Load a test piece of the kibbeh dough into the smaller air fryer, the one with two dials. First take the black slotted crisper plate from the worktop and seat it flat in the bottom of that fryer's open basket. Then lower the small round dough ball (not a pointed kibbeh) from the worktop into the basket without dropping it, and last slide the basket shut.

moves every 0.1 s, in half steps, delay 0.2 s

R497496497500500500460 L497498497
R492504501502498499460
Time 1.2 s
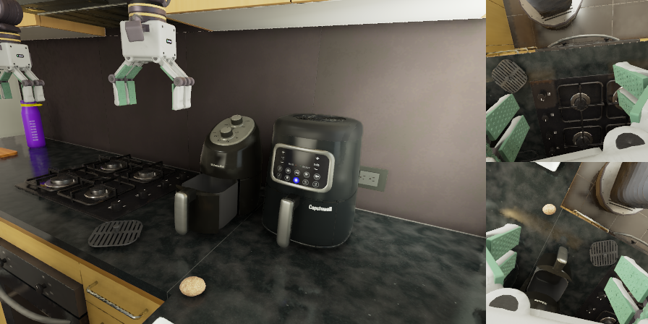C517 R456514384499600500404499529112e441470285 L343518445500600500404500529112e243476432

R486518508502496499460
R477534518504492500460
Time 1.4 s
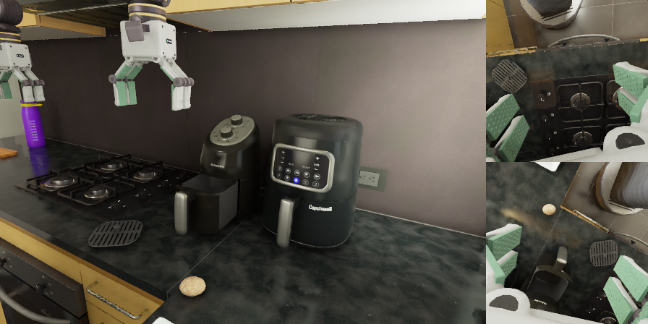C517 R455514385499600501404499528098e441470285 L343518445500600500404500529112e243476432

R467550526506490500461
R460562531508486499500
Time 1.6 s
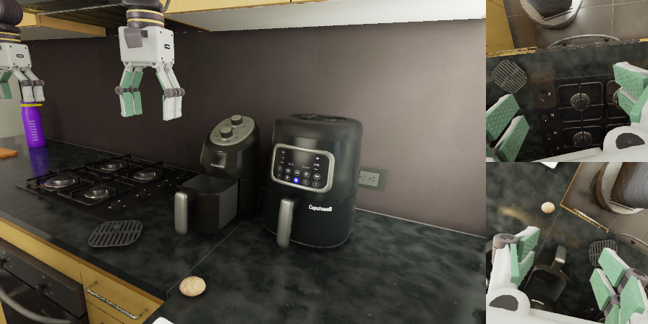C517 R453518387499600502403499526058e442472286 L343518445500600500404500529112e243476432

R456570536511484500500e519524516
R453574538511484500500
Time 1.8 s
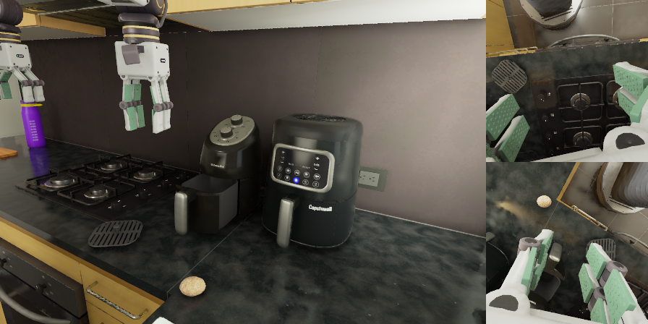C517 R449525390499600505402498521040e444474287 L343518445500600500404500529112e243476432

R453574538511484500500
R453574538513484499500
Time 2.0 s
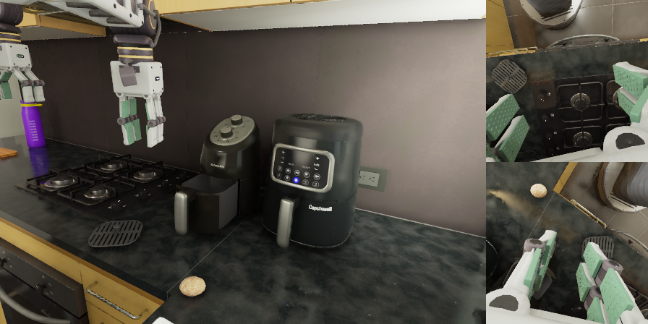C517 R444534395499600508401498515040e446477289 L343518445500600500404500529112e243476432

R453574538513484499500
R454570537511484500500e520530535 L497496499
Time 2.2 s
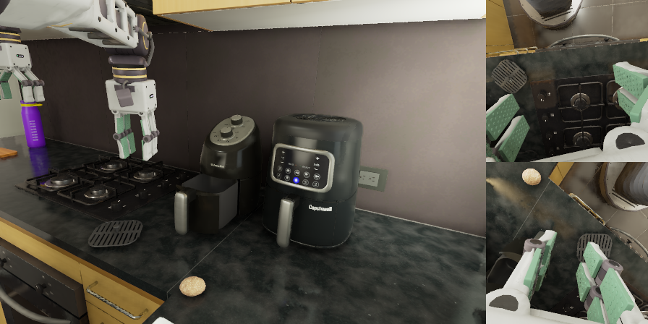C517 R439543399498599512400497508040e448480291 L343518445500600500404500529112e243476432

R458566536511484500500e516524537
R459562533511486500500e510508537
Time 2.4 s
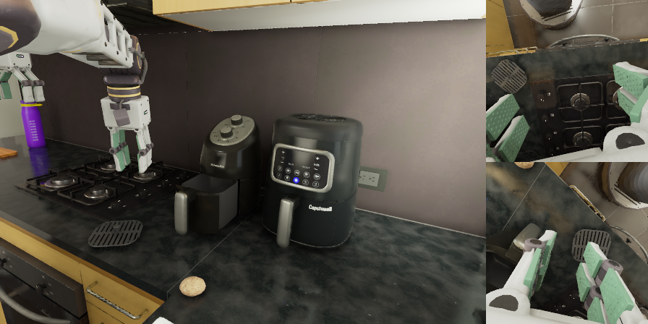C517 R434551404497599516400497502040e450484295 L343518445500600500404500529112e243476432

R461560532511486500500e500476543
R460560531510486498500e488446556
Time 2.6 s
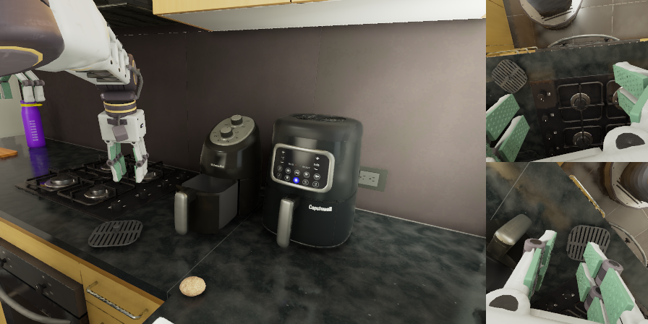C517 R430558408496598519400497497040e451485299 L343518445500600500404500529112e243476432

R459562531510486498500e480436570
R457564534511486500500e478444582
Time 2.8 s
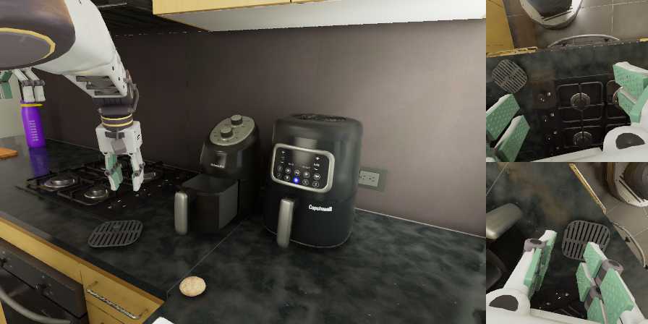C517 R426566411496597522400498491040e450479304 L343518445500600500404500529112e243476432

R460564535511484500500e488472580
R460566535511484500500e497500579
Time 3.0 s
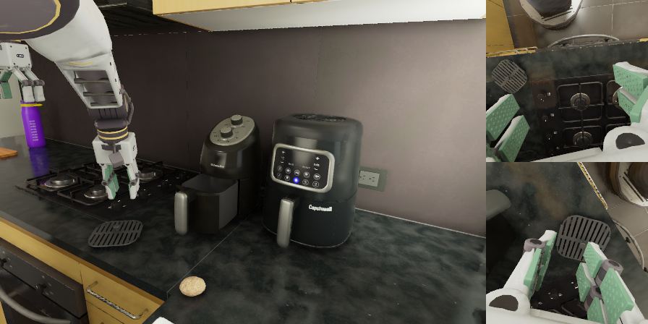C517 R422573415495597525401498486040e448472313 L343518445500600500404500529112e243476432

R462566534511486500500e500512575
R466560528509488501500e497514570
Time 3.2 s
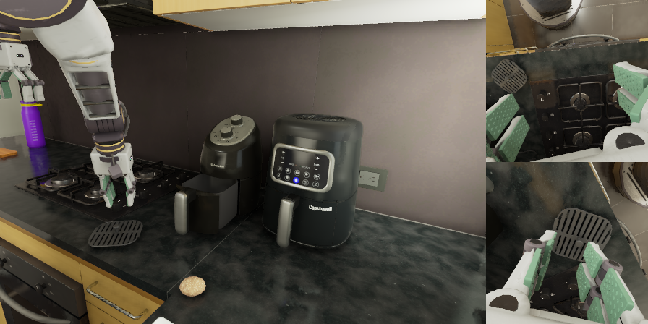C517 R417581419493596528402499480040e447471321 L343518445500600500404500529112e243476432

R470550522509488501500e494512562
R479536517506492500500e495510547
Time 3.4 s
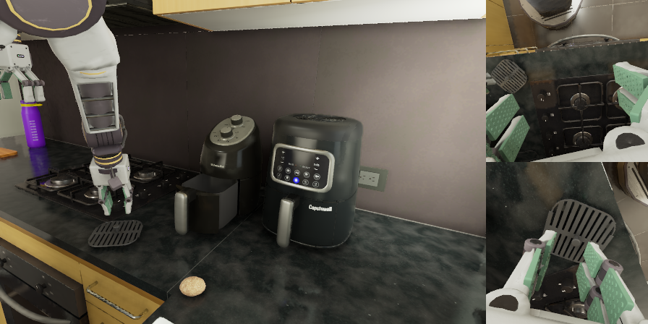C517 R414588422491595530403499475040e447472329 L343518445500600500404500529112e243476432

R487520510504496500500
R493506503
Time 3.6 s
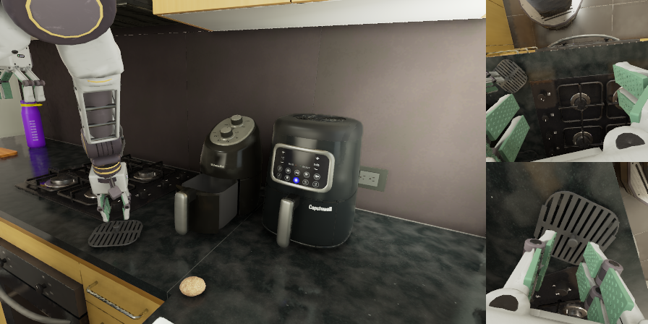C517 R411593424490594532404500472040e446473334 L343518445500600500404500529112e243476432

R498498501502498499500
R499496498
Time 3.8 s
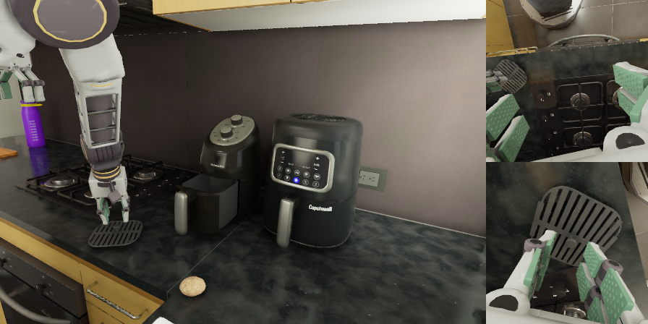C517 R411594425490594532404500471040e446474335 L343518445500600500404500529112e243476432

hold
R497502497
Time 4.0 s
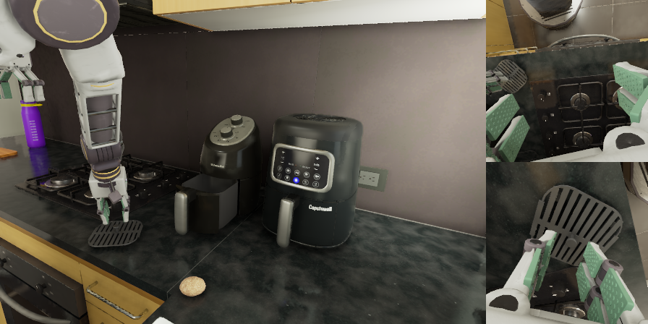C517 R411594425490594533405500470040e446474335 L343518445500600500404500529112e243476432

R493516492
R492528490
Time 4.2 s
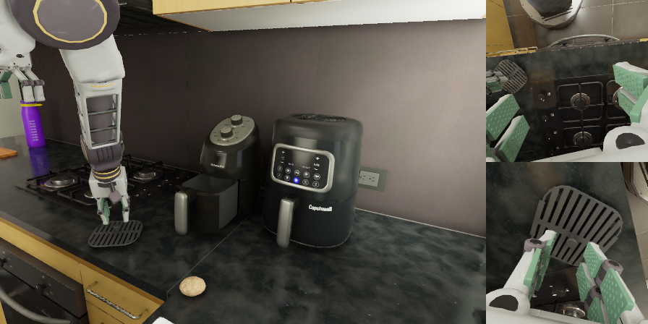C517 R411595425490594533405500470040e446474335 L343518445500600500404500529112e243476432

R494534491
R497532493502502499490
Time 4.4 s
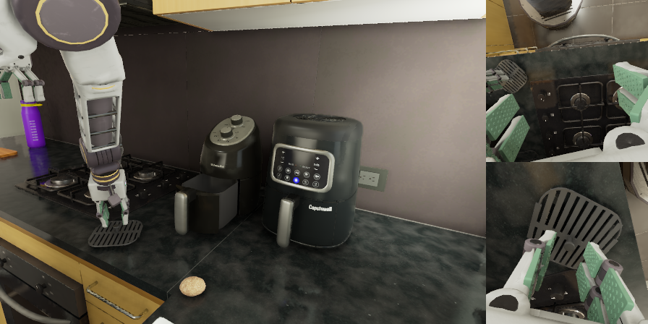C517 R410598424490594533404500470040e446475337 L343518445500600500404500529112e243476432

R496526495
R497520497500500500500
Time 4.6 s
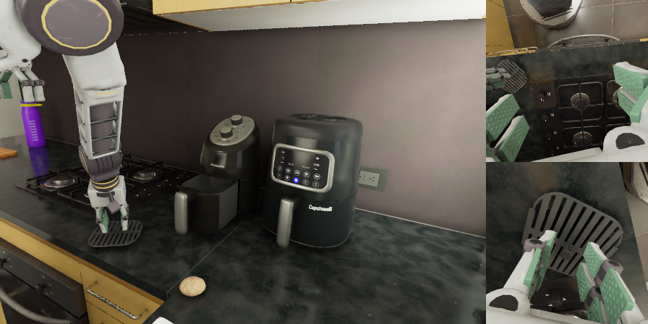C517 R410602423490594533404500471038e446476339 L343518445500600500404500529112e243476432

hold
hold
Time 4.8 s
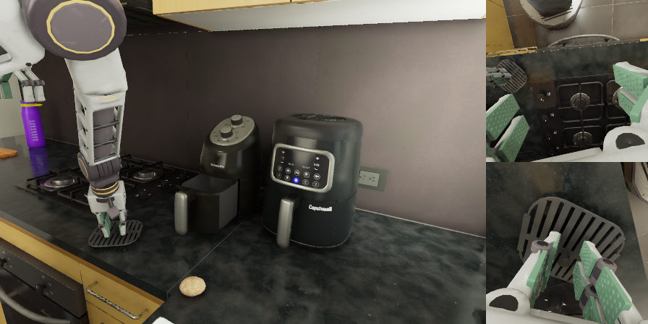C517 R410605423490594533404500471030e446477341 L343518445500600500404500529112e243476432

hold
R497498497499500498470
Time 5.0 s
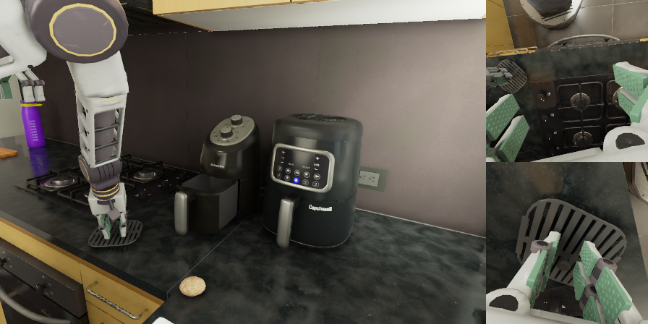C517 R410605423490594533404500471030e446477341 L343518445500600500404500529112e243476432

hold
hold
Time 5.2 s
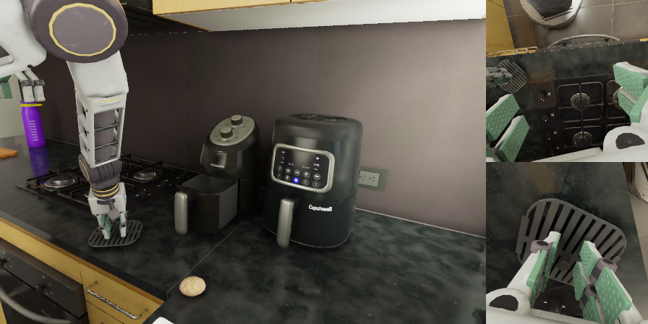C517 R410605423490594533404500471029e446477341 L343518445500600500404500529112e243476432

R497496499
hold
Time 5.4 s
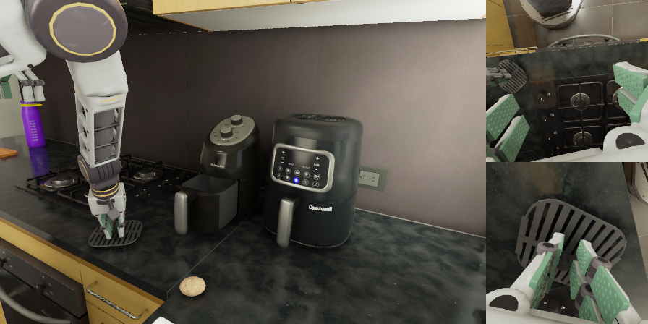C517 R410605423490594532404500471016e446477342 L343518445500600500404500529112e243476432

hold
hold
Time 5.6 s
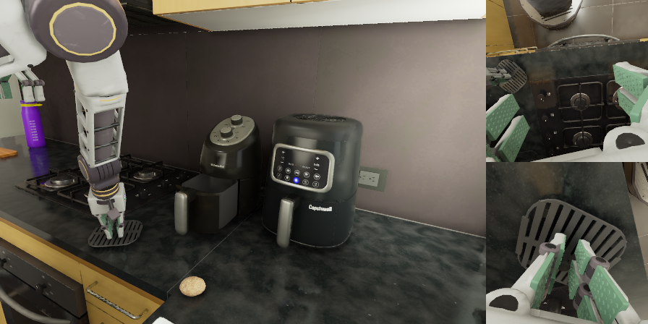C517 R410605423490594532404500471016e446477342 L343518445500600500404500529112e243476432

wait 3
R497494497
R497492497
R497494497
hold
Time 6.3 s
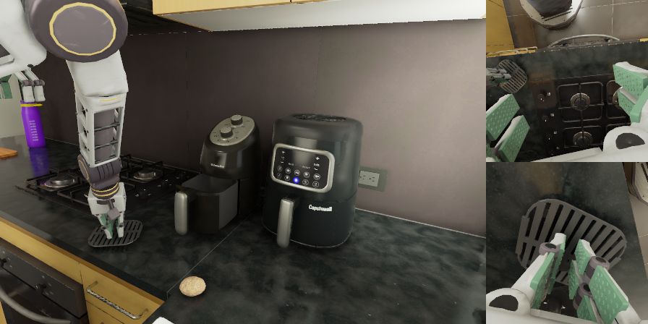C517 R410605423490594532404500471016e446477341 L343518445500600500404500529112e243476432

hold
R497480499
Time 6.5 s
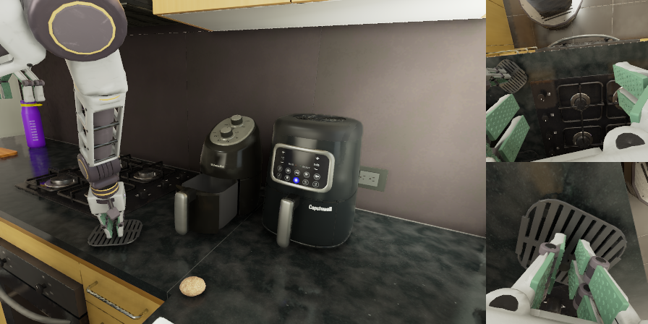C517 R410605423490594532404500471016e446477341 L343518445500600500404500529112e243476432

R502458499500502500500
R515438500496508501500
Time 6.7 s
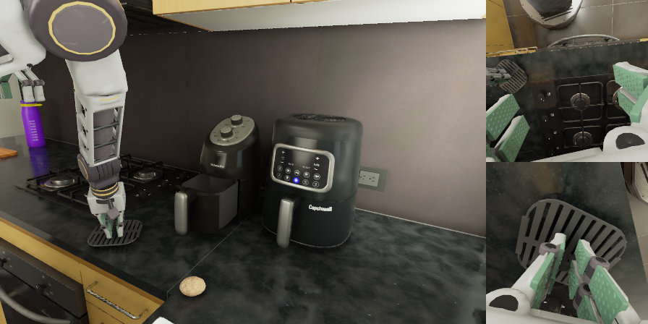C517 R410603423490594533404500471016e446476340 L343518445500600500404500529112e243476432

R529424504493514503500
R539412506489516504500
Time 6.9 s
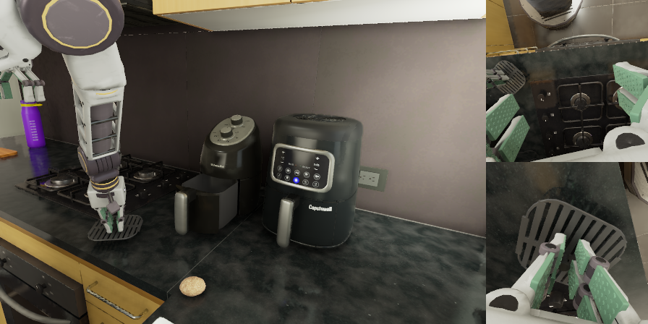C517 R411597423491594532404500474016e446474336 L343518445500600500404500529112e243476432

R544406508487518505500
R547406510486520503500e498486473
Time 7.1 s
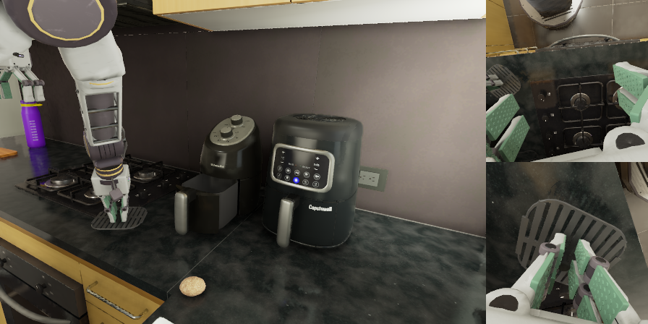C517 R416588424491595529402497479016e447473329 L343518445500600500404500529112e243476432

R549404511488520503500e493482483
R547402511488520503500
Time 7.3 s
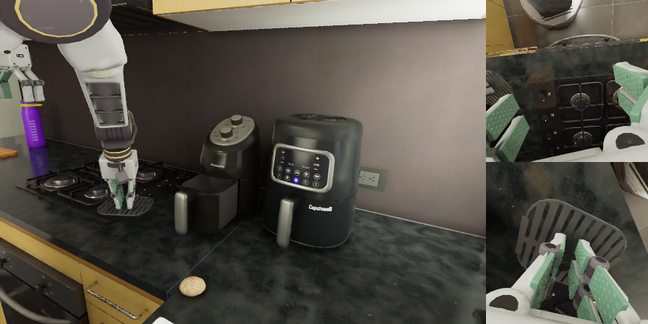C517 R422578425492596525401495487016e447472325 L343518445500600500404500529112e243476432

R549404509486520503500
R556410510486522503500
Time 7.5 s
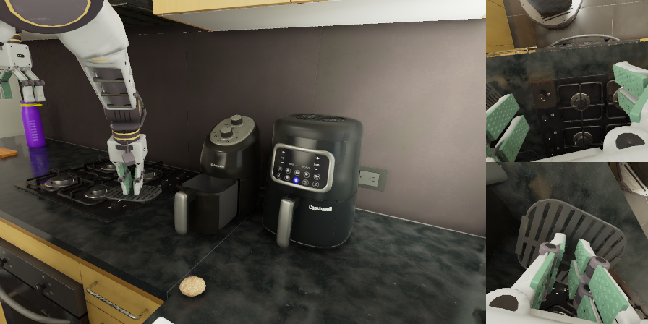C517 R427568427492597521400493495016e447470323 L343518445500600500404500529112e243476432

R565422513487522505500
R578444519487522505500
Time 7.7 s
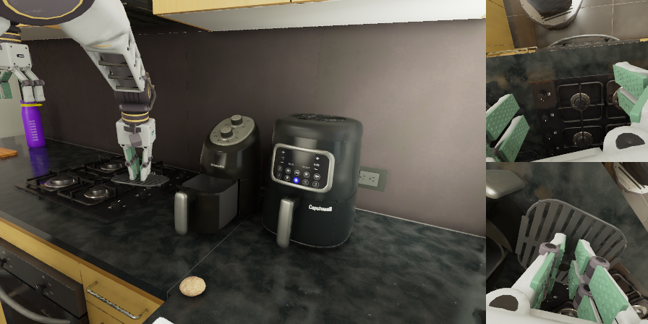C517 R433558428492598517400492503016e446469322 L343518445500600500404500529112e243476432

R592468522486522503500
R597490522488522503500
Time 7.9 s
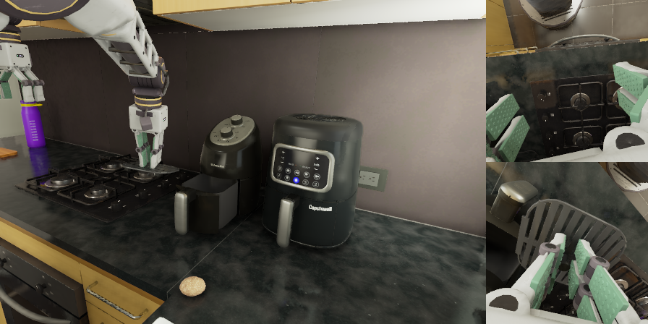C517 R442552430491599513401490512016e445468325 L343518445500600500404500529112e243476432

R594506521490520502500
R583520519490518502500
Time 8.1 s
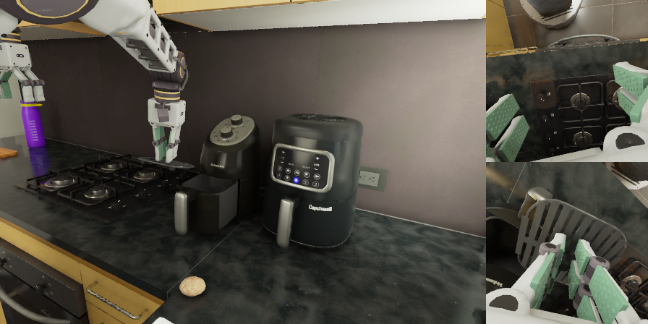C517 R454551433490599508403489521016e445469330 L343518445500600500404500529112e243476432

R566528515492516501500
R544526508494512500500
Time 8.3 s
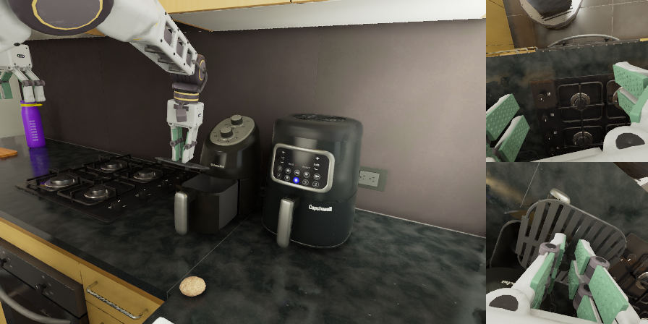C517 R464553436489599505405488528016e445472337 L343518445500600500404500529112e243476432

R527518504496508500500
R511506500
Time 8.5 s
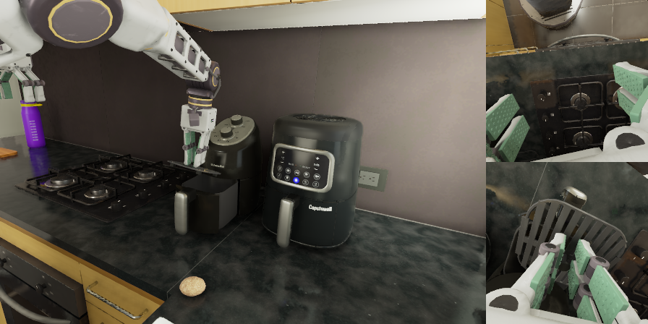C517 R469557437489599502406489533016e444474341 L343518445500600500404500529112e243476432

hold
R497496497
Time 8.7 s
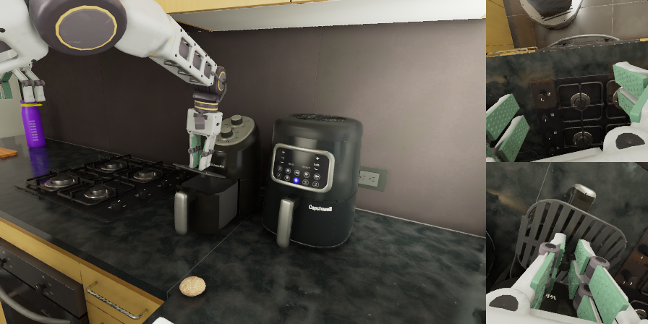C517 R471558437489599501407489534016e444475343 L343518445500600500404500529112e243476432

hold
R497498499
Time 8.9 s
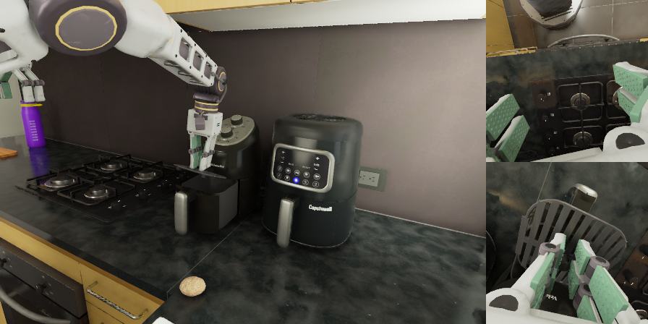C517 R471558437489599502407489534016e444475343 L343518445500600500404500529112e243476432

R496510506
R496522512502500499500
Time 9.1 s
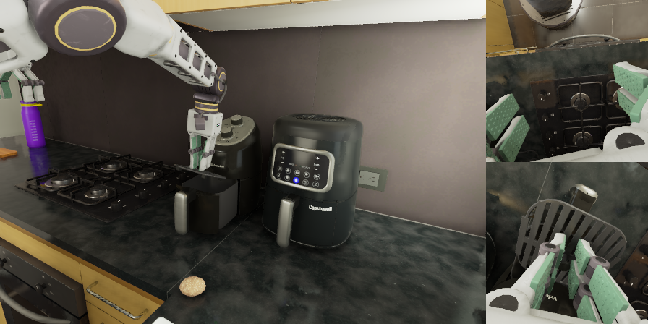C517 R471558437489599502407489534016e444475343 L343518445500600500404500529112e243476432

R497530514503500501500
R499528513505502502500e498518527
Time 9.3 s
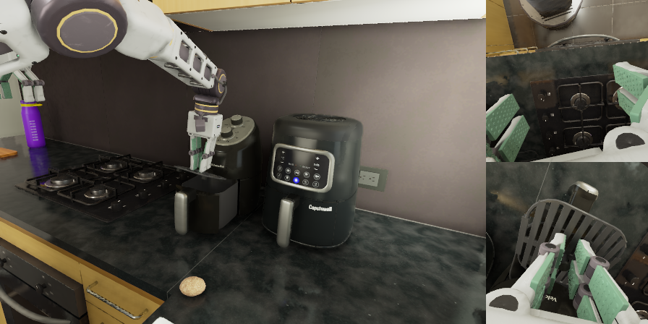C517 R471561439489599502407489534016e444477345 L343518445500600500404500529112e243476432

R503522512507502502500
R505514513509502501500
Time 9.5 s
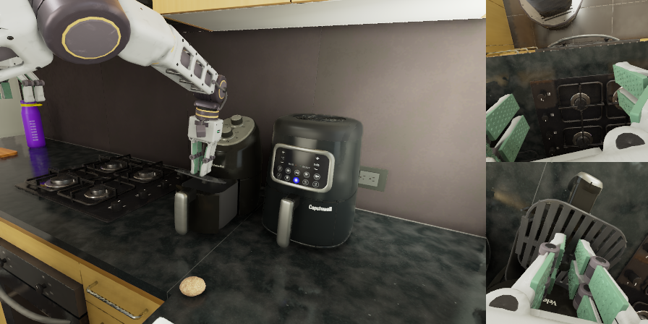C517 R471565441488599503407488535016e444478347 L343518445500600500404500529112e243476432

R508510514513502499500
R508508514514500497500
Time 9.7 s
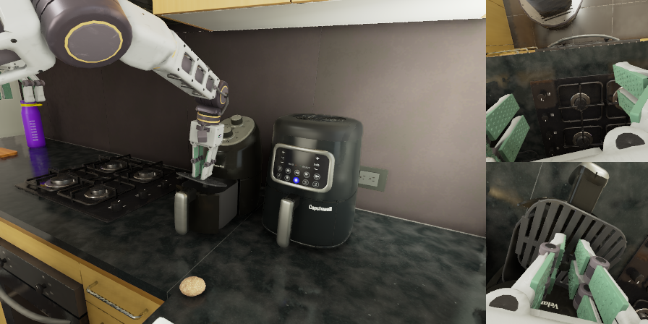C517 R472567443488599507407486535016e445480347 L343518445500600500404500529112e243476432

R508510514512502497500
R510510513512504497500
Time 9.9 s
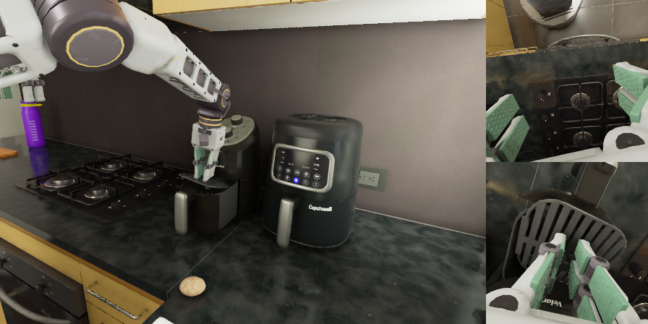C517 R473569444488599512407485534016e445481347 L343518445500600500404500529112e243476432

R509510512507504502500
R508510510502504506500
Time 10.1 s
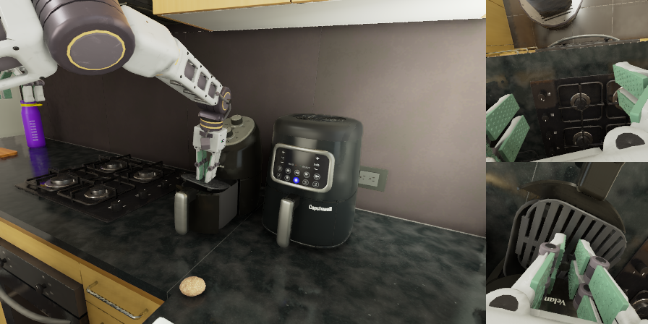C517 R475570446489598516408484535016e446482346 L343518445500600500404500529112e243476432

R507510508491502506500
R505510507483496500500
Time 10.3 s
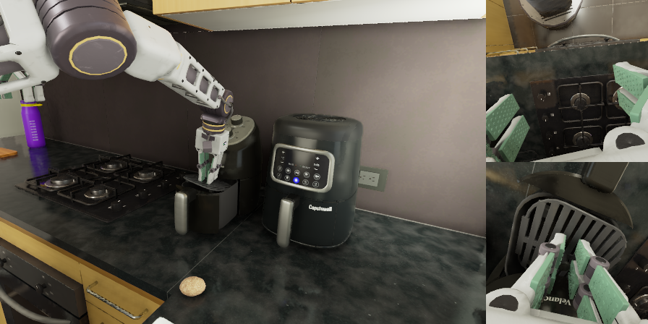C517 R476572448487598517409482536016e446484348 L343518445500600500404500529112e243476432

R498508505481492490500
R493508503483490485500
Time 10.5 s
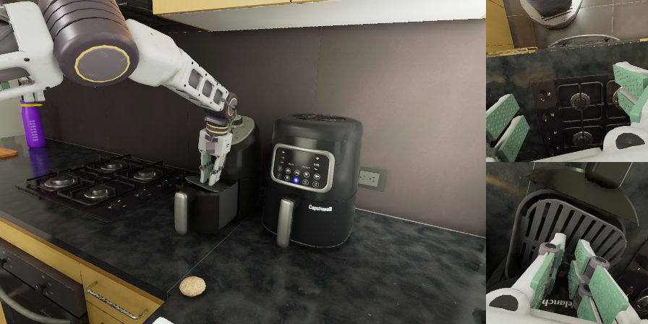C517 R477574449486599510408483536016e444486354 L343518445500600500404500529112e243476432

R491506499492492484500
R492506497497494486500
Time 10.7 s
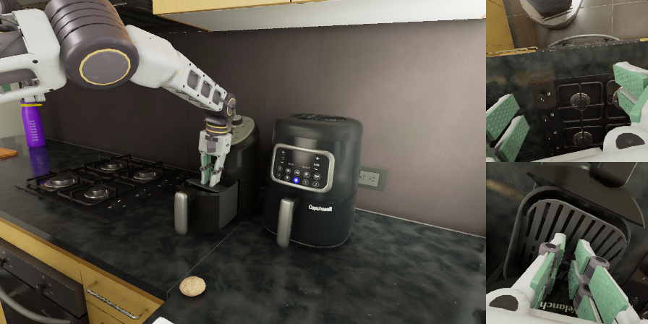C517 R477575449491600503406491533016e441486358 L343518445500600500404500529112e243476432

R493502494502496482500
R493500492504494477500
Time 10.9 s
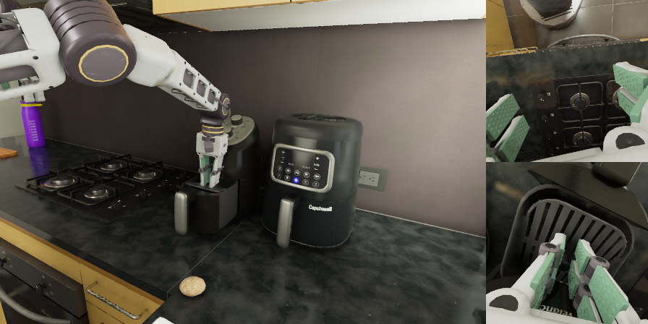C517 R476576449497600502405496531016e441485359 L343518445500600500404500529112e243476432

R489496494506494472500e499476486
R490496495509496468500e497474486
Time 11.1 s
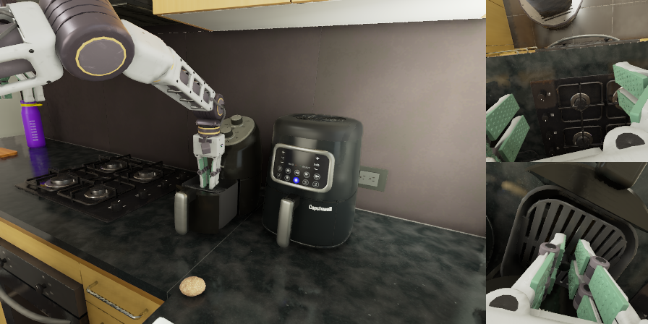C517 R476577449505600503404504529016e440481357 L343518445500600500404500529112e243476432

R490498495512496465500e494474490
R488498496512496465500e493478492
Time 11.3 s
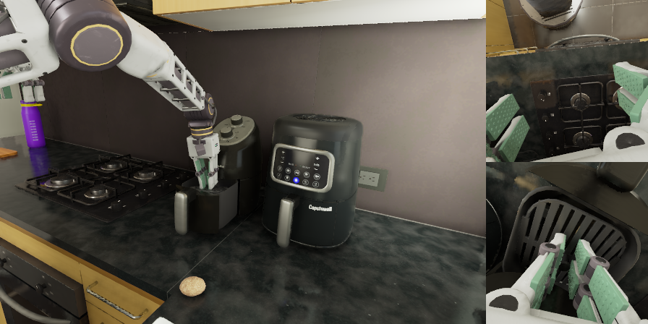C517 R475577448517598507405515528016e440478355 L343518445500600500404500529112e243476432

R488498496511498468500e491484499
R490500497512498470500e490490508
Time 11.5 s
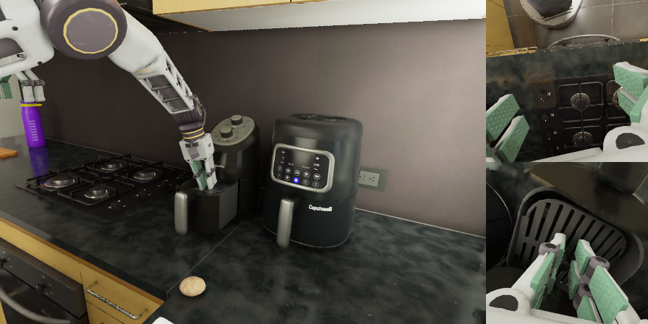C517 R474578448530595512407526527016e440475353 L343518445500600500404500529112e243476432

R494504500506498478500e495502510
R496508500503500490500
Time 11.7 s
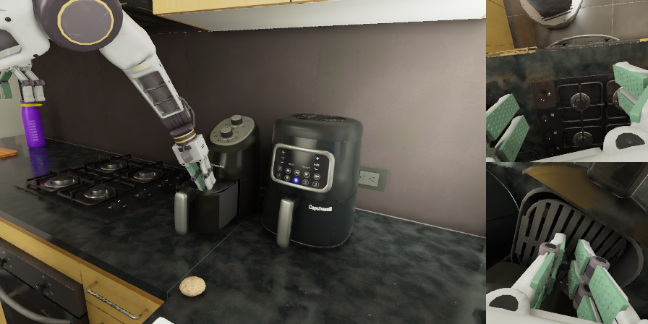C517 R473578448541590516411535528016e439472352 L343518445500600500404500529112e243476432

R497506499
hold
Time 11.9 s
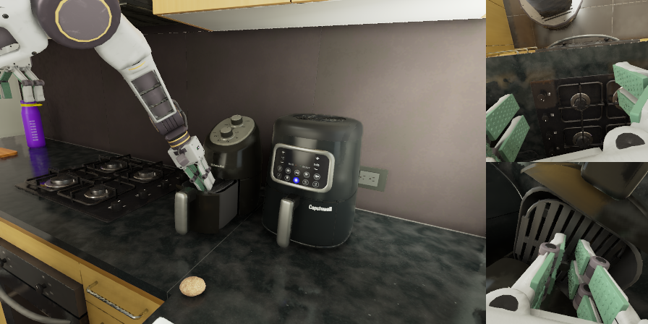C517 R472579448544588517412539528016e439473353 L343517445500600500404500529112e243476432

hold
hold
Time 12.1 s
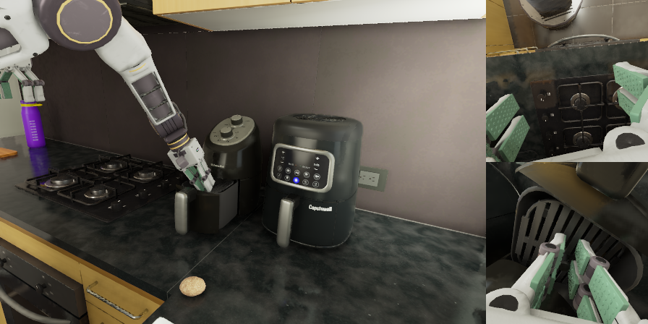C517 R472580448544588517412539528016e439473353 L343518445500600500404500529112e243476432

hold
R497496497499500498500
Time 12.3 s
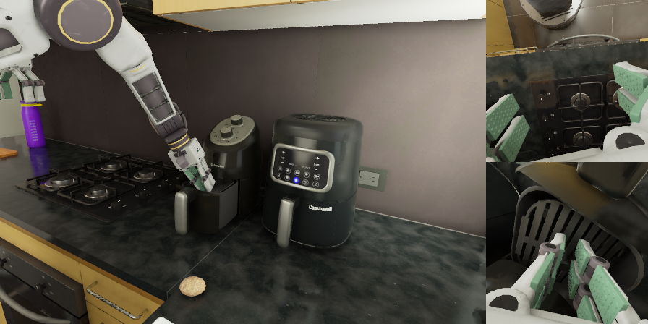C517 R472580448544588517412538528016e439473353 L343518445500600500404500529112e243476432

R499504498498500501500e507520506
R501520497500500504500e516534502
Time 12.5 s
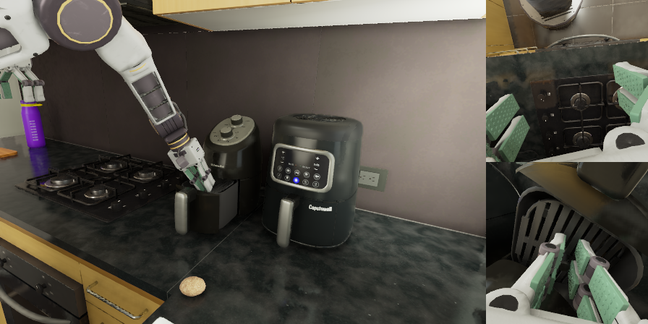C517 R472580448544588517412539528016e438473353 L343518445500600500404500529112e243476432

R503528497499500509500
R503528497499500513500
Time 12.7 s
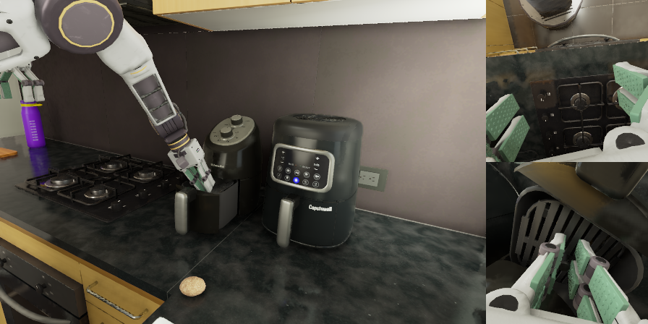C517 R473582448543589516412538528016e440476353 L343518445500600500404500529112e243476432

R502526499500500522500
R503526497503502529500
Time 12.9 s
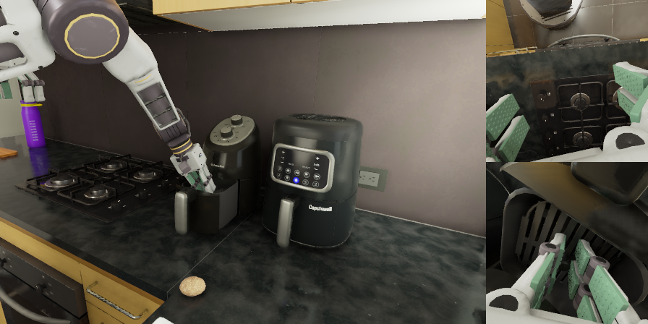C517 R473586448538591516410533528016e442479353 L343518445500600500404500529112e243476432

R505524496504502531500
R505522496507502529500
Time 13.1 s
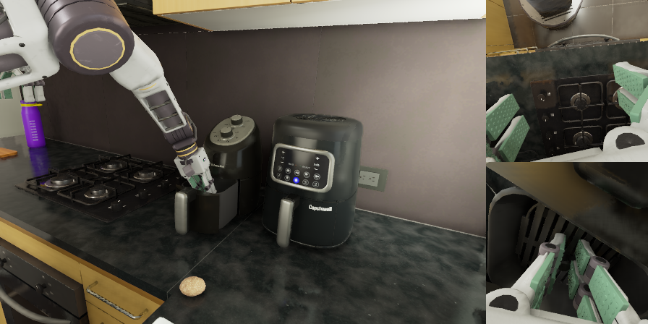C517 R474589448528595516407523529016e444484351 L343518445500600500404500529112e243476432

R502520495508502525500
R500516496507502517500
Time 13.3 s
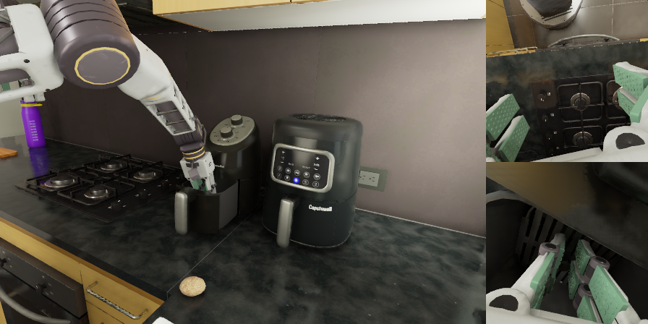C517 R475592448517597518405511530016e447488349 L343518445500600500404500529112e243476432

R499512496504502511500e500514511
R499510496e494504513
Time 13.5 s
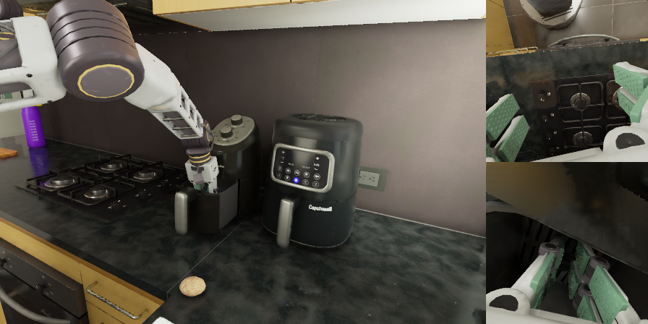C517 R475595448510597520405504530016e449492347 L343518445500600500404500529112e243476432

R496510495501500502500e493502516
R496514495501500502500e494506517
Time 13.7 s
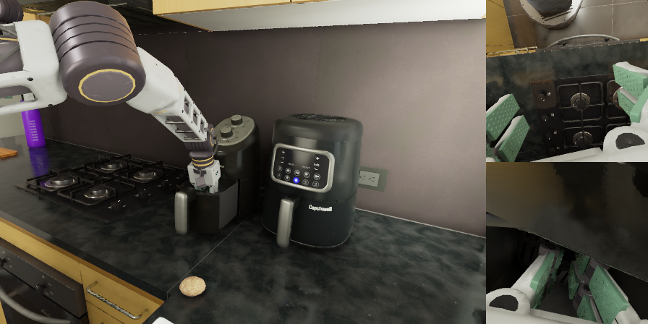C517 R475596448508597522405501531016e449492348 L343518445500600500404500529112e243476432

R497508497e495506515
R499504496e496508512
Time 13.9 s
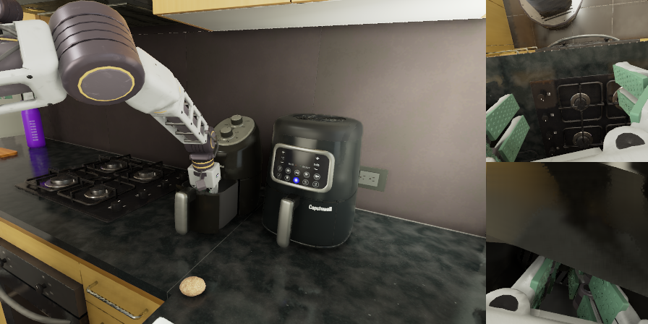C517 R475598447507597522405500531016e448492349 L343518445500600500404500529112e243476432

Re497508510
hold
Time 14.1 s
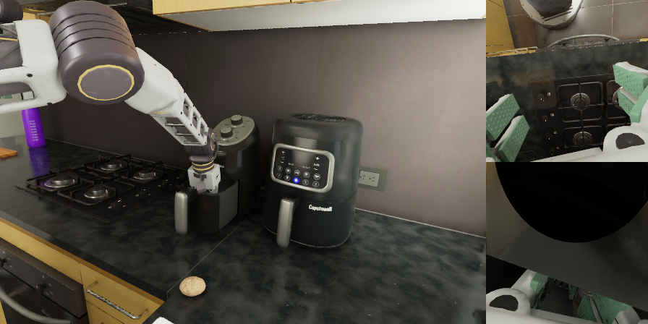C517 R475598447507597522405500531016e448491349 L343518445500600500404500529112e243476432

hold
R499498496500500500518
R499496496
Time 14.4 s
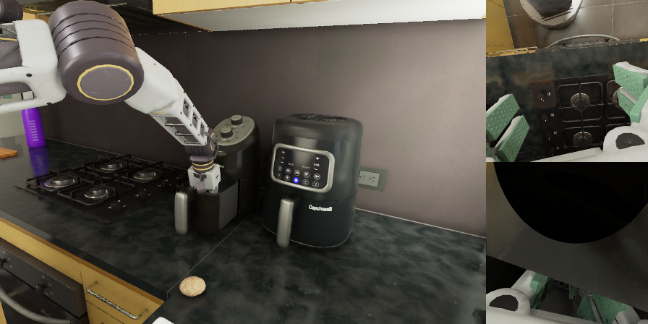C517 R475598447507597522405500531016e448492349 L343518445500600500404500529112e243476432

hold
R497492499
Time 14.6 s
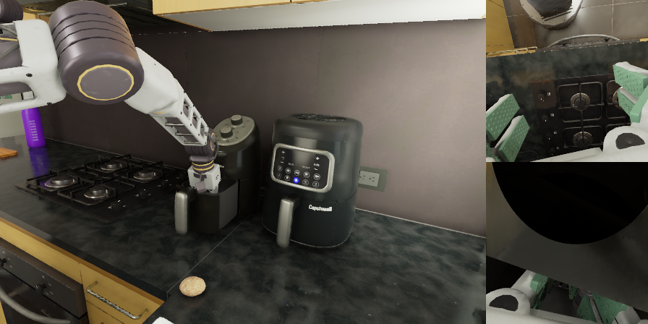C517 R475598447507597522405500531025e448492349 L343518445500600500404500529112e243476432

R495480498
R494464496
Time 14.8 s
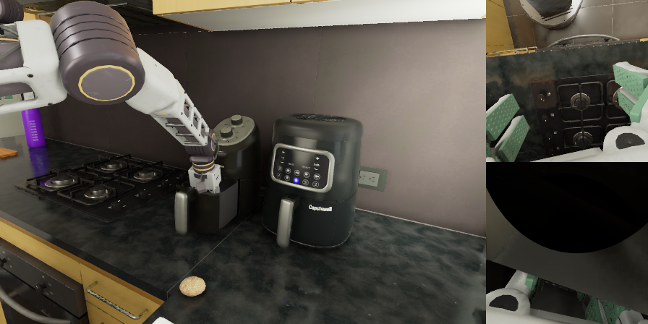C517 R476598447507597522405500531034e448491349 L343518445500600500404500529112e243476432

R493444494
R492430490
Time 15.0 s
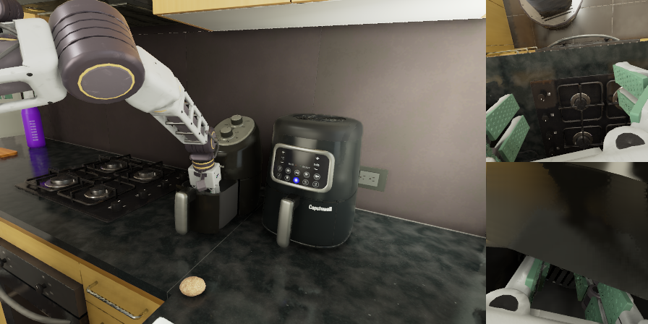C517 R475595447507597522405500531034e448490347 L343518445500600500404500529112e243476432

R493414488
R493406483498504501532
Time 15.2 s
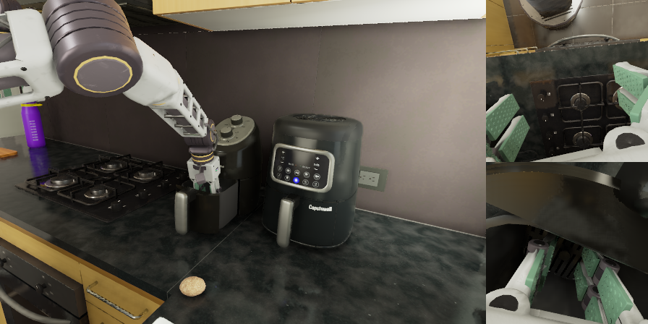C517 R475588446507597522405500531034e449487344 L343518445500600500404500529112e243476432

R493402477497512503500
R496408467496522506500e494466474
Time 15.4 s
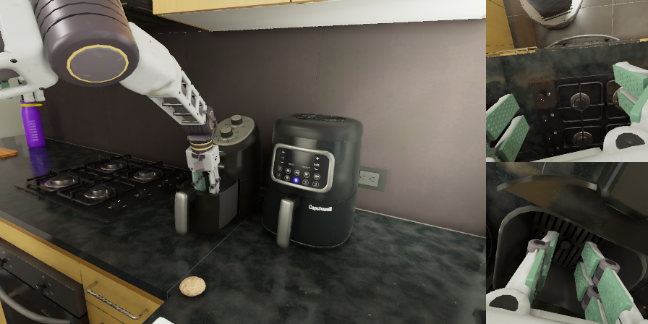C517 R474578445507597522405500532034e449483340 L343518445500600500404500529112e243476432

R498436445494530507500
R500468423494534507500
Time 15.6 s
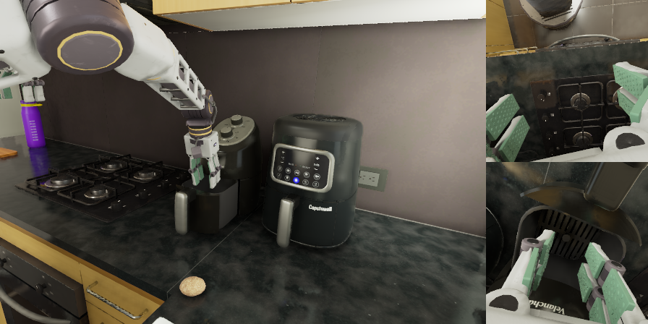C517 R474568442507598521408498539062e449479335 L343518445500600500404500529112e243476432

R502488407492534507500
R501496403492534507500
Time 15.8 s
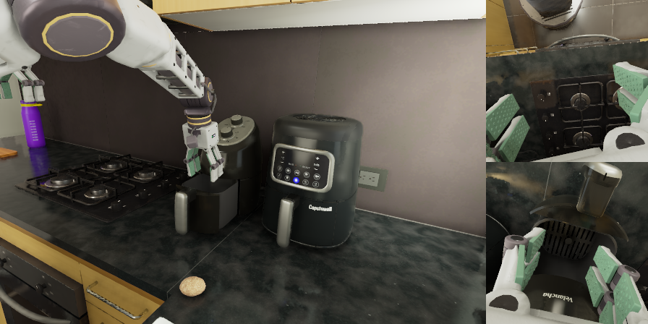C517 R474564434507598518414497551066e449477328 L343518445500600500404500529112e243476432

R500500412494530507500
R500500423493526505500
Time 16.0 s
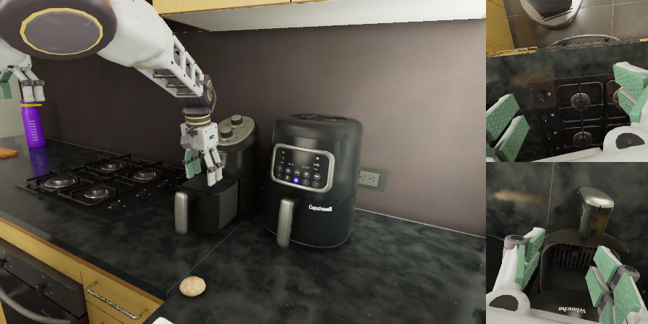C517 R474564423506599515421496561066e451479319 L343518445500600500404500529112e243476432

R500500429493524505500
R498502434493522505500
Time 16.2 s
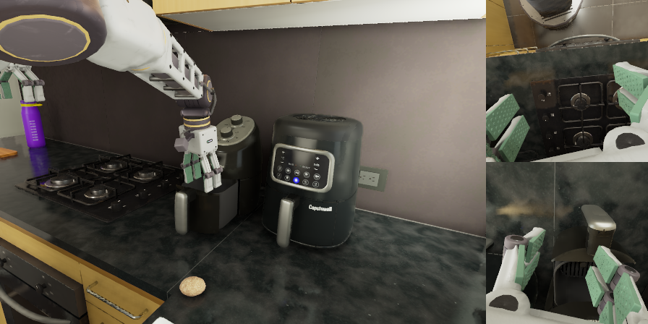C517 R475564415505599513427495569066e452481312 L343518445500600500404500529112e243476432

R497504439493522505500
R498506441495522504500e493490471
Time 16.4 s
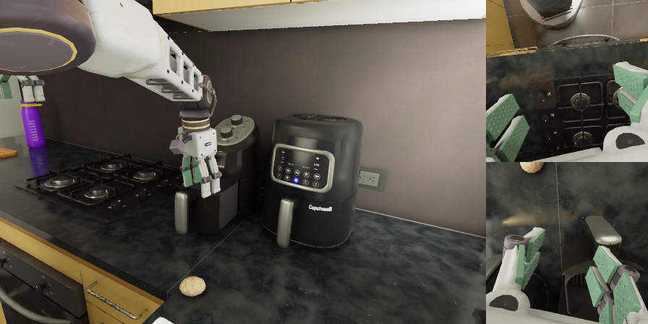C517 R475565408504599511434495575066e452484305 L343518445500600500404500529112e243476432

R500516434495526504500e485472474
R499526425494530507500e485474474
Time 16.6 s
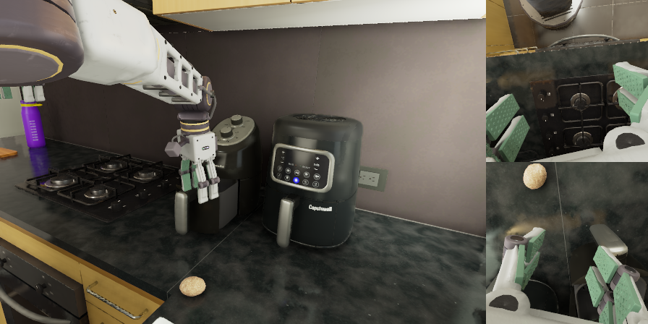C517 R475566402503600509440495580066e452484301 L343518445500600500404500529112e243476432

R499544427492532507500 L495498498
R500556434492534507500
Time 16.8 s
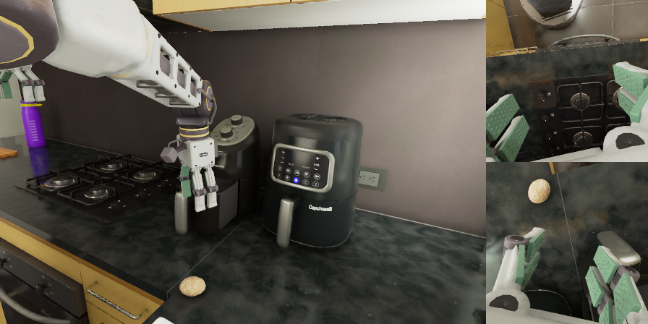C517 R475569394501600507450495586066e449480297 L343518445500600500404500529112e243476432

R496570441492534507500
R497576449494534507500
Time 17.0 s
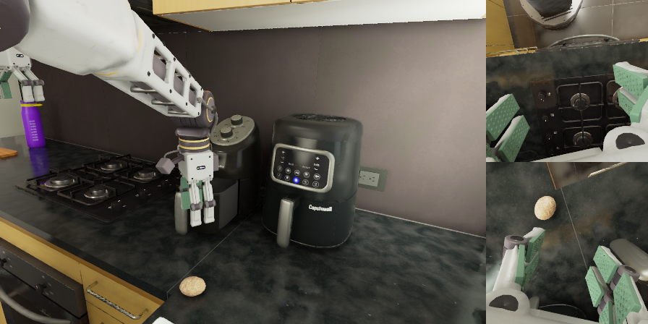C517 R475576387499600504462496592066e449479295 L343518445500600500404500529112e243476432

R498574456494530507500
R498564462495526504500e510520509
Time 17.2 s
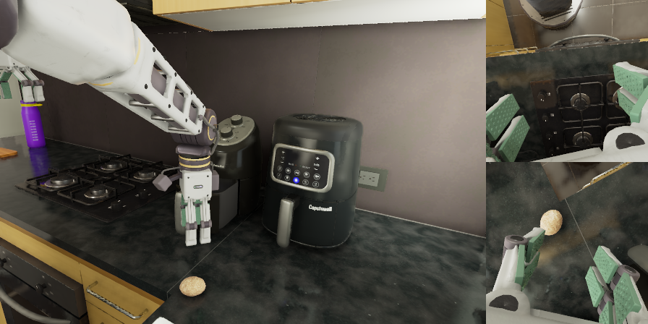C517 R475584382497600502475497597066e449480295 L343518445500600500404500529112e243476432

R497548471497520503500e508514510
R498530479497514503500
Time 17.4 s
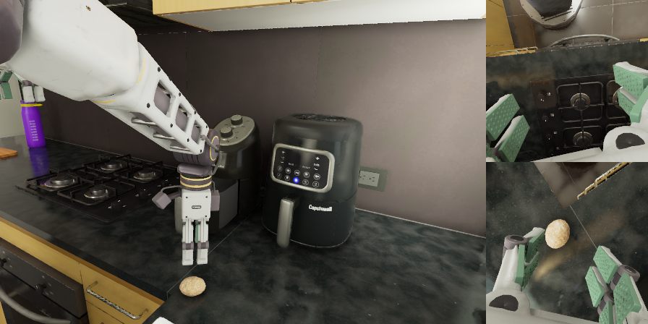C517 R475592377495600500485499599066e450481295 L343518445500600500404500529112e243476432

R497514486498508501500
hold
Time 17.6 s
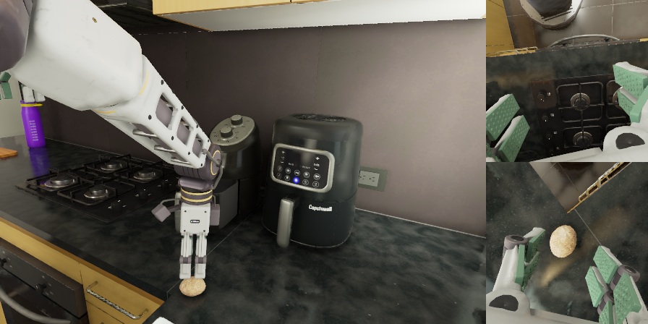C517 R475596375493600499491500600066e450482296 L343518445500600500404500529112e243476432

hold
hold
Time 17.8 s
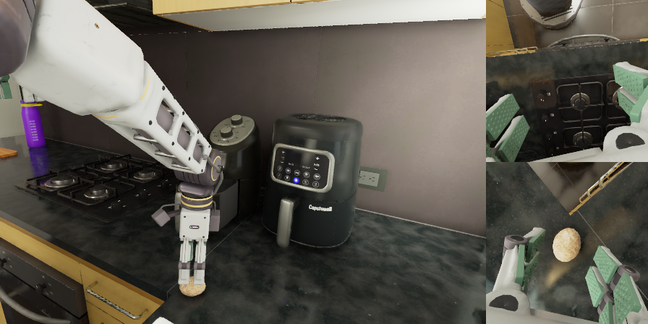C517 R475597374493600499492500600066e450482296 L343518445500600500404500529112e243476432

hold
R497512499
R497528499500498500500
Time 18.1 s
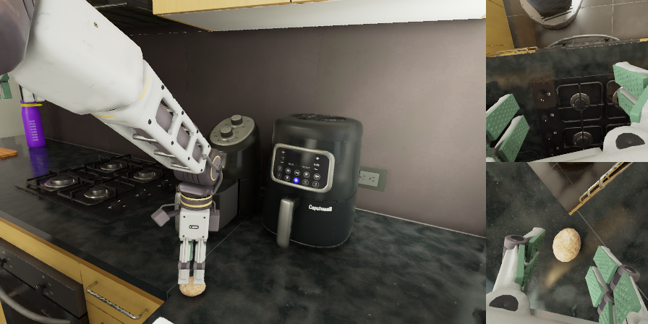C517 R475597375493600499492500600066e450482296 L343518445500600500404500529112e243476432

R497538499
R497540497
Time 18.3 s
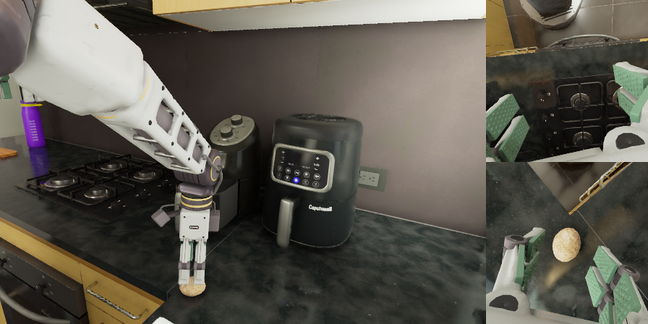C517 R475599375493600499492500600066e451485297 L343518445500600500404500529112e243476432

R497534497
R497526499
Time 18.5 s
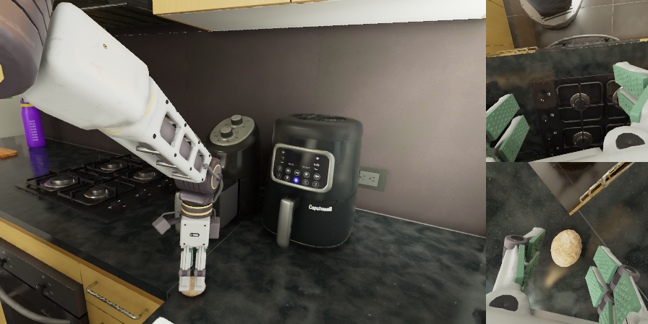C517 R475604375493600499491500600066e452489297 L343518445500600500404500529112e243476432

R496512500
hold
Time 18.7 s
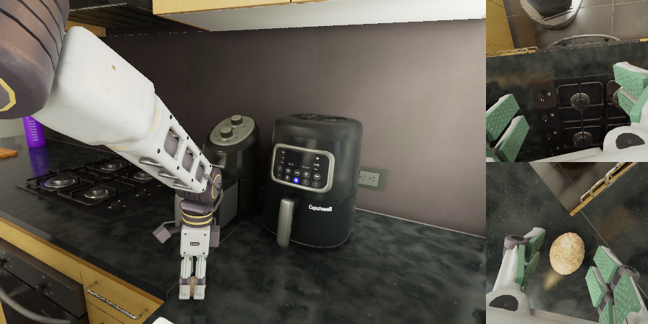C517 R475608375493600499491500600066e453491297 L343518445500600500404500529112e243476432

hold
R497496497500500500469
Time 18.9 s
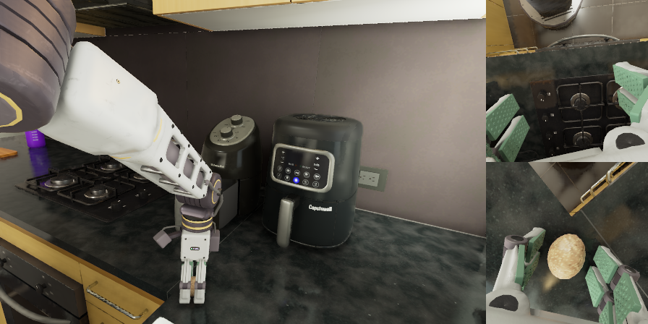C517 R475610375493600499491500600066e453492297 L343518445500600500404500529112e243476432

hold
hold
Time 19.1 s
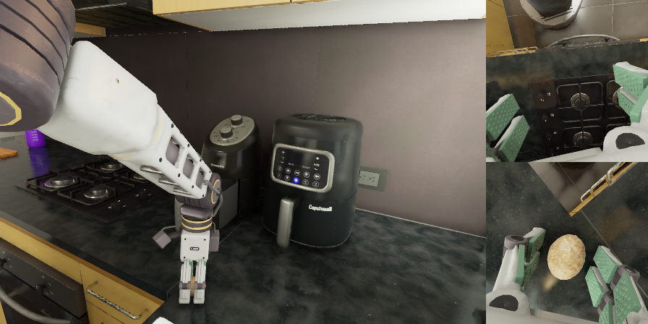C517 R475609375493600499491500600066e453492297 L343518445500600500404500529112e243476432

hold
hold
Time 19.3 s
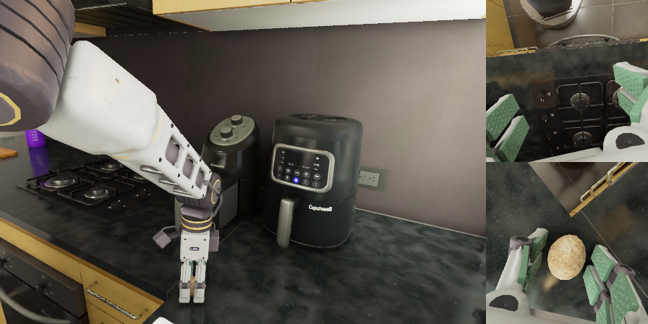C517 R475610375493600499491500600042e453492297 L343518445500600500404500529112e243476432

R497496499500500500497
R497496499500500500490
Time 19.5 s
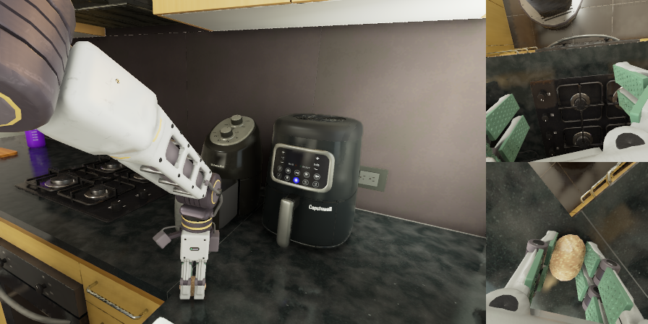C517 R475610375493600499491500600035e453492297 L343518445500600500404500529112e243476432

R497496499500500500504
R497496497500500500508
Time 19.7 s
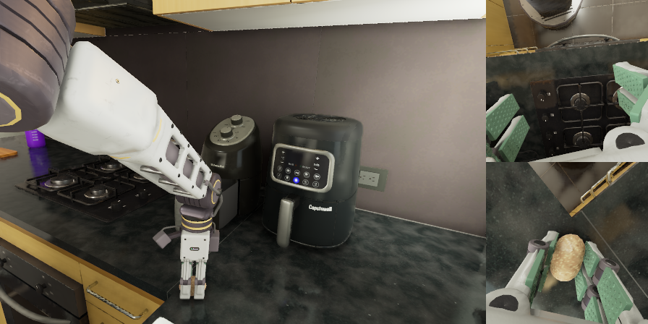C517 R475610375493600499491500600031e453492297 L343518445500600500404500529112e243476432

hold
hold
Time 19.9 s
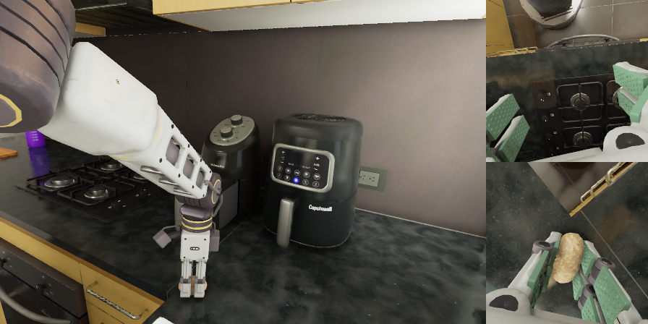C517 R475609375493600499491500600031e453492297 L343518445500600500404500529112e243476432

hold
hold
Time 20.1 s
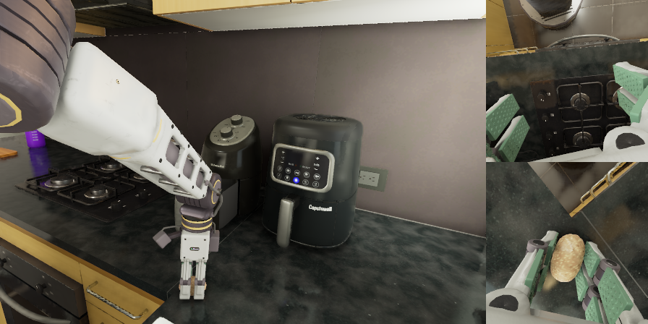C517 R475610375493600499491500600035e453492297 L343518445500600500404500529112e243476432

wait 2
R497496497500500500496
hold
R497496499
hold
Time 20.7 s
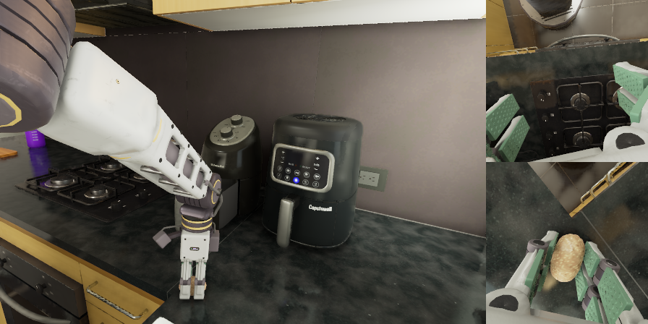C517 R475610374493600499491501600032e453492297 L343518445500600500404500529112e243476432

hold
R497488497
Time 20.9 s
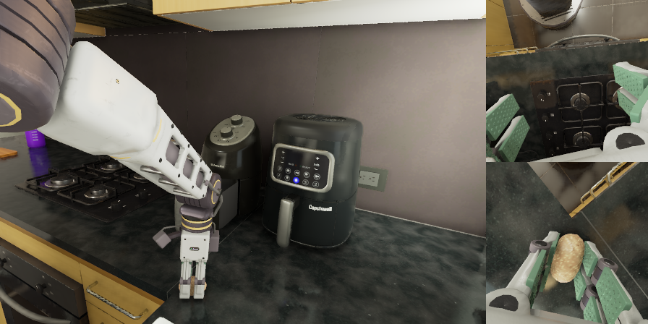C517 R475609375493600499491500600031e453492297 L343518445500600500404500529112e243476432

R497476497
R497470499
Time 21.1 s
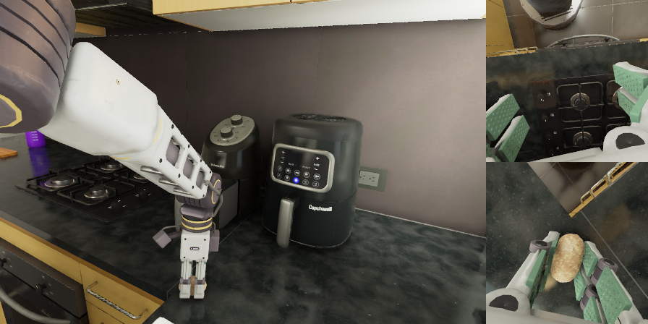C517 R475609375493600499491501600031e453491297 L343518445500600500404500529112e243476432

R497470499
R497480499
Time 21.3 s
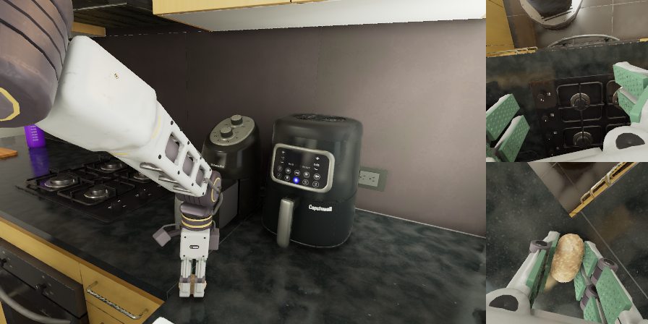C517 R475607374493600499491501600031e453489297 L343518445500600500404500529112e243476432

R499490496
hold
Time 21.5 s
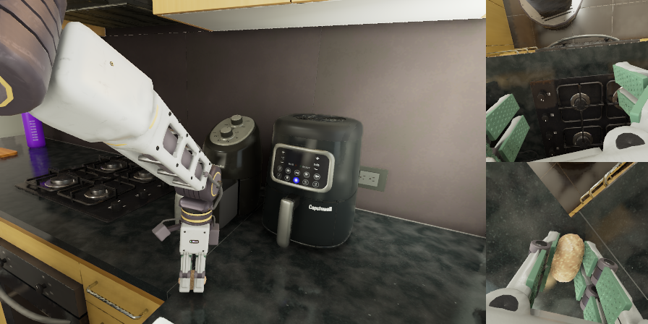C517 R475604375493600499491500600031e452488297 L343518445500600500404500529112e243476432

hold
R498480501
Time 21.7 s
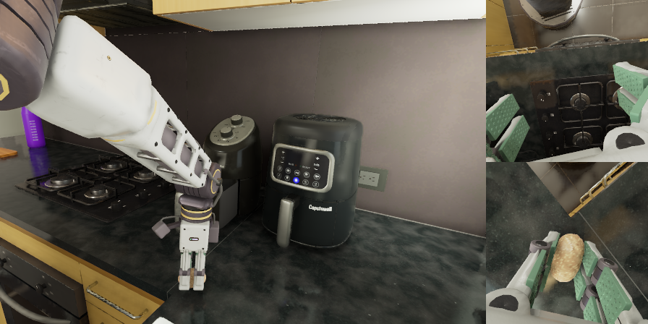C517 R475604374493600499491501600031e452488297 L343518445500600500404500529112e243476432

R496460506500496500500
R495446521500490500500
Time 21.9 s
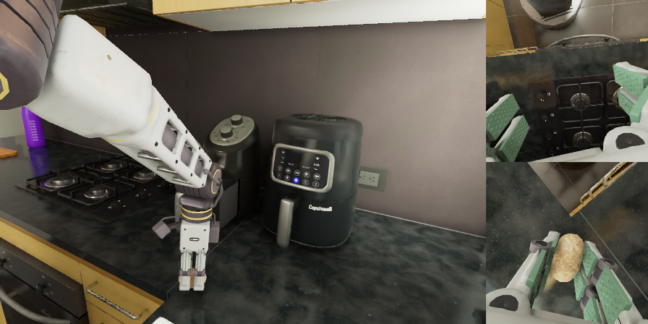C517 R475604374493600499491501600031e452487297 L343518445500600500404500529112e243476432

R494442535500484500500
R496438549500476500500
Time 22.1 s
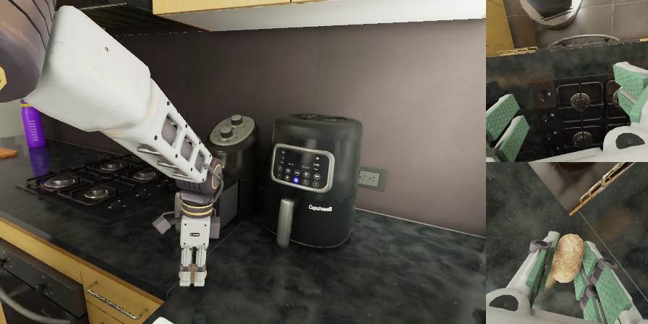C517 R475599376493600499489501599031e451486296 L343518445500600500404500529112e243476432

R496434555500472500500e514534518
R496442549500476500500e514544514
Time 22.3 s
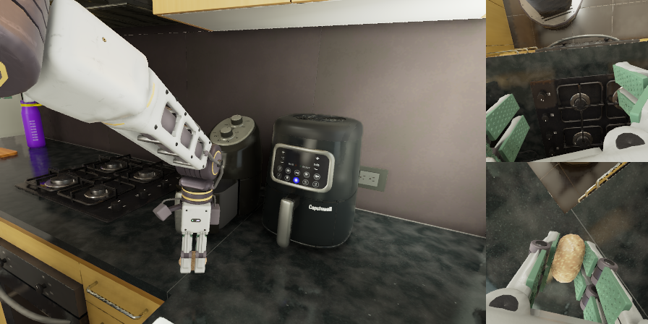C517 R474593381493600498481501598031e452488297 L343518445500600500404500529112e243476432

R496454538500480500500e514554509
R495460532502484499500e513550510
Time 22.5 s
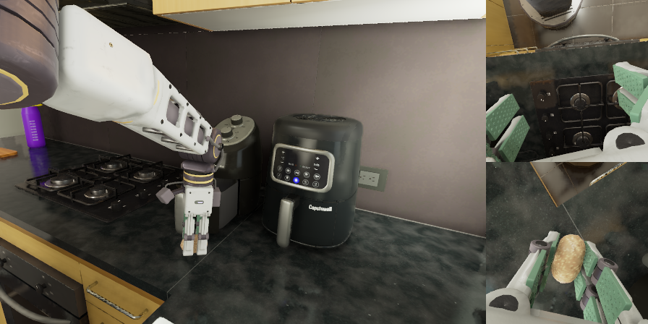C517 R474586387493600497471501596031e453491298 L343518445500600500404500529112e243476432

R498460529502486499500e507520519
R497456531500482500500e500472539
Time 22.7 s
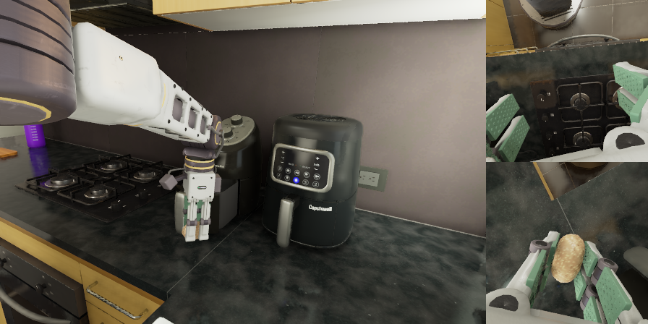C517 R474582392493600497464501593031e455496299 L343518445500600500404500529112e243476432

R493448542500478500500e494442556
R492442550502476499500e490438562
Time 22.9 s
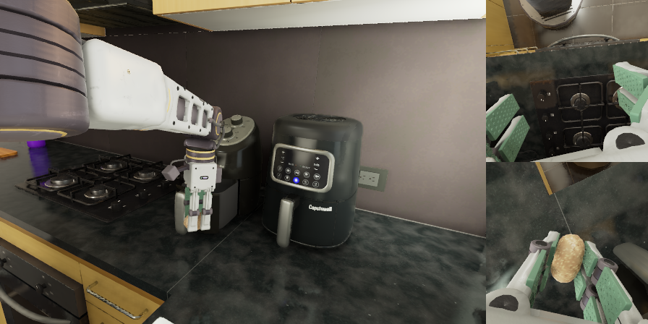C517 R475578395493600497459500591031e455494303 L343518445500600500404500529112e243476432

R493442559502474499500e489448571
R493440569500470500500
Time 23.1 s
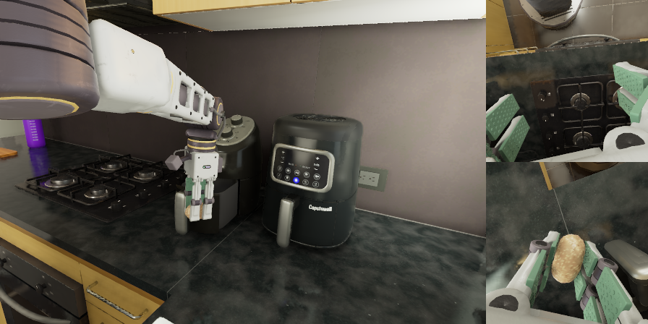C517 R474572400494600496451500587031e454487309 L343518445500600500404500529112e243476432

R495450579500468500500
R495466586502468499500
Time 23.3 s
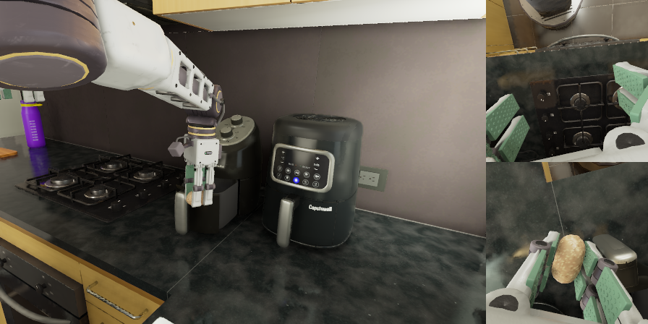C517 R474566408494600495442500581031e452482317 L343518445500600500404500529112e243476432

R495482590503466501500
R493496593503466501500
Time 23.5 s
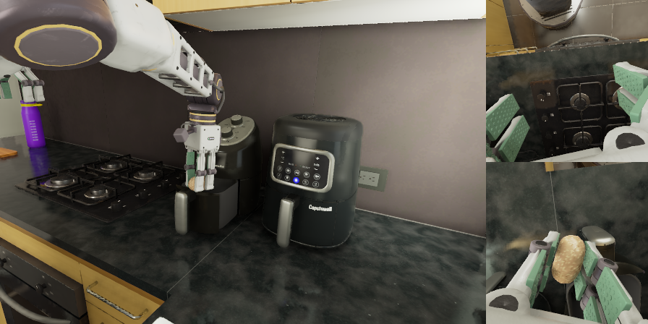C517 R474561417495600494432501573031e450479328 L343518445500600500404500529112e243476432

R493512586502468499500
R494530567502470499500
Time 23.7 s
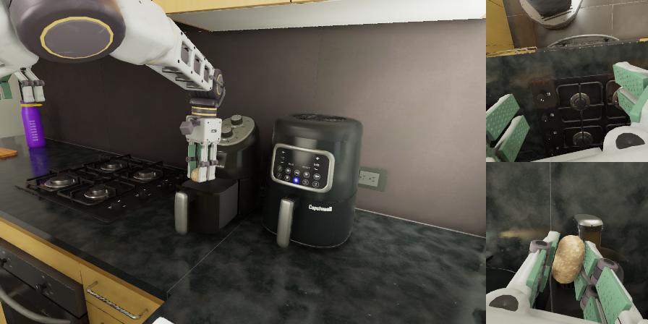C517 R473560428495600494423500563031e447478339 L343518445500600500404500529112e243476432

R496538545502476499500
R501532523503484497500
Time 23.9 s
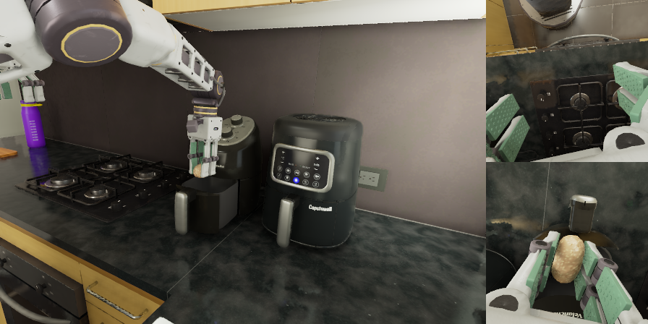C517 R472563437495600493416500553031e445481348 L343518445500600500404500529112e243476432

R501518508503492497500
R500504500502496499500
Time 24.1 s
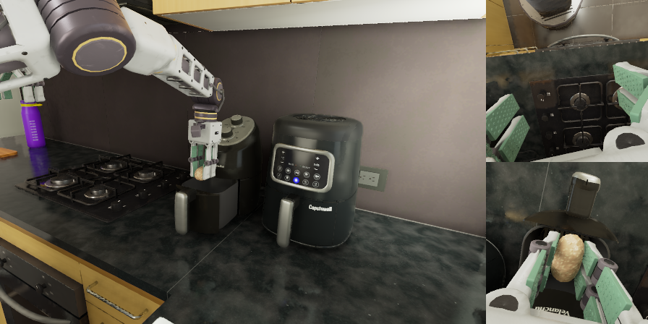C517 R472568442496600493411500546031e444483352 L343518445500600500404500529112e243476432

hold
hold
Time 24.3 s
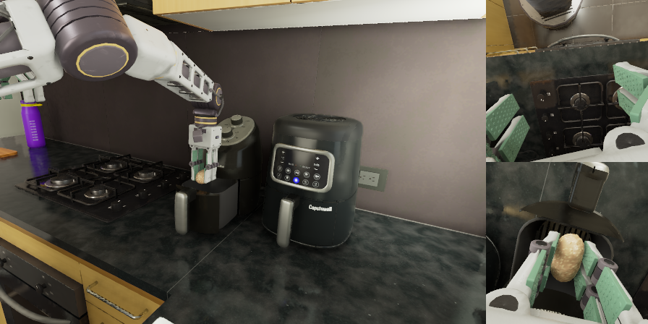C517 R473570443497600494410500544031e444484353 L343518445500600500404500529112e243476432

hold
R497512497
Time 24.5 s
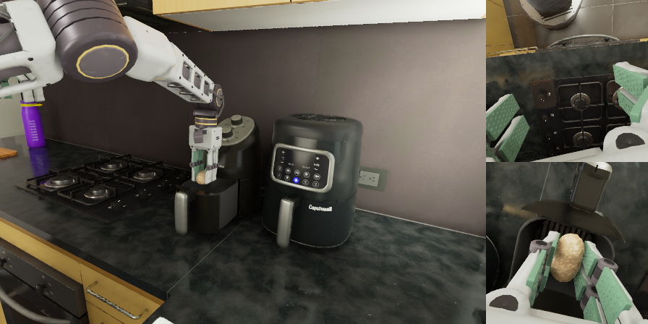C517 R473570443496600494410499543031e444484353 L343518445500600500404500529112e243476432

R497530497
R499544496499502498500
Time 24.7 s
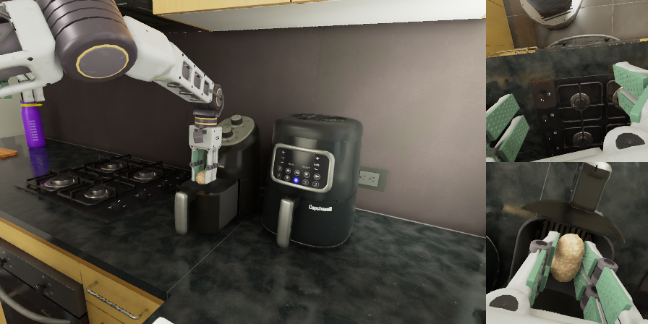C517 R473570443497600494410500543031e444484353 L343518445500600500404500529112e243476432

R497554497
R497558497
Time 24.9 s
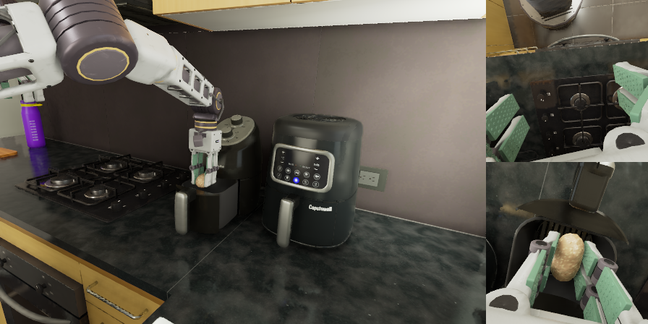C517 R473575443497600494410500544031e444486354 L343518445500600500404500529112e243476432

R497560497
R496556500e482516537
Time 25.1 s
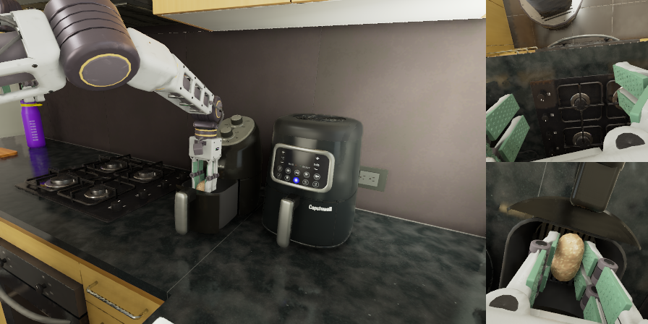C517 R472582443497600493410500544031e444489356 L343518445500600500404500529112e243476432

R496550500e470500548
R496536500e469498547
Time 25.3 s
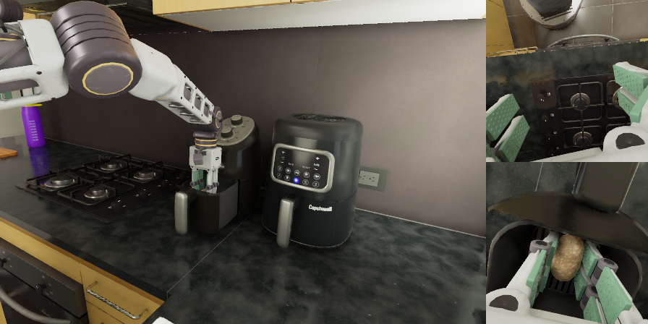C517 R472589443497600493410500544031e443491359 L343518445500600500404500529112e243476432

R497524497e473500541
R497516497e473500536
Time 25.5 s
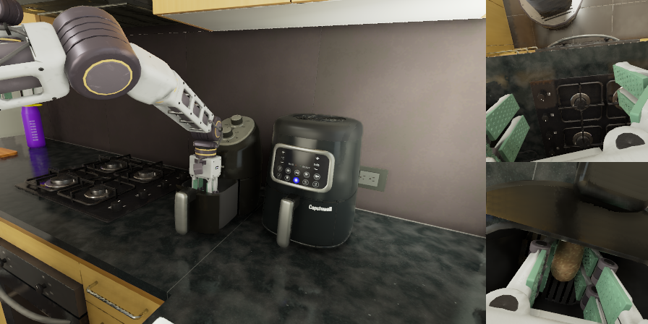C517 R472595443497600493410500544031e440490363 L343518445500600500404500529112e243476432

R497510499500498500520e473502534
R497506497e484508524
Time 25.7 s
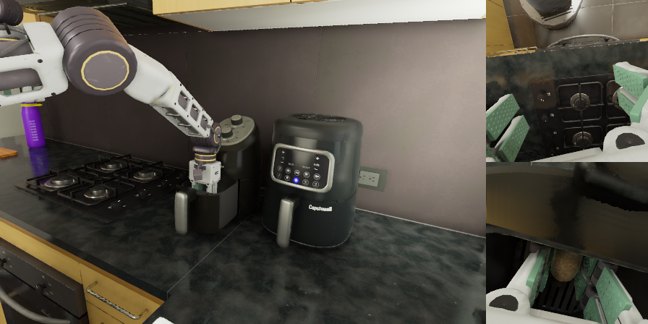C517 R472598443497600493410500544031e437488366 L343518445500600500404500529112e243476432

R497498499
hold
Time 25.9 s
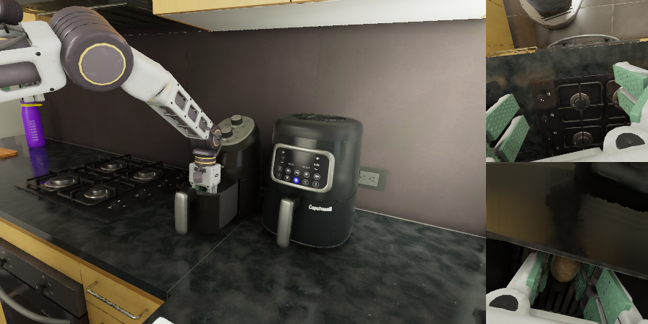C517 R472599443497600493410500544031e435488368 L343518445500600500404500529112e243476432

hold
hold
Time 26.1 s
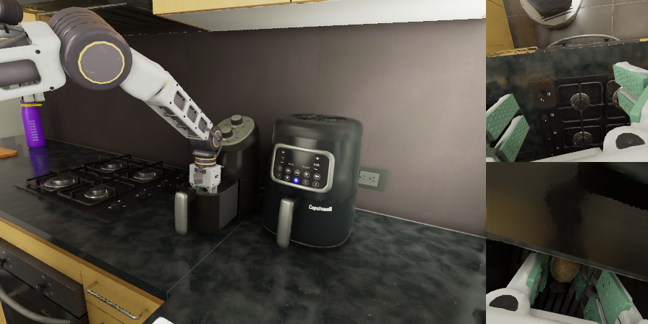C517 R473599443497600493410500544031e435488369 L343518445500600500404500529112e243476432

hold
hold
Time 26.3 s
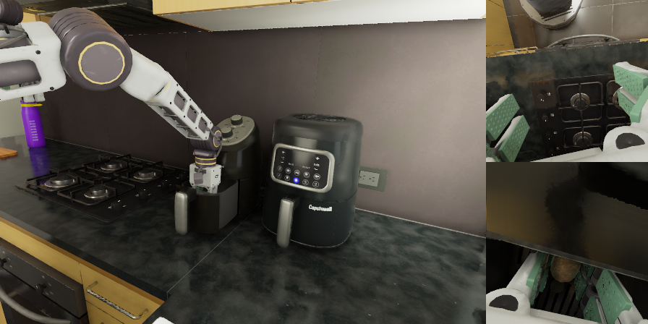C517 R473599443497600493410500544038e435488369 L343518445500600500404500529112e243476432

hold
hold
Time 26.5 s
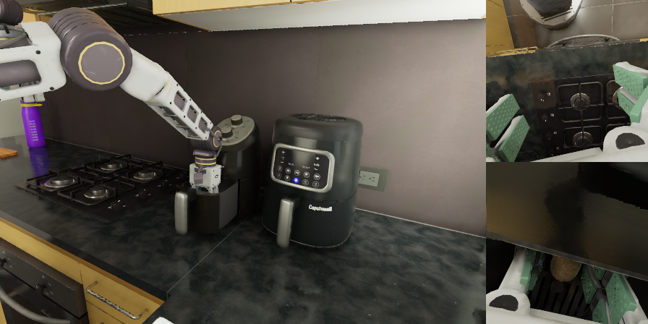C517 R472599443497600493410500544051e435488369 L343518445500600500404500529112e243476432

R499478496
R499458496e509496484
R497440497e518496474
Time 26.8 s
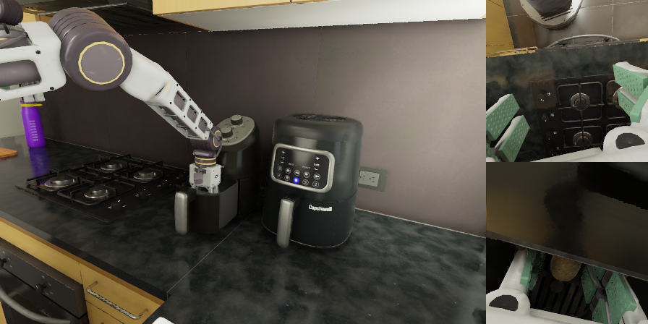C517 R472599443497600493410500544051e435487368 L343518445500600500404500529112e243476432

R496430495500502500461e519494471
R499418496e518492469
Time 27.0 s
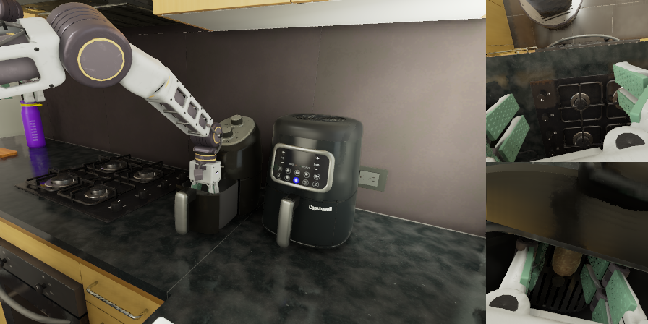C517 R473594443497600493410500544051e438486364 L343518445500600500404500529112e243476432

R499410496e511488474
R494404490e510482470
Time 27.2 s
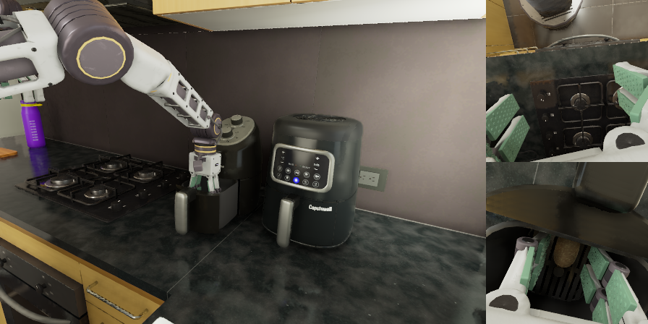C517 R472586443497600494410500544043e440484359 L343518445500600500404500529112e243476432

R488404481499500498500e509476462
R479432457501500497500e511468446
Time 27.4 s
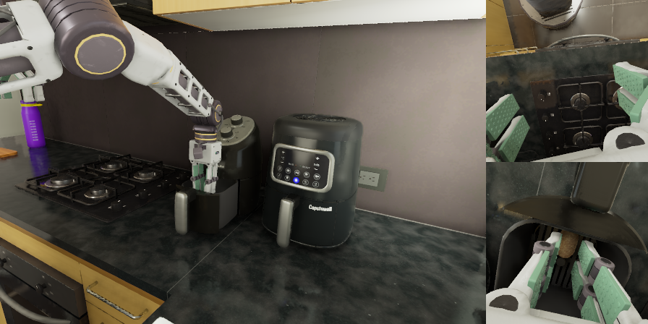C517 R472576442497600494410500544012e442481355 L343518445500600500404500529112e243476432

R467468431504500499500e517470429
R462488420
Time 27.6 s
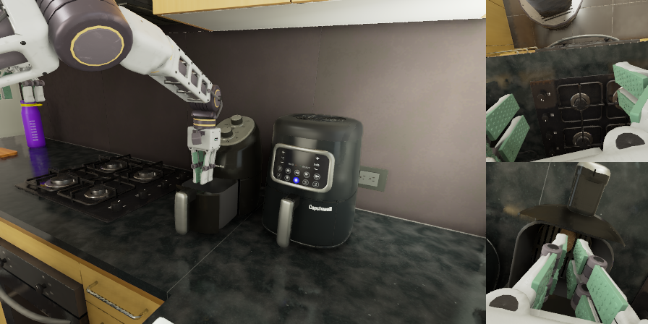C517 R471566440498600495410501544012e443476348 L343518445500600500404500529112e243476432

R460494419502500499500
R460500419504500499500
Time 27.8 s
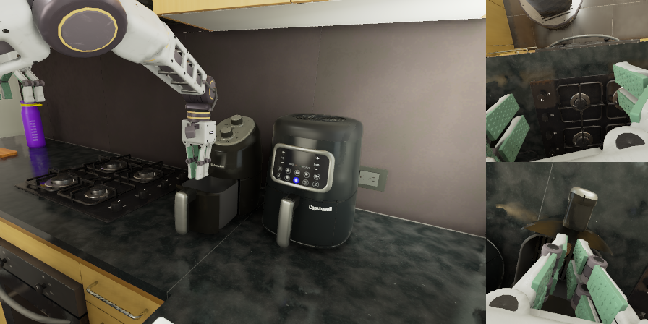C517 R467564432499600496410500544012e446474337 L343518445500600500404500529112e243476432

R461504423
R463506427502500499500
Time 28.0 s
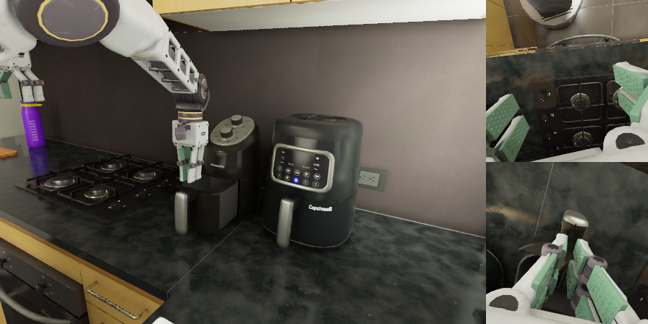C517 R463564423499600498410500544012e448473326 L343518445500600500404500529112e243476432

R470520439e518532441
R478546459499500498500e518540469
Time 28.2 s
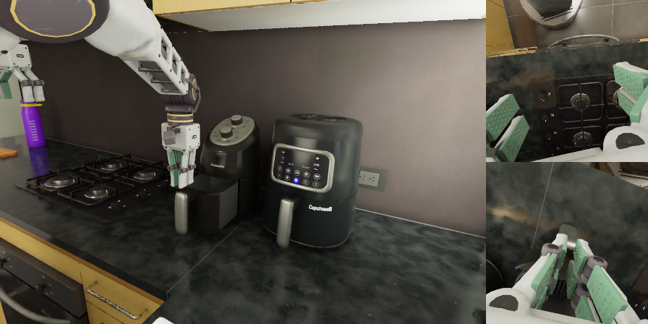C517 R459565415500600499410500544012e449475317 L343518445500600500404500529112e243476432

R489556477e512530497
R496546491e505512513
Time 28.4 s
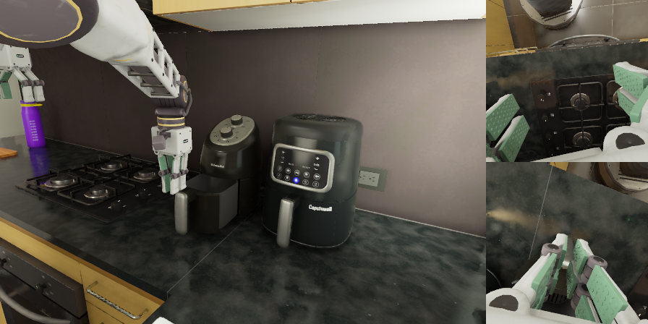C517 R456567409500600500410500544012e451480312 L343518445500600500404500529112e243476432

R497524499500500500500e500502517
hold
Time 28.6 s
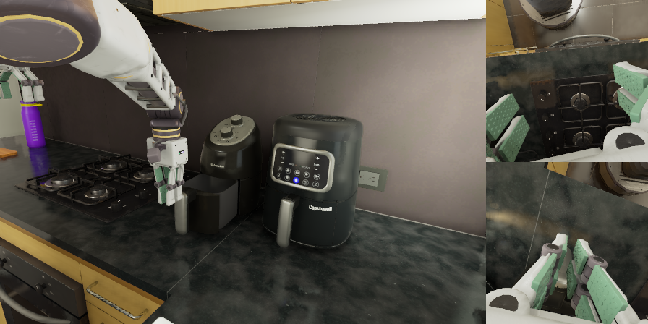C517 R455574408501600500410501544012e452482313 L343518445500600500404500529112e243476432

hold
R496494495
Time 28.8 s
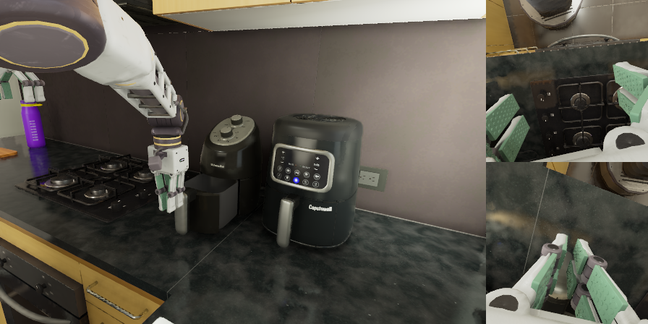C517 R456577408501600500410501544012e452482313 L343518445500600500404500529112e243476432

hold
R501496504
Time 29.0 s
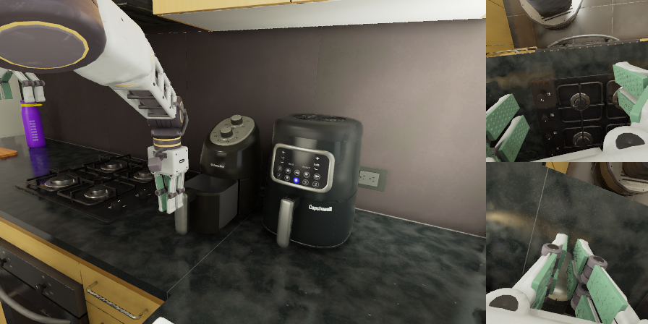C517 R455576408501600500410501544012e452482313 L343518445500600500404500529112e243476432

R507496517
R510496526
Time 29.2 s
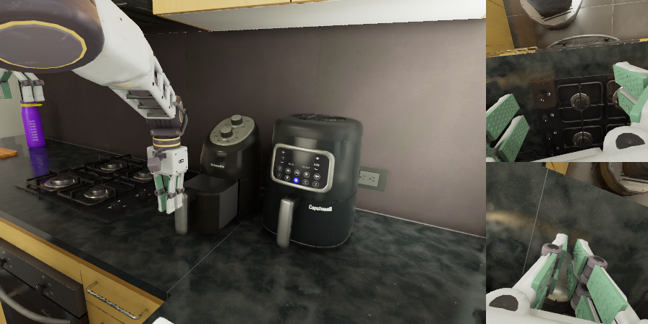C517 R455577408500600500410500544012e452481314 L343518445500600500404500529112e243476432

R512496532
R517496538
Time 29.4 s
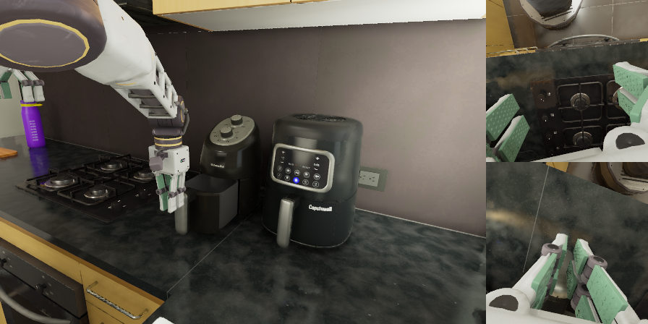C517 R457577410501600500410501544012e452481317 L343518445500600500404500529112e243476432

R522496550
R525496557
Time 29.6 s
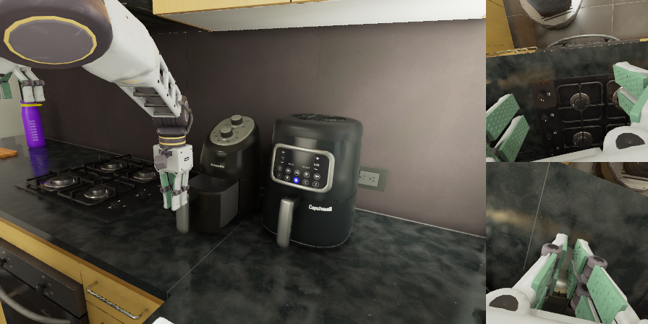C517 R459577414500600499410501544012e451480322 L343518445500600500404500529112e243476432

R525494557
R524494555
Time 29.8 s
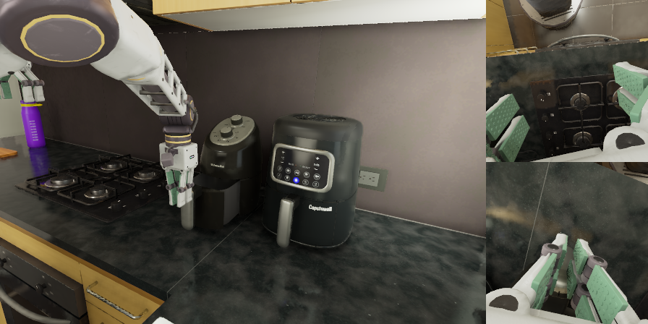C517 R462577420500600499410501544012e450479329 L343518445500600500404500529112e243476432

R524494555
R521494548
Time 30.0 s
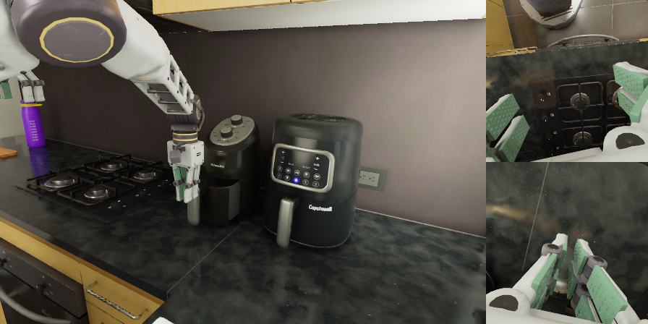C517 R465577427500600499410501544012e449480336 L343518445500600500404500529112e243476432

R516496537502500499500
R512496525
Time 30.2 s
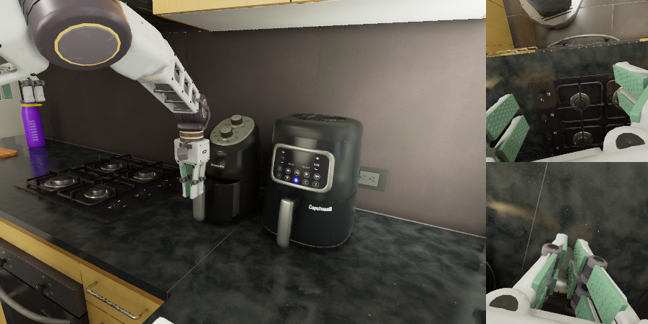C517 R468577433500600499410501544012e447481342 L343518445500600500404500529112e243476432

R507496517
R505496513
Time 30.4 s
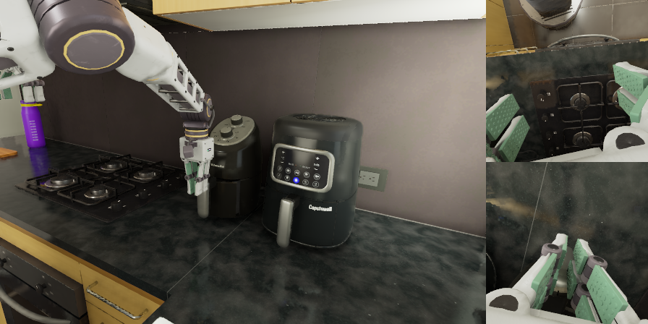C517 R469577437500600499410500544012e446482345 L343518445500600500404500529112e243476432

R503494512
R501496508
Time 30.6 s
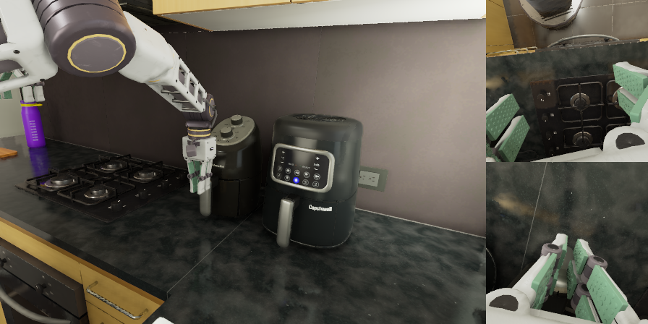C517 R471577439500600500410501544012e446482347 L343518445500600500404500529112e243476432

hold
hold
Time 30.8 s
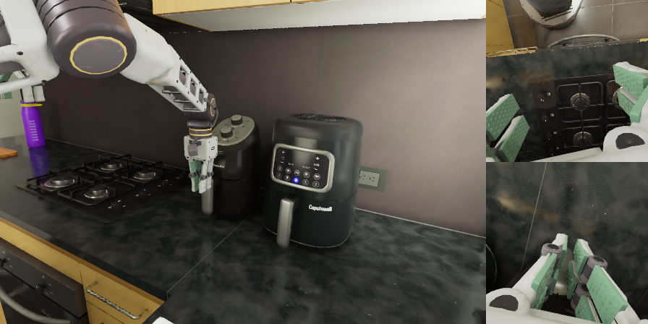C517 R471576440500600500410500544012e445483349 L343518445500600500404500529112e243476432

hold
hold
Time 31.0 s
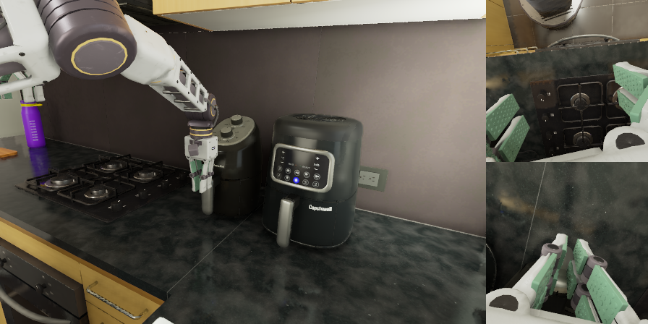C517 R471577441501600500410501544012e445483349 L343518445500600500404500529112e243476432

R492492484500500500540
R484486470500500500540
R479472457500500500540
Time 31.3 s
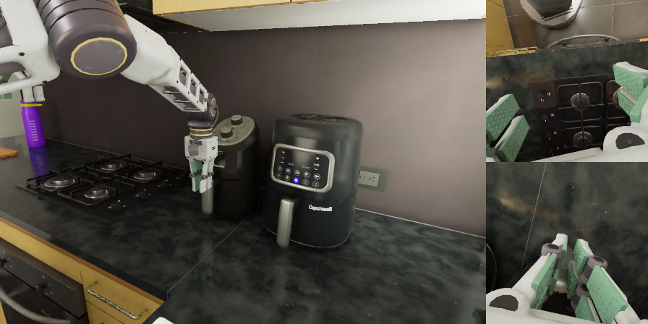C517 R471577440501600500410501544012e446482347 L343518445500600500404500529112e243476432

R474460450500500500540
R473454448500500500540
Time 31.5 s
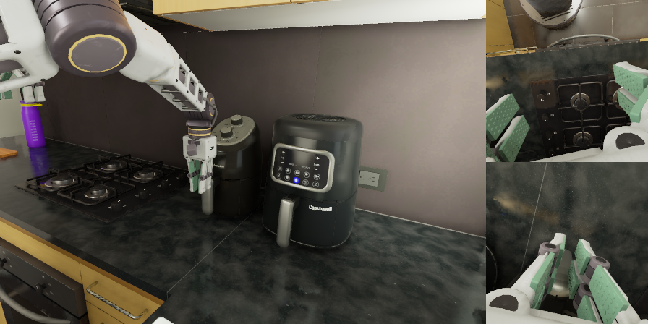C517 R469575437501600500410500544032e447480342 L343518445500600500404500529112e243476432

R478454455500500500540e504480460
R483462468498500501534
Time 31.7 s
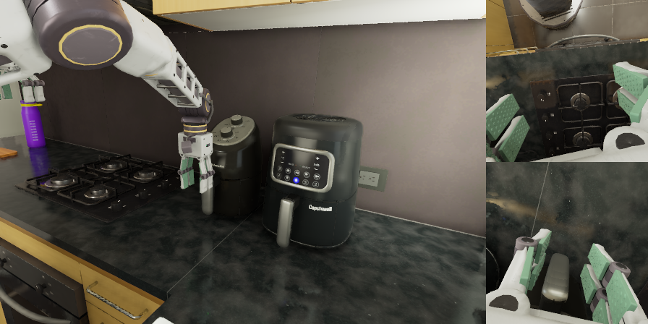C517 R467571431501600500410500544069e448478334 L343518445500600500404500529112e243476432

R488474479
R493488488
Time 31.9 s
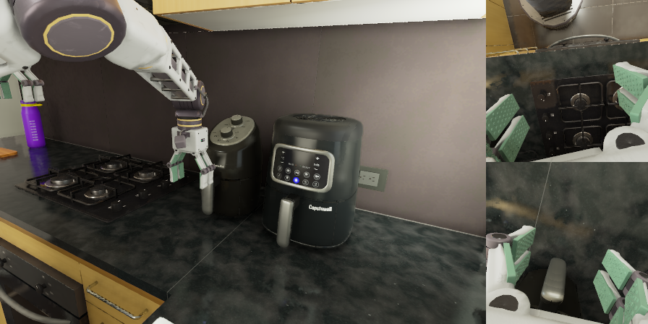C517 R465566427501600501410500544106e449476330 L343518445500600500404500529112e243476432

hold
hold
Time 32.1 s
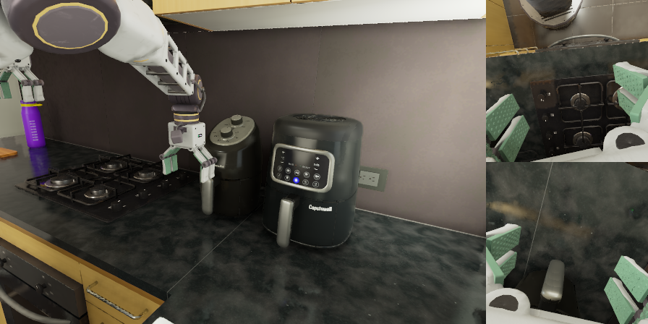C517 R464564425500600500410500544112e449476329 L343518445500600500404500529112e243476432

hold
hold
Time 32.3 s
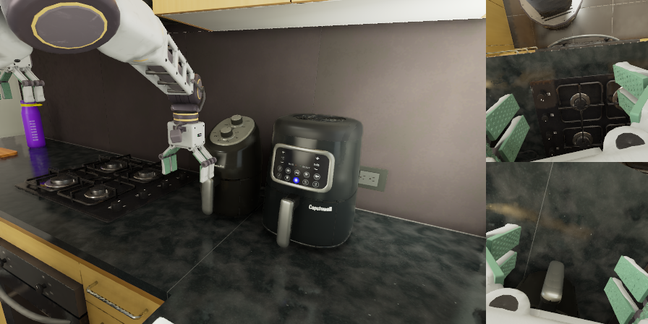C517 R464564425500600500410500544112e449476329 L343518445500600500404500529112e243476432

hold
R497494497
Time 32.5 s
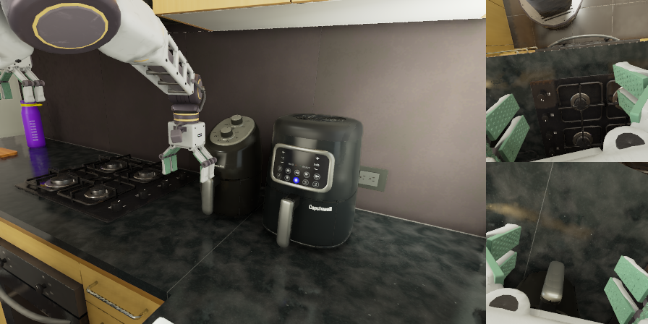C517 R464564425500600500410500544112e449476329 L343518445500600500404500529112e243476432

R497494497
hold
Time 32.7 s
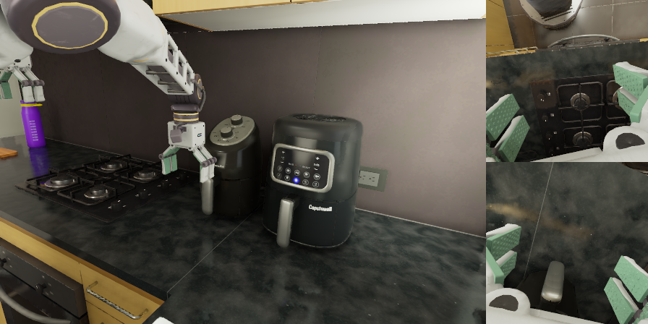C517 R464564425500600500410500544112e449476329 L343518445500600500404500529112e243476432

hold
hold
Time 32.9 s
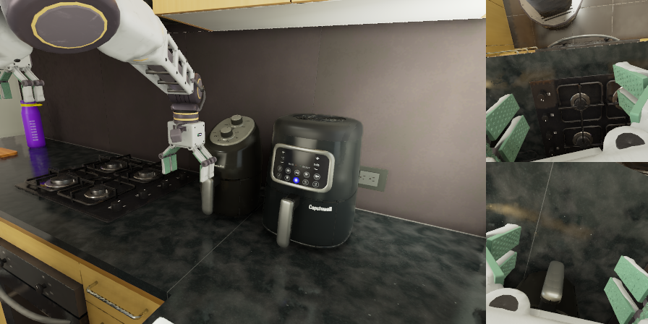C517 R464564425500600500410500544112e449476329 L343518445500600500404500529112e243476432

hold
hold
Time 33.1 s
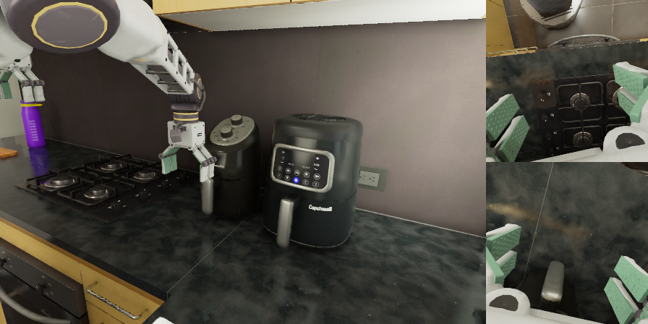C517 R464564425500600500410500544112e449476329 L343518445500600500404500529112e243476432

hold
hold
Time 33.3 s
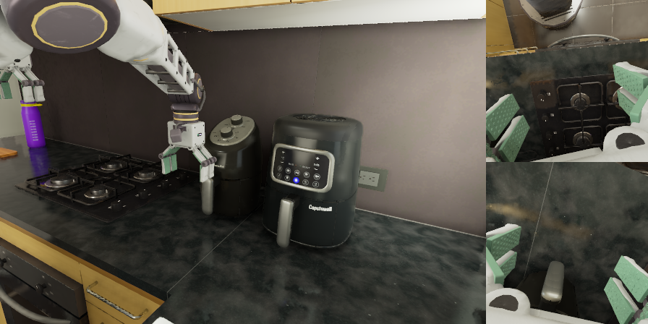C517 R464564425500600500410500544112e449476329 L343518445500600500404500529112e243476432

hold
hold
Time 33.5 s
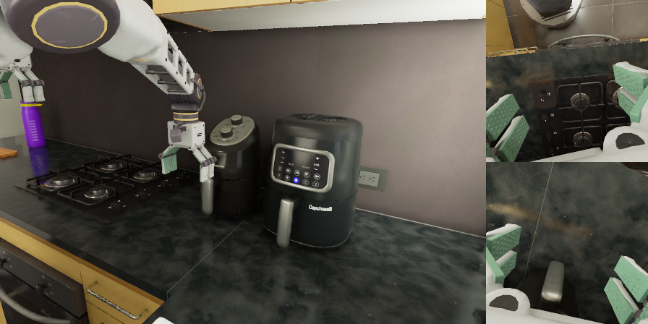C517 R464564425500600500410500544112e449476329 L343518445500600500404500529112e243476432

done
